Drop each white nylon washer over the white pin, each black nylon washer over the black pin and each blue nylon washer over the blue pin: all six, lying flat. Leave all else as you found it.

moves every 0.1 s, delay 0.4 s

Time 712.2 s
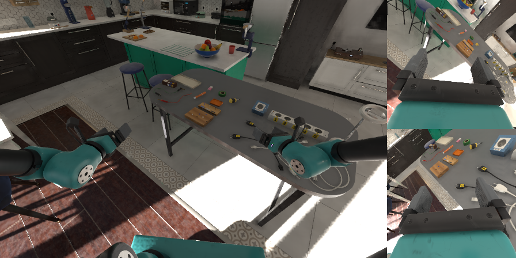C545 R573611361469521593594520527094 L425597349518518597593466489094

hold
L505501506499501501500
L513502515497504503500
L522503526494506505500
L528504534492507506500
L531505538491508507500
L532505539491508508500
L532504539491507508500
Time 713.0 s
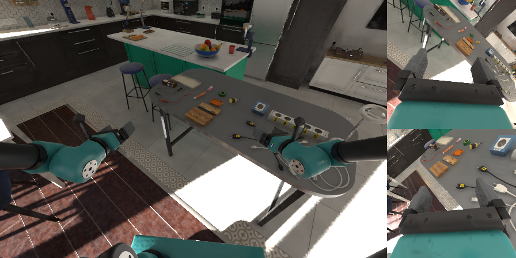C545 R573611361469521593594520527094 L429598353521522595594468486094

L532504539491506508500
L531505539491505508500
L531505539491505508500
L531504539491504508500
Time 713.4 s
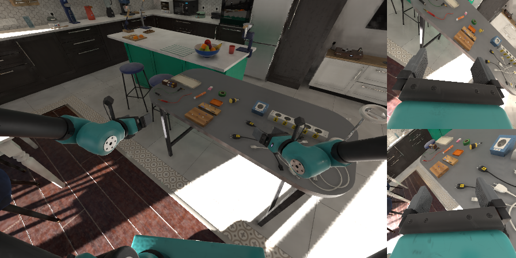C545 R573611361470521593594520527094 L442600370528537589595476480094

L530504539491503508500
L528504535492502507500
L523503529494502506500
L519502525495501505500
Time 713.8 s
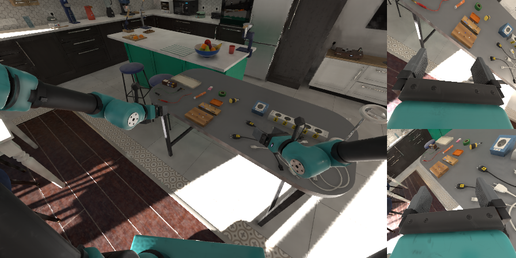C545 R573611361470521593594520526094 L456602387529552580596485475094

L521503527494500505500
L526503533493501506500
L529504538492501506500
L530504539492500506500
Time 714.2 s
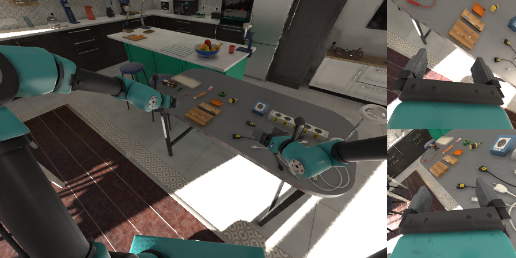C545 R573611361470521593594520526094 L467603402526563573596491473094

L531504539492500505500
L530503539493499505500
L530504540493499504500
L530504539493499503500
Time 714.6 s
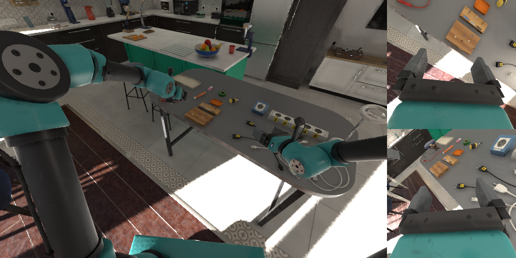C545 R573611361470521593594520526094 L479605417521573565596496473094

L531504540494499503500
L531503540496498502500
L528503536496498501500
L523503530497499501500
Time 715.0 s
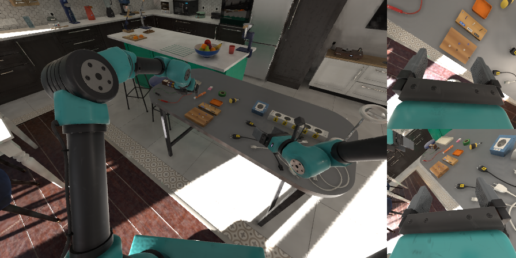C545 R573611361470521593594520527094 L491606434515582556597500474094

L516501521499499500500
hold
L501500502
hold
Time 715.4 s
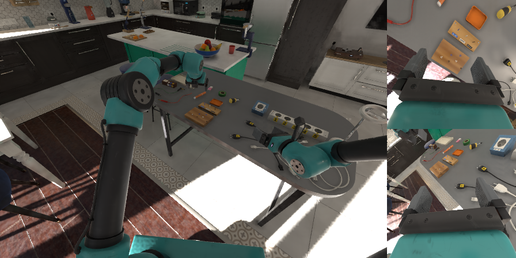C545 R573611361470521593594520526094 L504608450512586549597500476094

hold
hold
hold
hold
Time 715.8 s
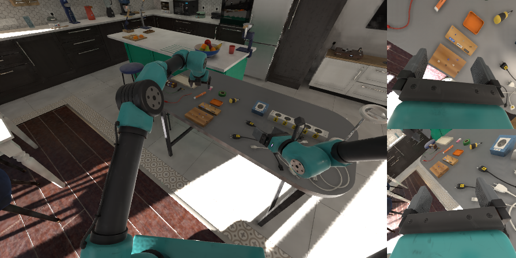C545 R573611361469521593594520527094 L507608454512587549597500477094

L497512498496499501460
L493525496492499502460
L490538494488498503460
L488543493485498503460
L486547493484498503460
L486548492484498503463
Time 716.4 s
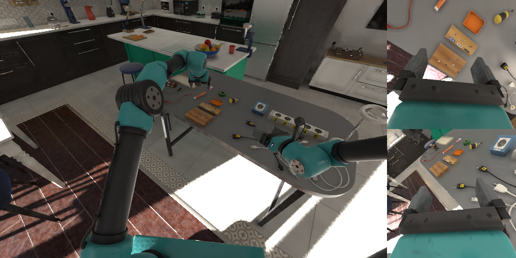C545 R573611361469521593594520527094 L507610453511588547597500477090

L487547491485498503500
L487546492487498503500
L490539494491498502500
L492530496495499502500
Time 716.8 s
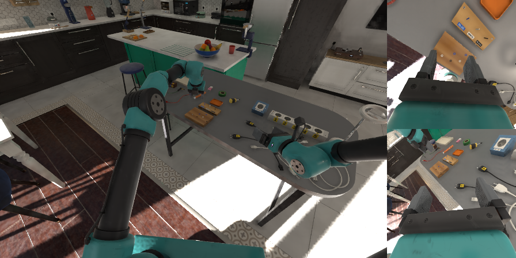C545 R573611361469521593594520527094 L501628450506596528598500480054

L496515497498500501500
L499506499
L500500500
hold
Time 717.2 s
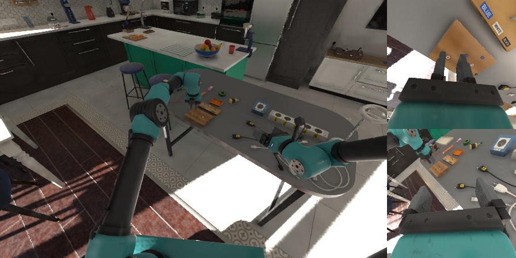C545 R573611361469521593594520527094 L496647447502599510599500483026

hold
hold
hold
hold
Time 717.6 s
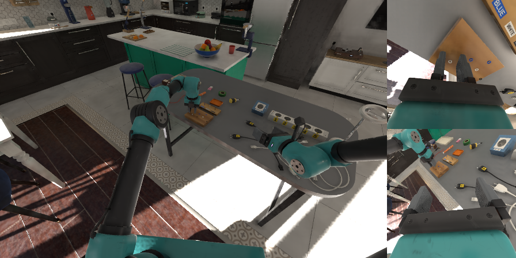C545 R573611361469521593594520527094 L495651447501600508599500483026

L500505500
L500510500
L499510500
L499507500
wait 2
L500502500
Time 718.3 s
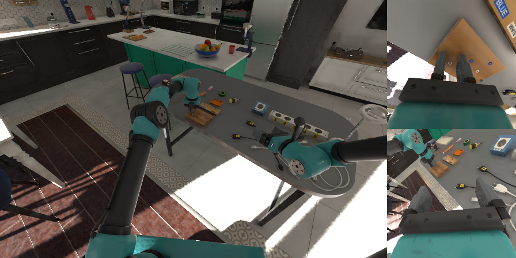C545 R573611361469521593594520527094 L495653447501600508599500483026

L500503500
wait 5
L500503500500500500483
hold
hold
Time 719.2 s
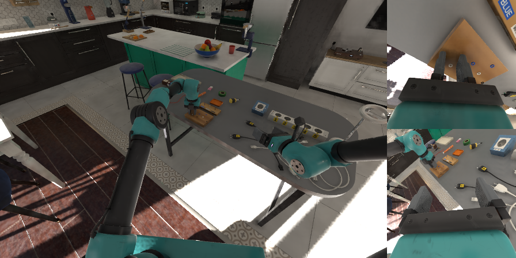C545 R573611361469521593594520527094 L495655447501600508599500483026

hold
L501503500500500500497
hold
hold
hold
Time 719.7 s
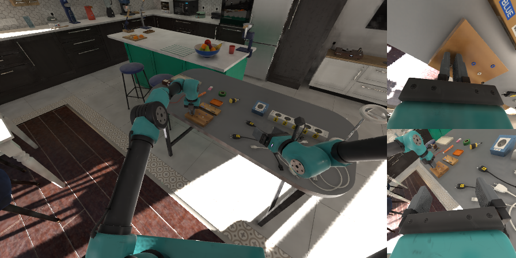C545 R573611361469521593594520527094 L495655447501600508599500483008

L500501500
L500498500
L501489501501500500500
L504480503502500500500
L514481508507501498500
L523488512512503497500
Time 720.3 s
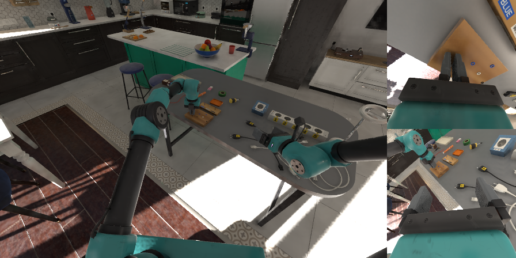C545 R573611361469521593594520527094 L495655447501600508599500483008

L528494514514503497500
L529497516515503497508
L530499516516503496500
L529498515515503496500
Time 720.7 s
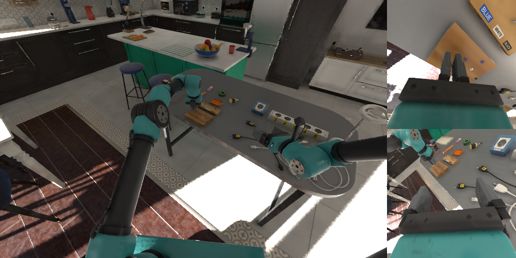C545 R573611361469521593594520527094 L499648449503599515598499482008

L529499515515503496500
L528498515515503497500
L524498513513503497500
L518498510510502497500
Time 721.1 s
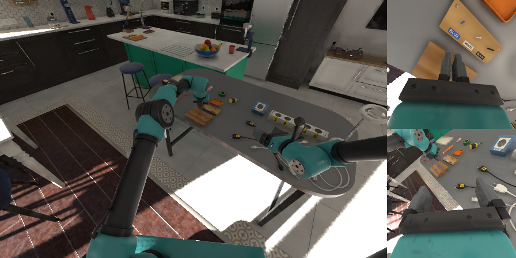C545 R573611361469521593594520527094 L512647456509593536597499477008

L509500505
hold
hold
hold
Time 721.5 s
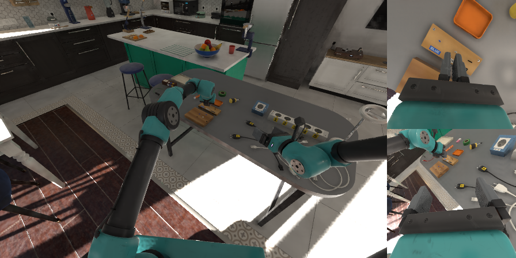C545 R573611361469521593594520527094 L523646462515584553596500473008

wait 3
L503500505
L505501510
L506503512
L505502510
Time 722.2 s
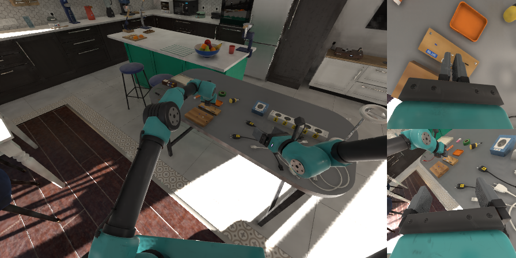C545 R573611361469521593594520527094 L524646462516582555596500473008

L503503506
L501503503
hold
hold
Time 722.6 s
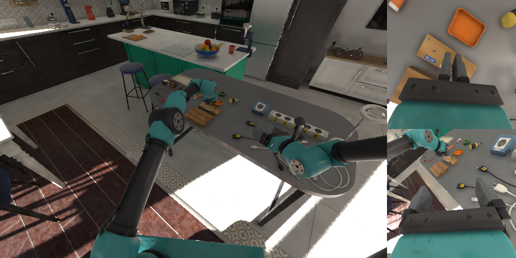C545 R573611361469521593594520527094 L526646466516582555596500473008

hold
L501501500
L501502500
L500504500
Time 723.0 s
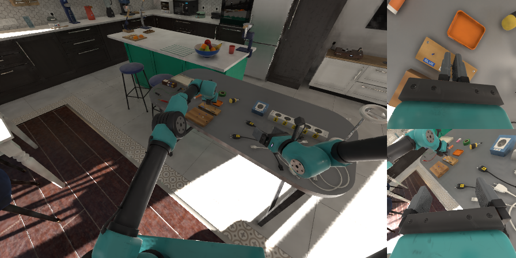C545 R573611361469521593594520527094 L526647467516582555596500473008

L500504500
L500505500
L500506500
L500504500
L500501500
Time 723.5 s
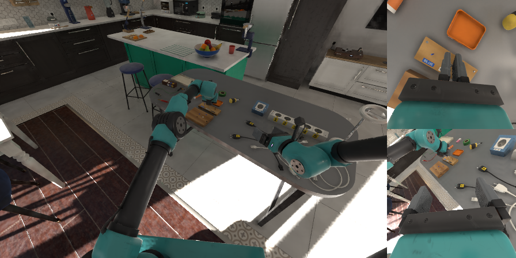C545 R573611361469521593594520527094 L527648467516582555596500473008

hold
L500500500
L500500500500500500518
hold
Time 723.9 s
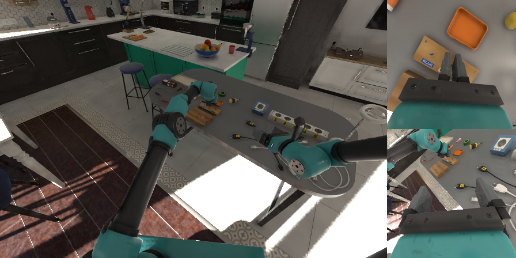C545 R573611361469521593594520527094 L527650467516582555596500473008

hold
hold
hold
hold
L497491497498500501500
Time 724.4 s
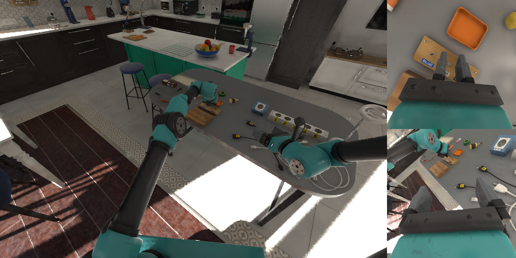C545 R573611361469521593594520527094 L527650467516582555596500473026

L493483493495500502500
L487487487490499503500
L482498481485498504500
L479503479483498504500
L478504478482498504500
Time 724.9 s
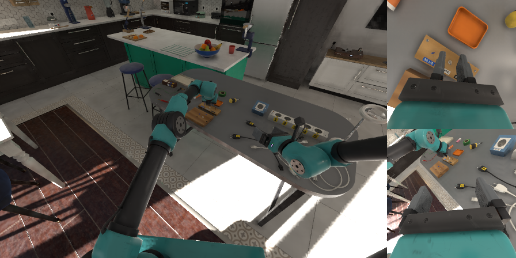C545 R573611361469521593594520527094 L526647466515583553596500473026

L477504477482498505500
L478504478483498505500
L480510480487498504500
L483515483492499502500
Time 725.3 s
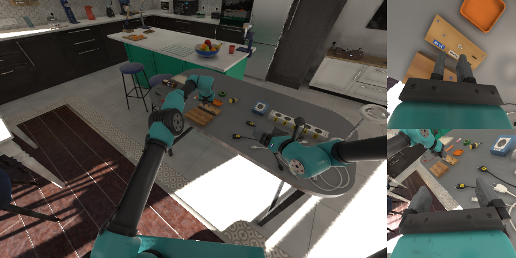C545 R573611361469521593594520527094 L518646459509593535597500475026

L489510489
hold
hold
hold
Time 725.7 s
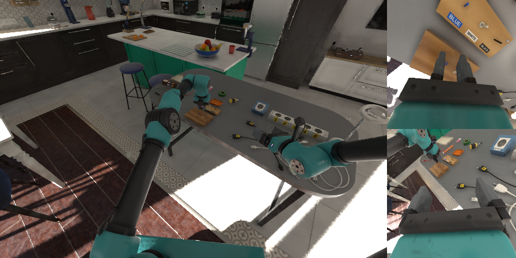C545 R573611361469521593594520527094 L509650449503599514597500478026

hold
hold
hold
L499505500
L499510500
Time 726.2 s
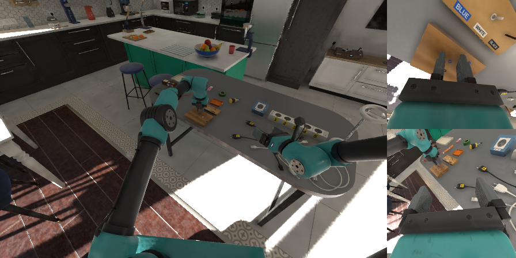C545 R573611361469521593594520527094 L508651448503599513597500478026

L499511500
L500508500
hold
hold
L500504500500500500482
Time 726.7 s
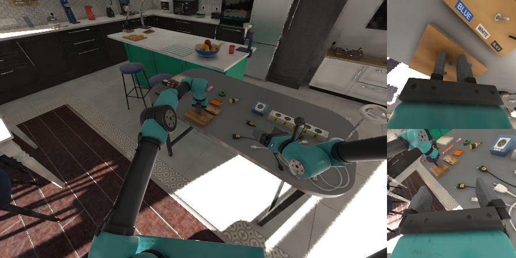C545 R573611361469521593594520527094 L507654448503599512597500478026

hold
hold
hold
hold
hold
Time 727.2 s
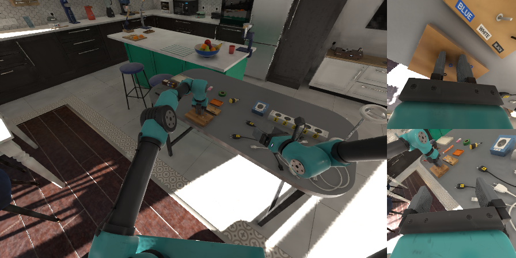C545 R573611361469521593594520527094 L507655448503599512597500478023

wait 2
L501502500
L501498500
L501488502501500500500
L502479505504500499500
L505482511509500498500
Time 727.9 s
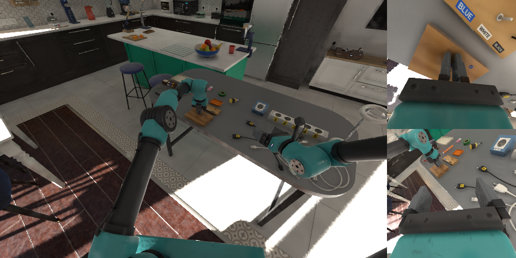C545 R573611361469521593594520527094 L507655448503599512597500478008

L506492517513500497500
L507497520515500496500
L507497521516500496500
L508498521517501496500
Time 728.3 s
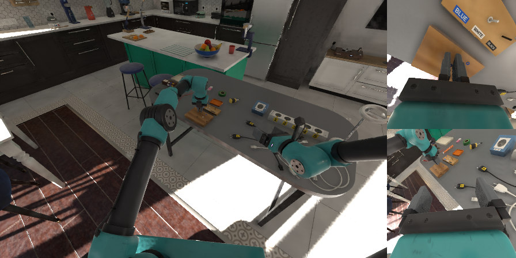C545 R573611361469521593594520527094 L508649449504599516597500478008

L508498521517501496500
L508498520516500496500
L507498520516500496500
L506498517514500497500
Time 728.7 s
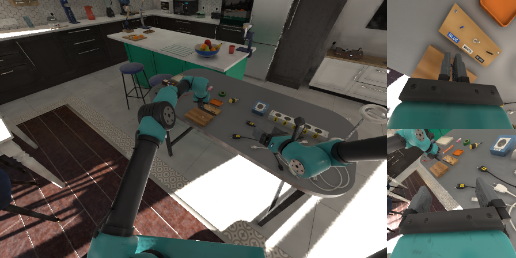C545 R573611361469521593594520527094 L511647458509592538597500478008

L505498513510500498500
L503499507506500499500
hold
hold
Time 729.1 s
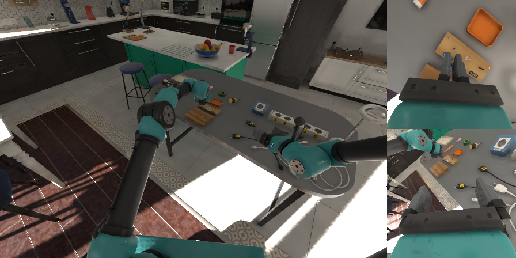C545 R573611361469521593594520527094 L514646467514580558597500477008

hold
hold
hold
hold
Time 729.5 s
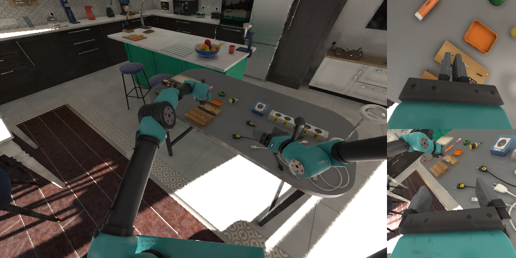C545 R573611361469521593594520527094 L515646469515575564597500477008

L502501505
L504501510
L505502512
L505501510
L503502507
L502502504
hold
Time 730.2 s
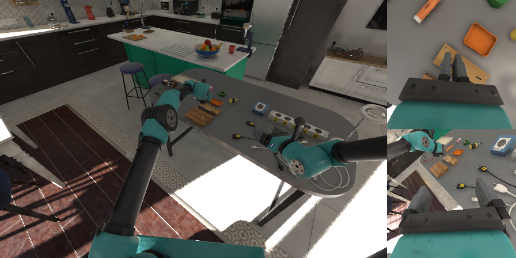C545 R573611361469521593594520527094 L516646472515576564597500477008

hold
hold
hold
L499501500
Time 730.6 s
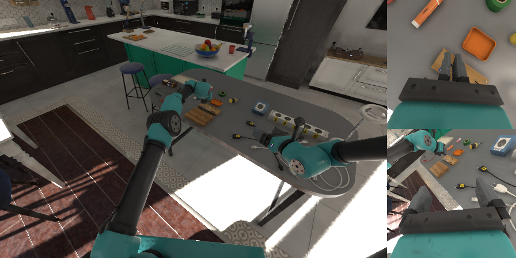C545 R573611361469521593594520527094 L518647474515576564597500477008

L499502500
L499503500
L500504500
L500505500
L500505500
hold
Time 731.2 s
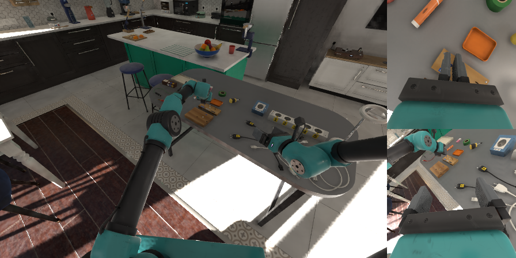C545 R573611361469521593594520527094 L517648474515575564597500477008

hold
hold
L500500500500500500518
hold
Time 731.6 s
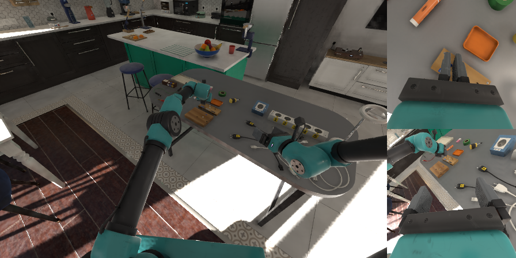C545 R573611361469521593594520527094 L517649474515575564597500477008

hold
hold
hold
hold
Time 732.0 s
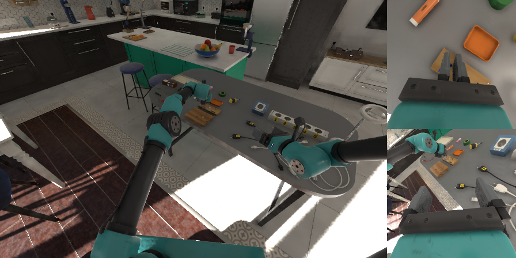C545 R573611361469521593594520527094 L517650474515575564597500477014

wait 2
L500491496498500500500
L501484492495501501500
L501487485490501502500
L501499479486501504500
L501502475484501505500
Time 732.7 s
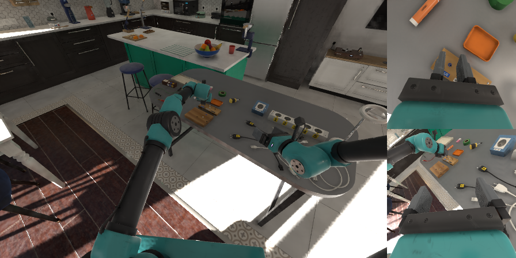C545 R573611361469521593594520527094 L517650474515575564597500477026

L502503474484501504500
L502503474484501504500
L501504474483502505500
L501504474483502504500
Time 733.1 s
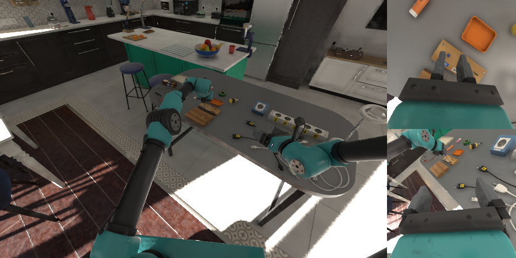C545 R573611361469521593594520527094 L518645468513584553597500476026

L501505474484501504500
L501509476488500503500
L501514479493500502500
L500508487497500501500
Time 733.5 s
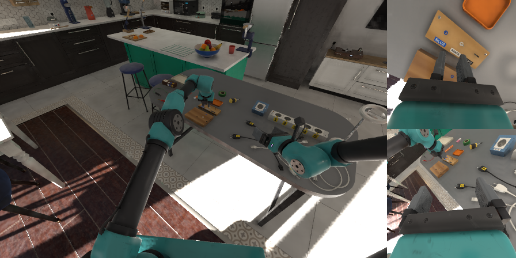C545 R573611361469521593594520527094 L518647457508595532596501474026

L501503495
hold
hold
hold
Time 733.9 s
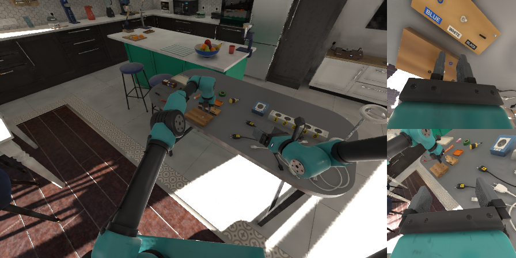C545 R573611361469521593594520527094 L519651447504599515596500473026

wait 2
L500505500
L500510500
L500511500
L499508500
hold
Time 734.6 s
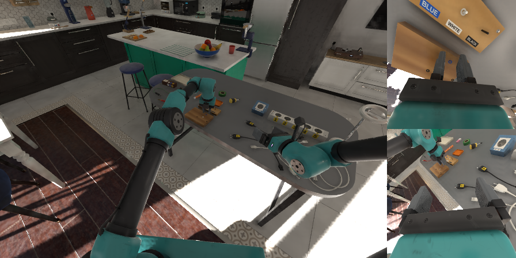C545 R573611361469521593594520527094 L519651446504599514596500473026

hold
L500504500499500500482
hold
hold
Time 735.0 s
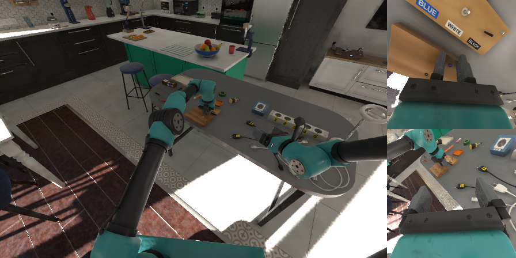C545 R573611361469521593594520527094 L519655446504599514596500473026

hold
L501504500
R500500500
hold
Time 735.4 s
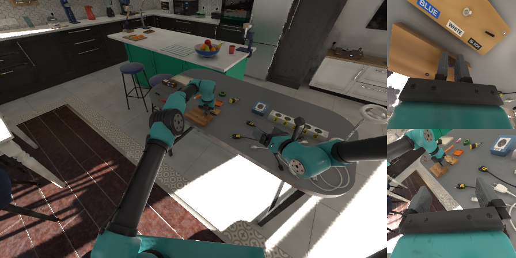C545 R573611361469521593594520527094 L519655446504599513596500473012

hold
L500501500
L500498500501500500500
L500489502
L500480505502500500500
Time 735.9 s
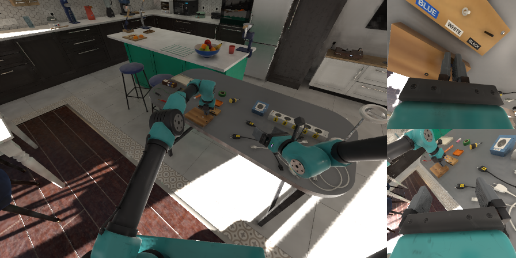C545 R573611361469521593594520527094 L519655446504599513596500473008

L499482513507500498500
L499490516509500497500
hold
L501499502502500500500
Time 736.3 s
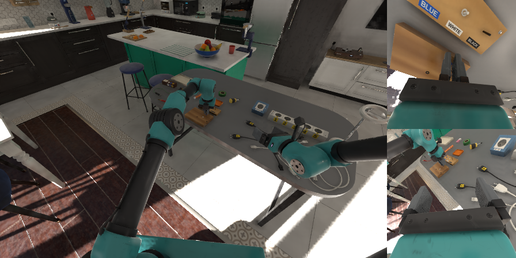C545 R573611361469521593594520527094 L519652446504599514596500473007

hold
hold
L500500500500500500540
L500499500500500500540
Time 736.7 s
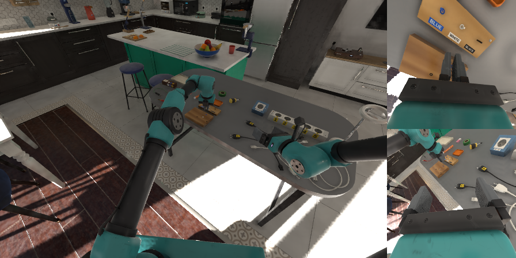C545 R573611361469521593594520527094 L519648451506597522596500473007

L500499500500500500540
L500500500500500500540
L500500500500500500533
hold
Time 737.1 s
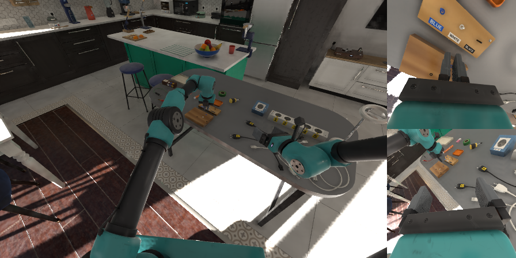C545 R573611361469521593594520527094 L519648451506597523596501473013

L500500500
hold
hold
hold
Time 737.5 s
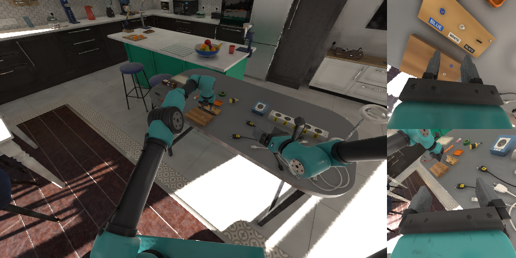C545 R573611361469521593594520527094 L519647451506597523596501473049

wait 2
L500504495497500501467
L500507491494500501500
L501508489493500501500
L501507490494500501500
L501505493
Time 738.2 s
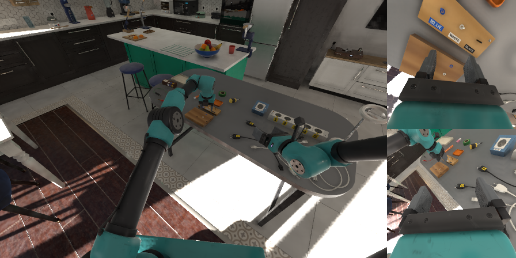C545 R573611361469521593594520527094 L519648451506597523596501473059

hold
hold
hold
hold
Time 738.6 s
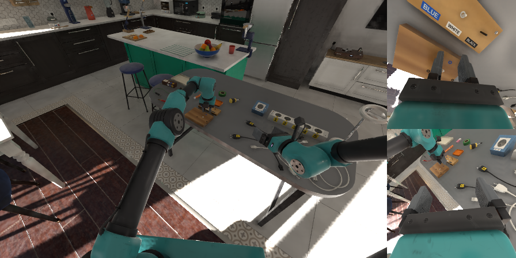C545 R573611361469521593594520527094 L519651446504599514596499473028

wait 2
L499506500
L499511500
L499511500
L500508500
L500505500
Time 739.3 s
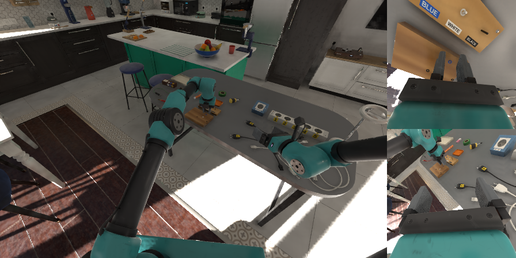C545 R573611361469521593594520527094 L519651446504599514596500473026

hold
hold
L500504499500500500482
hold
hold
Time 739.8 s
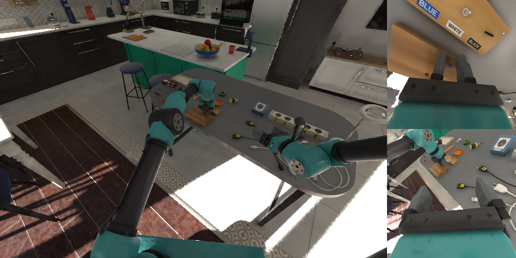C545 R573611361469521593594520527094 L519655446504599514596500473026

hold
hold
hold
hold
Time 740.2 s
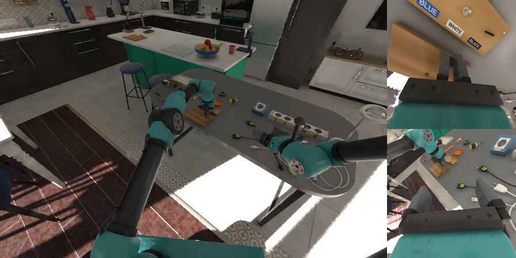C545 R573611361469521593594520527094 L519655446504599514596500473009

hold
L500502501
L500499501
L500489502
L500480504502500500500
L500482513508500498500
L499491516509500497500
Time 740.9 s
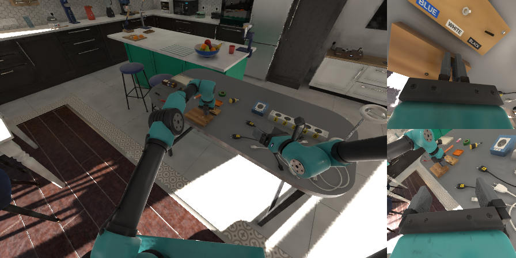C545 R573611361469521593594520527094 L519655446504599513596500473008

L499497510
L501499502502500500500
hold
L500499500
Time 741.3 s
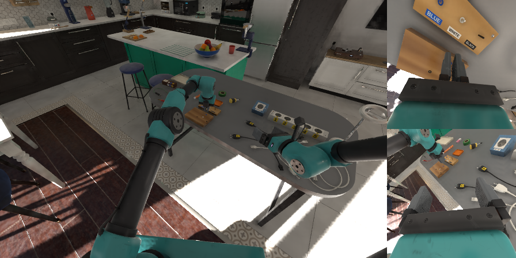C545 R573611361469521593594520527094 L519648449506598520596500473007

hold
L500499500500500500540
L500499500500500500540
L500499500500500500540
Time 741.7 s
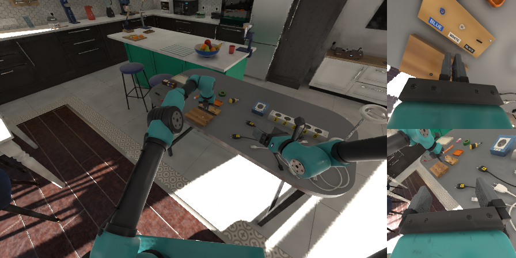C545 R573611361469521593594520527094 L519648451506597523596500473007

L500500500500500500540
L500500500500500500533
hold
hold
hold
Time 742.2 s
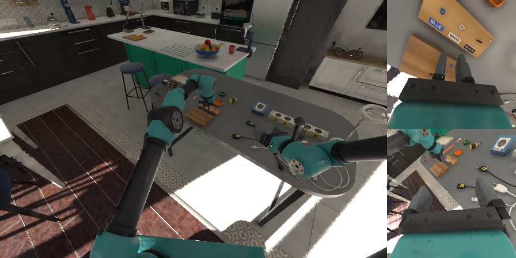C545 R573611361469521593594520527094 L519647451506597523596500473026

hold
hold
hold
hold
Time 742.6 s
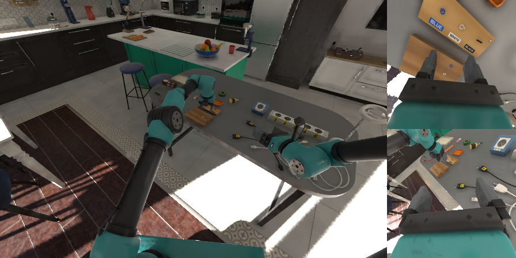C545 R573611361469521593594520527094 L519647451506597523596500473059

L500502497499497500467
L499504495497493501500
L499506493495491501500
L499508491494489501500
L499506492495489501500
L499504494496492501500
L499503496
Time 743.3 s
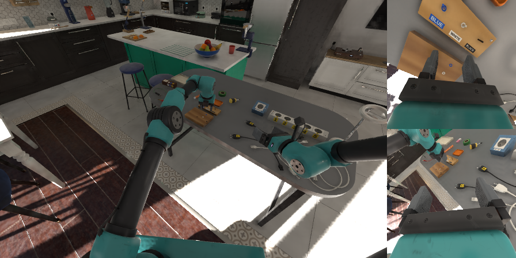C545 R573611361469521593594520527094 L518648450505598521598500478048

L500501498499499500500
L500500500
hold
hold
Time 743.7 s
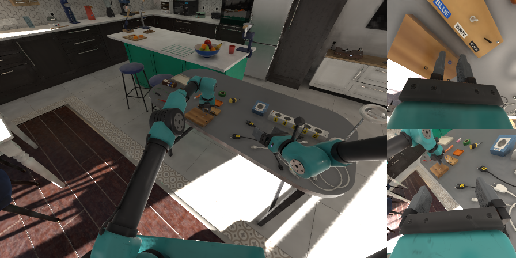C545 R573611361469521593594520527094 L518651446501599514600500492026

hold
hold
hold
L500505500
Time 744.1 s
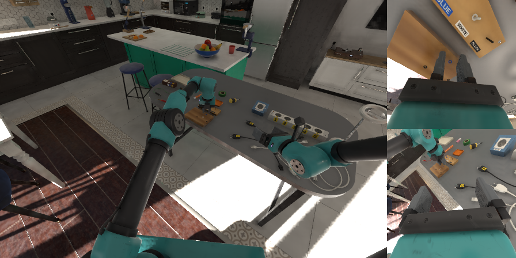C545 R573611361469521593594520527094 L518651446501599514600500493026

L500510500
L500511499
L500508499
L500504500
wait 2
L500504500500500500482
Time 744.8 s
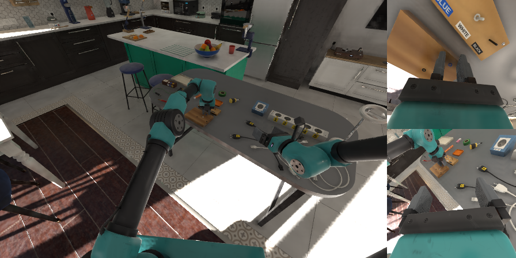C545 R573611361469521593594520527094 L518655446501599513600500493026

hold
hold
hold
hold
hold
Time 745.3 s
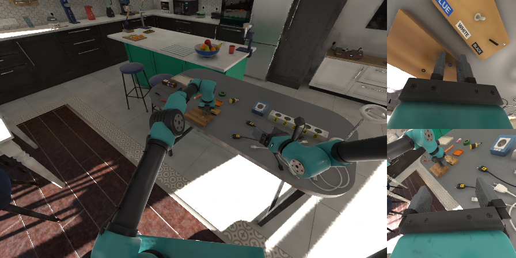C545 R573611361469521593594520527094 L518655446501599513600500493023

hold
hold
L500502501
L500498501
L500489501501500500500
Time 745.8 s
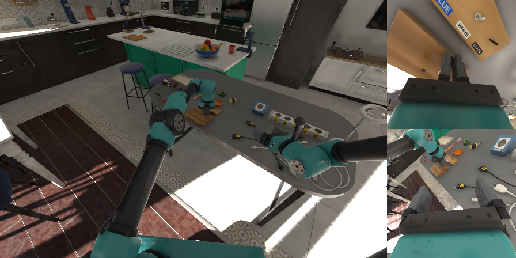C545 R573611361469521593594520527094 L518655446501599513600500493008

L500480504503500500500
L500482513507502499500
L499492512507502499500
L499498505
hold
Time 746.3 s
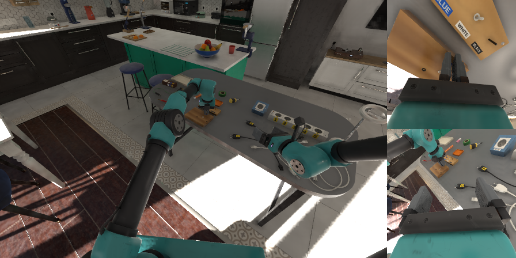C545 R573611361469521593594520527094 L518653446501599514600500493007

hold
L500500500500500500540
L500499500500500500540
L500499500500500500540
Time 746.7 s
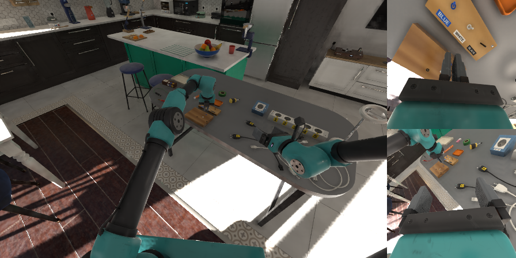C545 R573611361469521593594520527094 L518648450502598521600500491007

L500499500500500500540
L500500500500500500533
hold
hold
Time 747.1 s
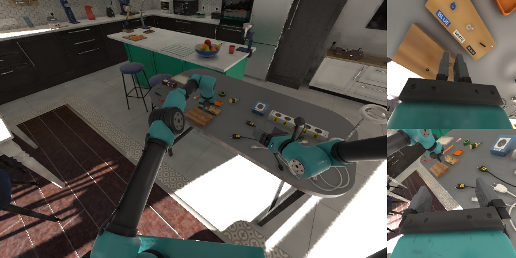C545 R573611361469521593594520527094 L518648450502598521600500491018

hold
hold
hold
hold
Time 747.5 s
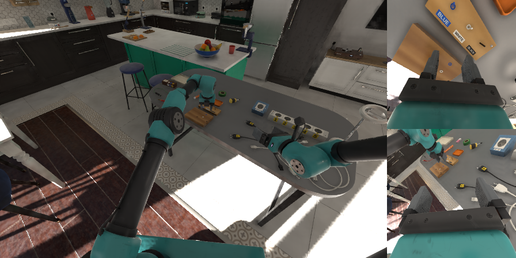C545 R573611361469521593594520527094 L518648450502598521600500491054

hold
L501504497496501501466
L501507493493503501500
L501510492492504501500
L500508493492503501500
L501506495
L500502498498501500500
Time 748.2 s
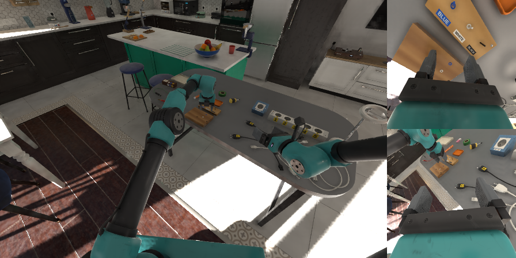C545 R573611361469521593594520527094 L518648449502598519600500491055

L500499499
hold
L500499500
hold
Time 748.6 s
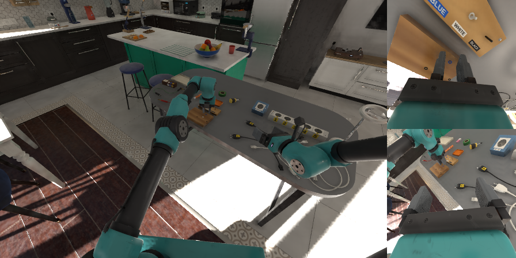C545 R573611361469521593594520527094 L519652446501600509599500486026

hold
hold
hold
L500505500
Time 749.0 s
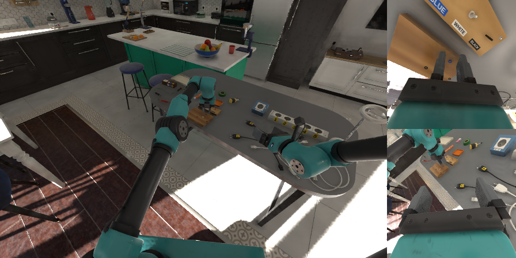C545 R573611361469521593594520527094 L519652446502600508599500486026

L500510500
L499511500
L499508501
hold
L500504501
hold
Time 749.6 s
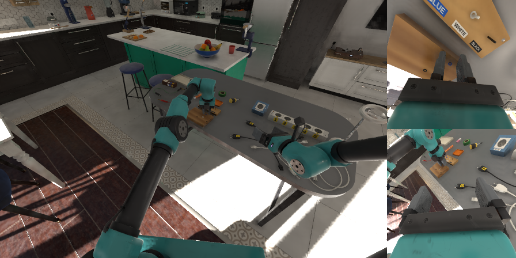C545 R573611361469521593594520527094 L519654446501600508599500486026

hold
L500504501500500500482
hold
hold
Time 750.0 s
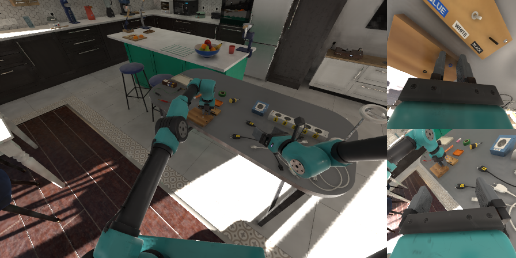C545 R573611361469521593594520527094 L518655446501600508599500486026

hold
hold
hold
hold
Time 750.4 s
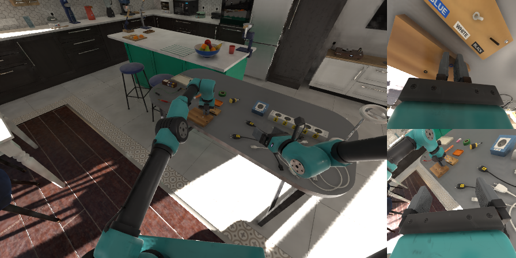C545 R573611361469521593594520527094 L518655446501600508599500486009

hold
L500502500
L500499501501500500500
L500491502504500500500
L501482504508500499500
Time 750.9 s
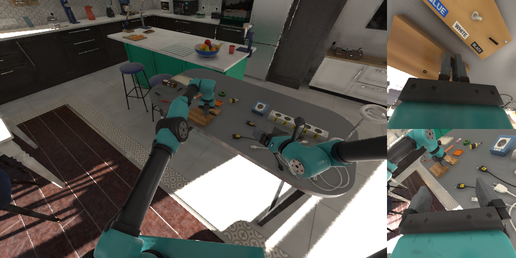C545 R573611361469521593594520527094 L518655446501600508599500486008

L500480511512501498500
L500487519514502497500
L500492525516502496500
L499495528516502496500
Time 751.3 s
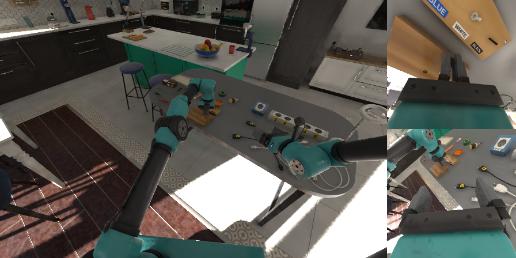C545 R573611361469521593594520527094 L518654446501600510599500486008

L499497528516503497500
L500498529517503497500
L500498529516503497500
L499498527515502497500
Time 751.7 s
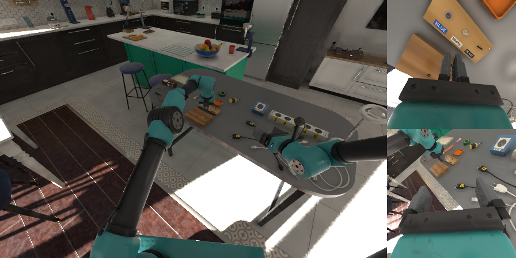C545 R573611361469521593594520527094 L518647454505595530599499484008

L499498523514502497500
L499499518511502498500
L500504512507501499500
L500506505
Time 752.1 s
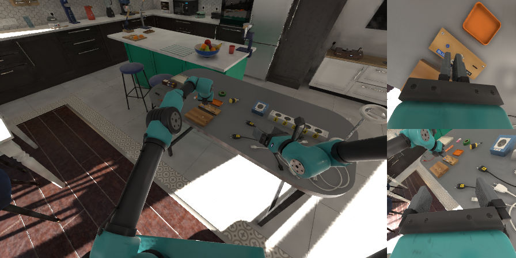C545 R573611361469521593594520527094 L518646466511586551598499480008

hold
L499500501
hold
hold
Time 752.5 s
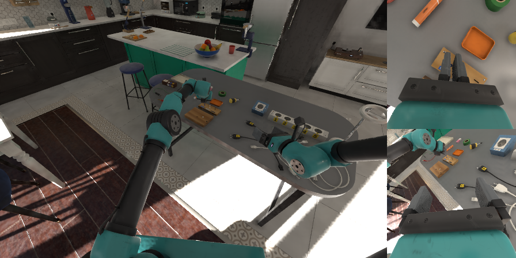C545 R573611361469521593594520527094 L518646474515576563597500477008

L500501500
L500502500
L500503500
L500504500
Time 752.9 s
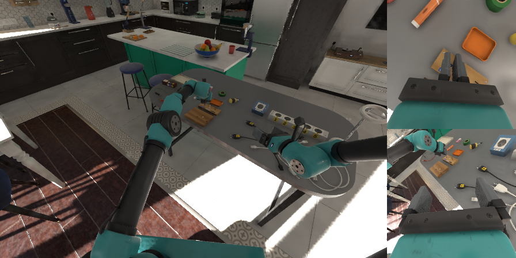C545 R573611361469521593594520527094 L518647474515576564597500477008

L500505500
L500506500
hold
hold
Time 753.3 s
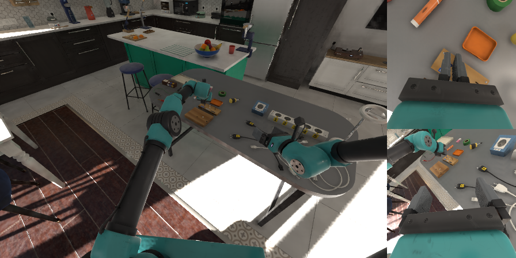C545 R573611361469521593594520527094 L518648474515576564597500477008

hold
L500500500500500500518
hold
hold
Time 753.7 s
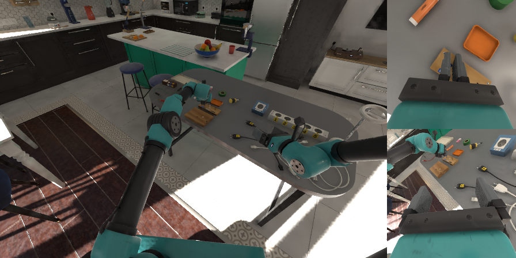C545 R573611361469521593594520527094 L518650474515576564597500477008

hold
hold
hold
L500491497498500500500
L499484492496501501500
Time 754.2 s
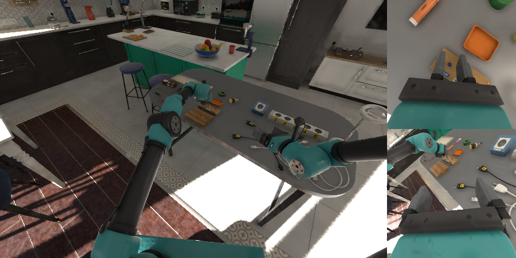C545 R573611361469521593594520527094 L518650474515576564597500477026

L498487484491501502500
L497498478486500503500
L497502474484500504500
L496503473484501504500
L497503473484501504500
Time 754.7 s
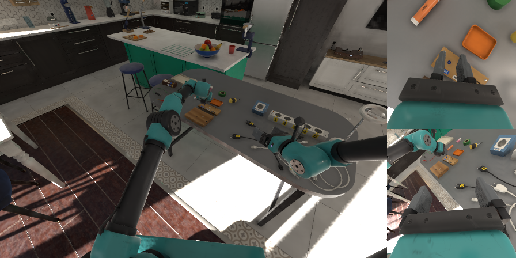C545 R573611361469521593594520527094 L517646473515577562597500477026

L497503473484501504500
L497502473484501505500
L496502473484501505500
L497503473484501504500
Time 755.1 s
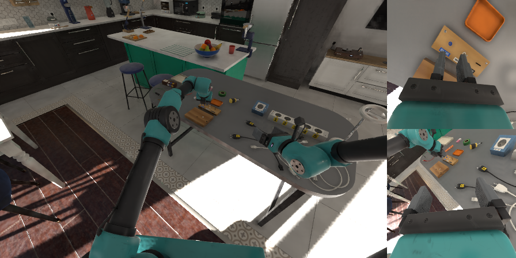C545 R573611361469521593594520527094 L516646462511589543597500476026

L496504473484500504500
L497508475488500503500
L497512479493500502500
L498509488
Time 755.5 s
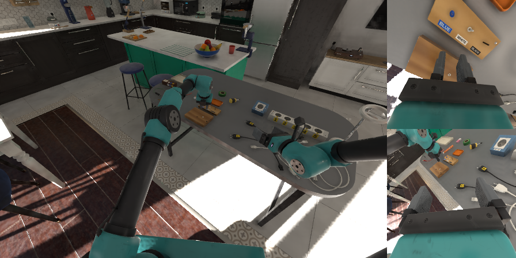C545 R573611361469521593594520527094 L515648451505598521597501474026

hold
hold
L500500500
hold
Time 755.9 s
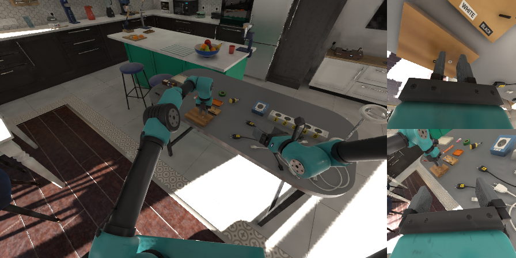C545 R573611361469521593594520527094 L513651440501600504597500474026

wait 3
L500505500
L499510500
L499511500
L500508500
hold
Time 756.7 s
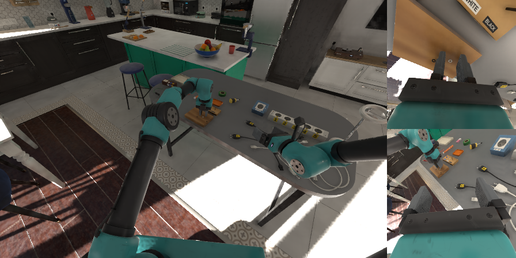C545 R573611361469521593594520527094 L513652439501600504597500474026

hold
L500504500500500500482
hold
hold
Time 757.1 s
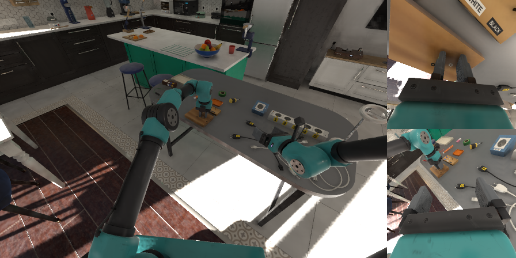C545 R573611361469521593594520527094 L513655439501600504597500474026

hold
L502504499
hold
hold
hold
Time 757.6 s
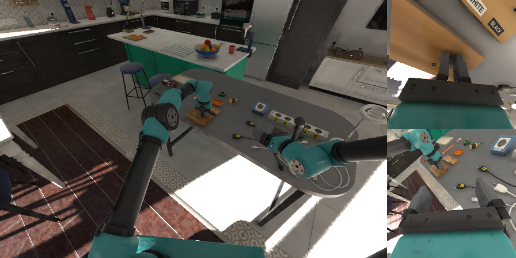C545 R573611361469521593594520527094 L513655439501600504597500474008

L500502500
L500499500
L501489501
L502480504502500499500
L506481513507500498500
L510489522512501497500
L513495526515501496500
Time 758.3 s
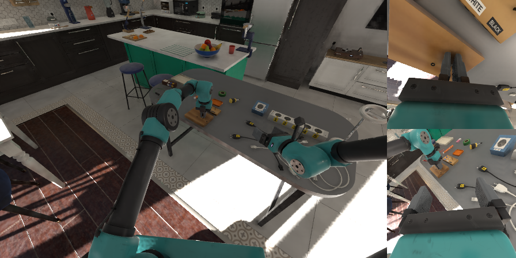C545 R573611361469521593594520527094 L513655439501600503597500474008

L513497528517500495500
L514498528517500495500
L514498528516501495500
L514498527516501496500
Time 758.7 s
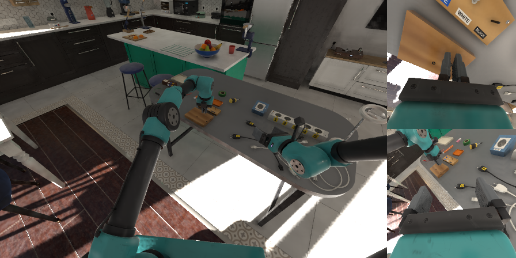C545 R573611361469521593594520527094 L516648444504599513596500474008

L513497526515500496500
L512498522513500496500
L509500518511500497500
L505503511507500498500
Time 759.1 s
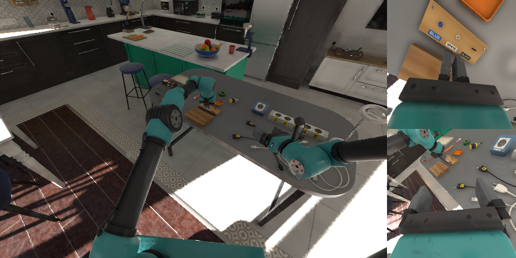C545 R573611361469521593594520527094 L521647456510593536596500473008

L503506505503500499500
hold
hold
L500500500
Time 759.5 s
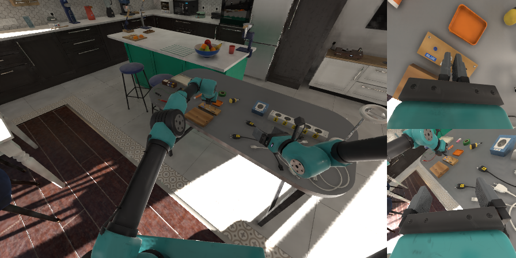C545 R573611361469521593594520527094 L526646466515584553596500473008

hold
hold
L500501500
L500502500
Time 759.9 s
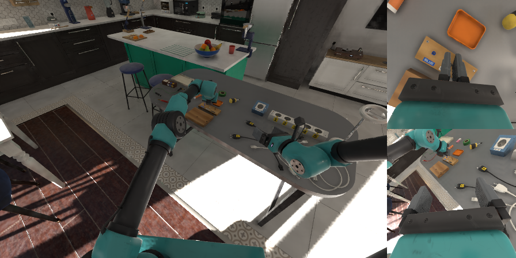C545 R573611361469521593594520527094 L527648467515582555596500473008

L499504500
L499505500
L500505500
L500505500
L500503500
hold
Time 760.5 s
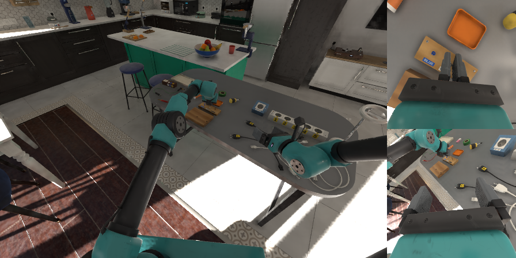C545 R573611361469521593594520527094 L526649467515582555596500473008

hold
hold
L500500500500500500518
hold
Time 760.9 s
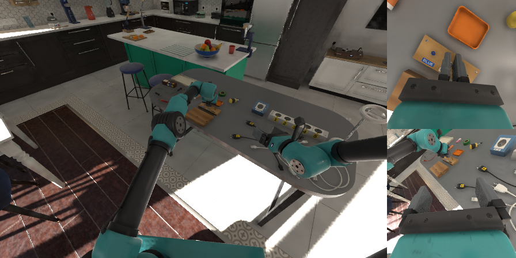C545 R573611361469521593594520527094 L526650467515582555596500473008

hold
hold
hold
hold
hold
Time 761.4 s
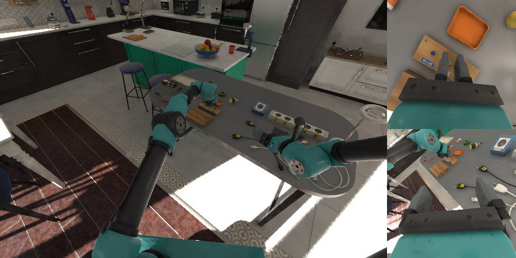C545 R573611361469521593594520527094 L526650467515582555596500473021

hold
L497491497499500500500
L494483493496500501500
L488486486490499502500
L483498479486498504500
L479502476484498504500
L478503475483499504500
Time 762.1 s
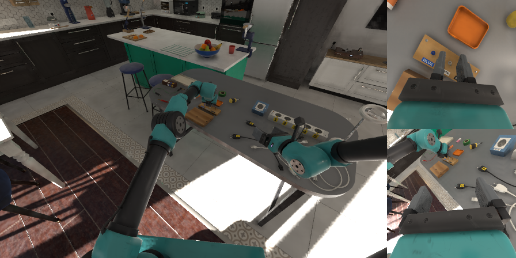C545 R573611361469521593594520527094 L526649467515582554596500473026

L478504475483499505500
L478503475483498505500
L478503475483498504500
L478504475484498504500
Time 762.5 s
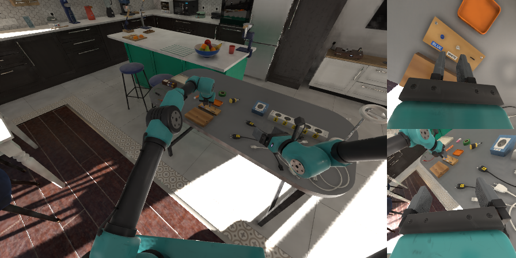C545 R573611361469521593594520527094 L519646458511591539597499475026

L481509478488499503500
L484513482492499502500
L490510489
hold
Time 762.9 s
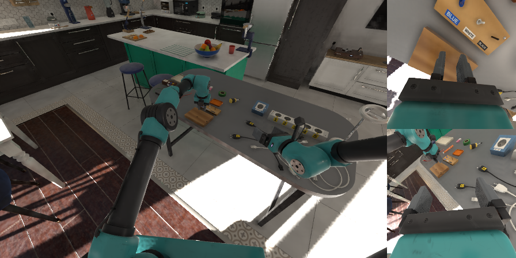C545 R573611361469521593594520527094 L510648448504599516597500477026

hold
hold
hold
hold
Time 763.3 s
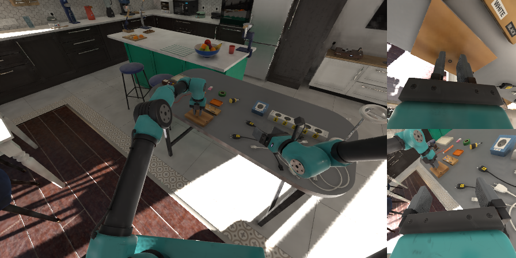C545 R573611361469521593594520527094 L504652440501600504598500479026

hold
L500506500
L500511500
L500511500
L500507501
L500504501
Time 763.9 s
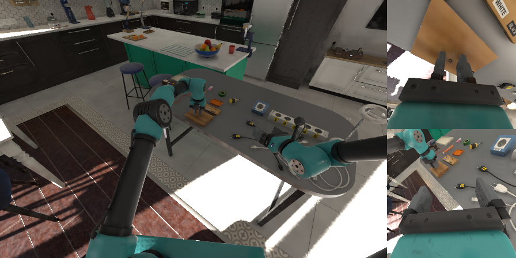C545 R573611361469521593594520527094 L504652440501600503598500479026

hold
hold
L499504501500500500482
hold
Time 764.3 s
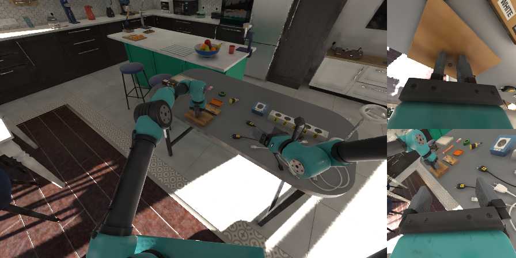C545 R573611361469521593594520527094 L504655440501600503598500479026

L500504500
hold
hold
hold
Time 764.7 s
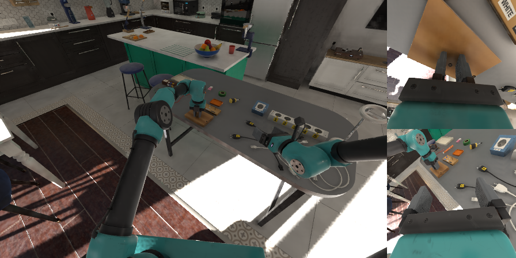C545 R573611361469521593594520527094 L503655440501600502598500479018

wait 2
L500502500
L501498501501500500500
L504488502503501499500
L509478505505501499500
L519482510510502497500
L530493515515503496500
L534497517517503495500
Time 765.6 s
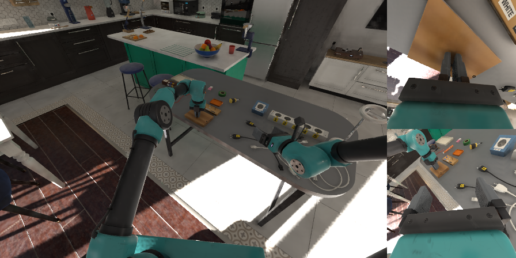C545 R573611361469521593594520527094 L504655440501600503598500479008

L535497517517504495500
L535498518518504495500
L534498517518504495500
L530498514515503495500
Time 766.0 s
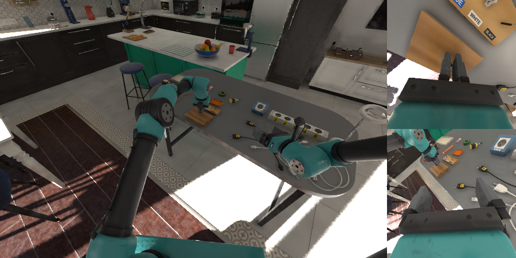C545 R573611361469521593594520527094 L511649445505598517597500476008

L523498511512502496500
L514499507
hold
L500500500501500500500
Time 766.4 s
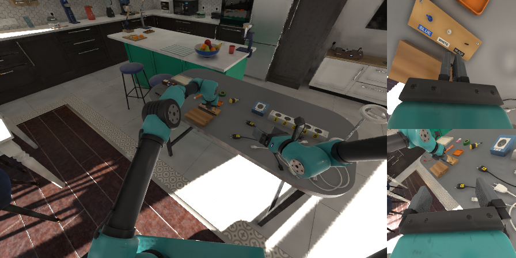C545 R573611361469521593594520527094 L527647452513590541595500470008

hold
L500500500
hold
hold
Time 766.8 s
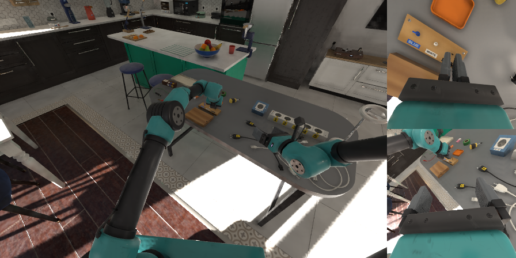C545 R573611361469521593594520527094 L533647455517585550595500469008

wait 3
L502501505
L504501510
L505502511
L505501510
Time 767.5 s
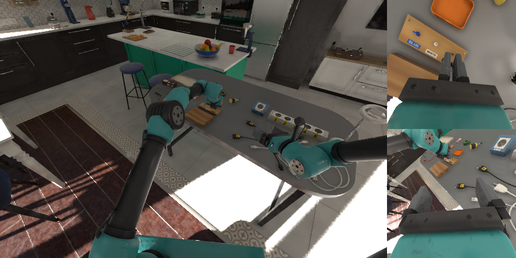C545 R573611361469521593594520527094 L533647455517585550595500468008

L504502507
L501502503
L500501501
hold
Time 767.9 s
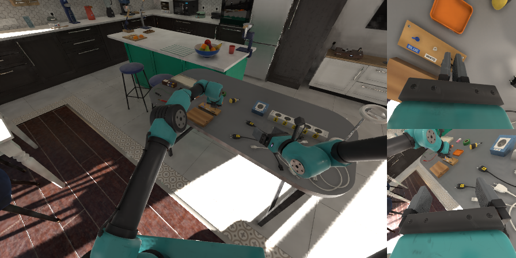C545 R573611361469521593594520527094 L534647458517585550595500468008

hold
hold
L501501500
L501502500
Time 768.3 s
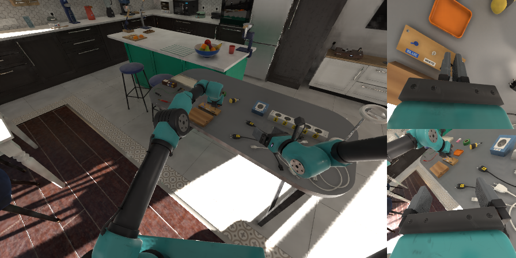C545 R573611361469521593594520527094 L535648460517585550595500468008

L500503500
L500503500
L500505500
L500505500
hold
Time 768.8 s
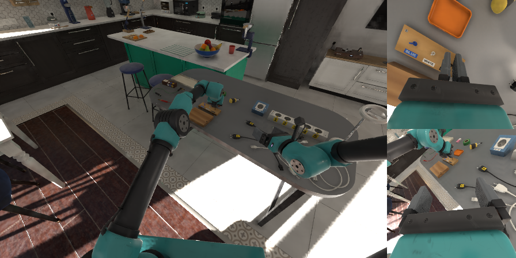C545 R573611361469521593594520527094 L535649460517585550595500468008

hold
hold
L500500500500500500518
hold
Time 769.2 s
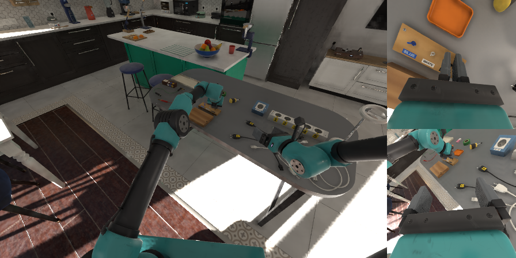C545 R573611361469521593594520527094 L535650460517585550595500468008

hold
hold
hold
hold
hold
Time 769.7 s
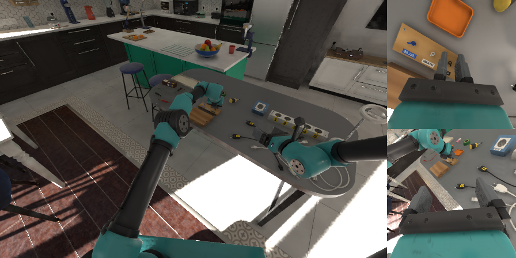C545 R573611361469521593594520527094 L535650460517585550595500468023

hold
L499491497498499500500
L496483493496498500500
L492487487493495501500
L488498481490492502500
L487501477488491502500
L486502476487491502500
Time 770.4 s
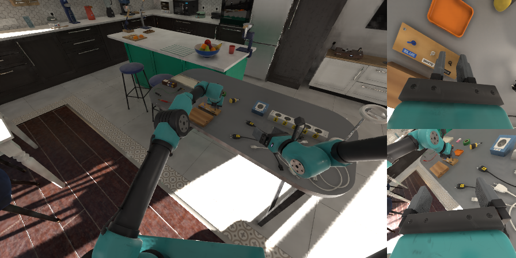C545 R573611361469521593594520527094 L535649459516585549595500469026

L486503476487490502500
L486503477487490502500
L486502476486491502500
L486503476486491502500
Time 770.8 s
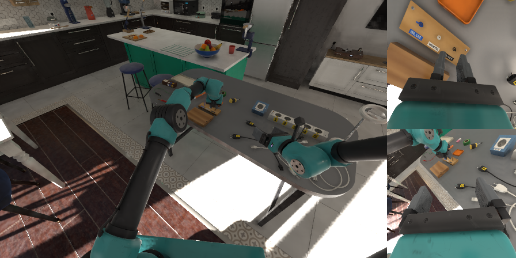C545 R573611361469521593594520527094 L531646452510591539598498479026

L486503476487491502500
L487504476488491501500
L488508478491493501500
L490512483495496501500
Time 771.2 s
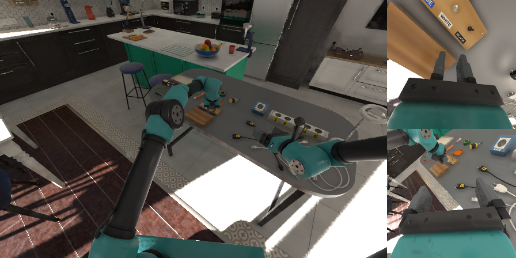C545 R573611361469521593594520527094 L525647441504598521600498494026

L494510489
L498503496499500500500
hold
hold
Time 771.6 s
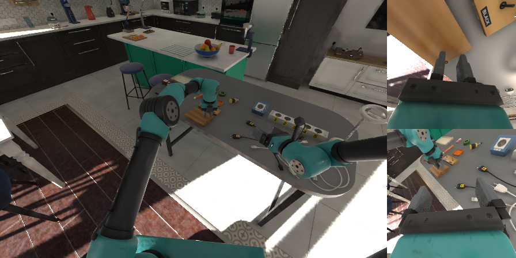C545 R573611361469521593594520527094 L519649432500600506600499506026

hold
hold
hold
L500506501
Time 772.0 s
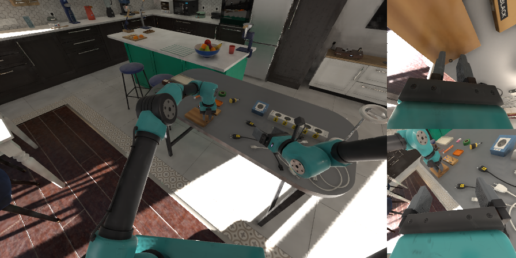C545 R573611361469521593594520527094 L518652429500600503600500507026

L500511501
L500511501
L500507500
L500504500
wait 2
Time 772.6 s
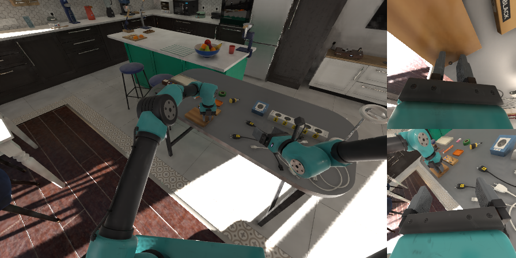C545 R573611361469521593594520527094 L518654429500600503600500507026

L500504500500500500482
hold
hold
L501504500
R500500500
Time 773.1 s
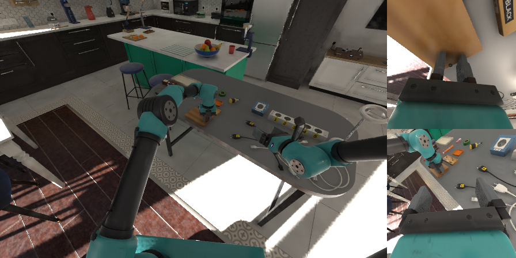C545 R573611361469521593594520527094 L518655429500600503600500507026

L500504500
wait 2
L500502500
L500498500
L501488502501500500500
L503478505503502500500
L508481515507505499500
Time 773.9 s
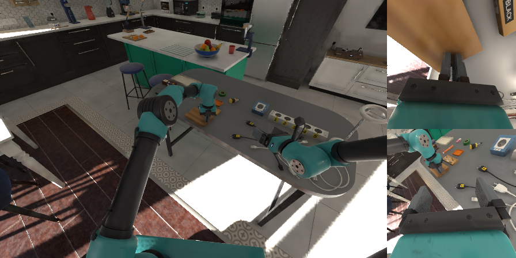C545 R573611361469521593594520527094 L518655429500600503600500507008

L514490524512509498500
L517496529514511498500
L517497529515510498500
L517499530515510498500
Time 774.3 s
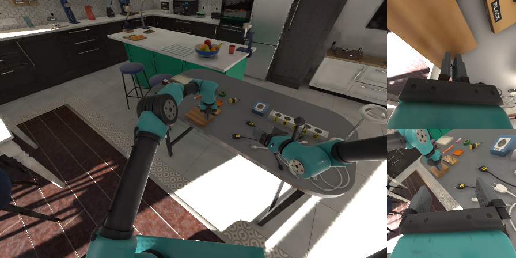C545 R573611361469521593594520527094 L519649431500600506600500505008

L517498529515511498500
L517498530515511498500
L516497528514510498500
L515499525512509498500
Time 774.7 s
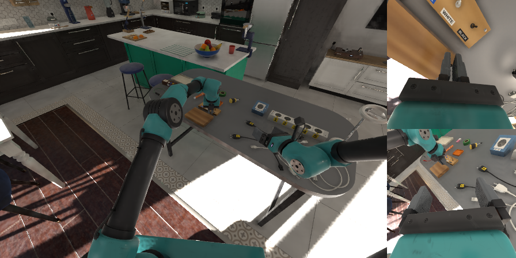C545 R573611361469521593594520527094 L525647443505597526599497490008

L512500520511507498500
L507504513507505499500
L503505507504503499500
L502505503
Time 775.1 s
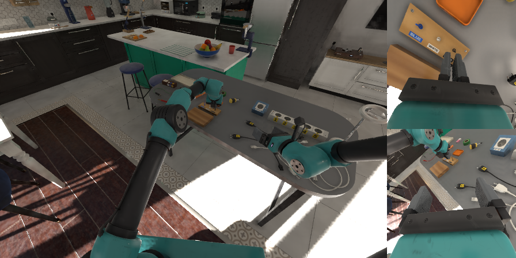C545 R573611361469521593594520527094 L532646455513589543597499474008

hold
hold
hold
L499501500
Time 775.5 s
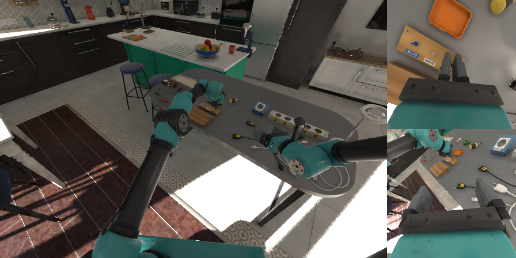C545 R573611361469521593594520527094 L535648460517585550595500468008

hold
L500503500
L501504500
L500505500
L500504500
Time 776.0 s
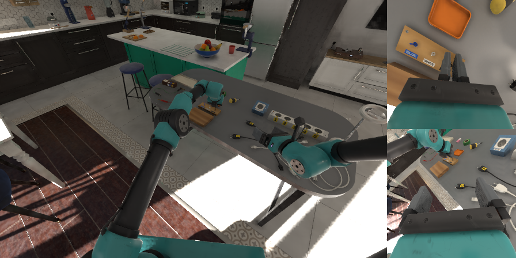C545 R573611361469521593594520527094 L535648460517585550595500468008

L500503500
hold
hold
hold
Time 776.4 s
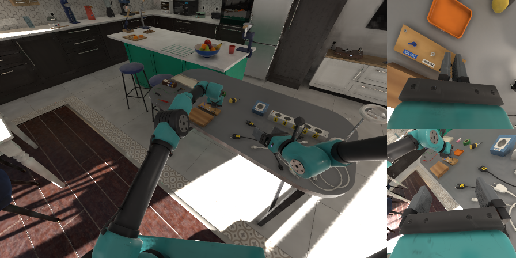C545 R573611361469521593594520527094 L535650460517585550595500468008

L500500500500500500518
hold
hold
hold
hold
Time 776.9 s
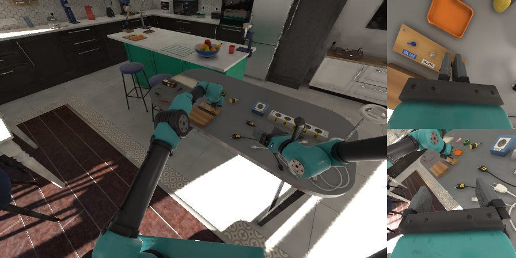C545 R573611361469521593594520527094 L535650460517585550595500468008

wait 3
L498486501500499500540
L495472503500499500540
L486461508502498500540
L478462513503498499535
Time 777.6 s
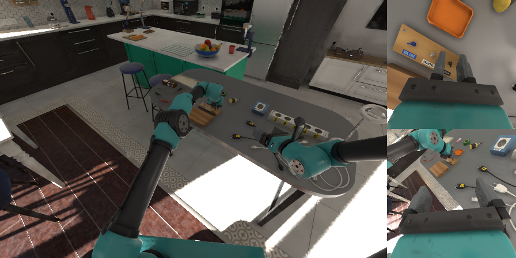C545 R573611361469521593594520527094 L535650460517585550595500468026

L476464514503497499500
L480473511502498499500
L489486506
L495495503501499500500
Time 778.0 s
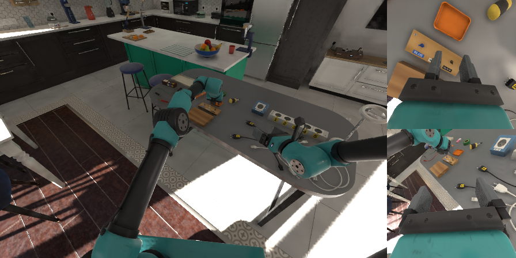C545 R573611361469521593594520527094 L532641462516584552595500470044

hold
hold
hold
hold
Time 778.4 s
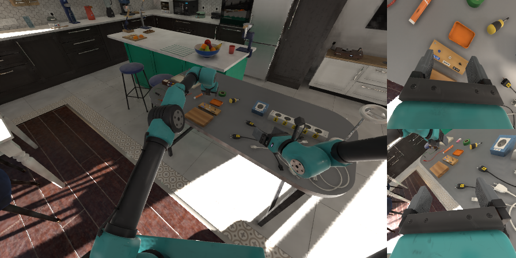C545 R573611361469521593594520527094 L524628466516582555596500472070

hold
hold
hold
hold
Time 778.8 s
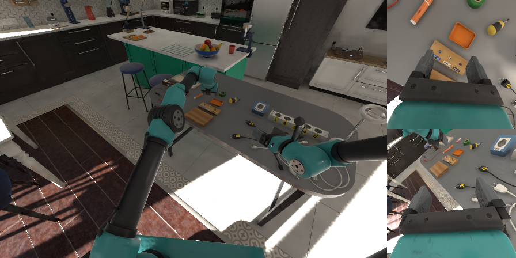C545 R573611361469521593594520527094 L524628466516582555596500473070

hold
hold
hold
hold
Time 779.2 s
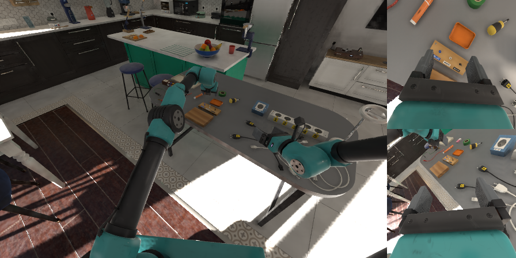C545 R573611361469521593594520527094 L524628466516582555596500473070

done
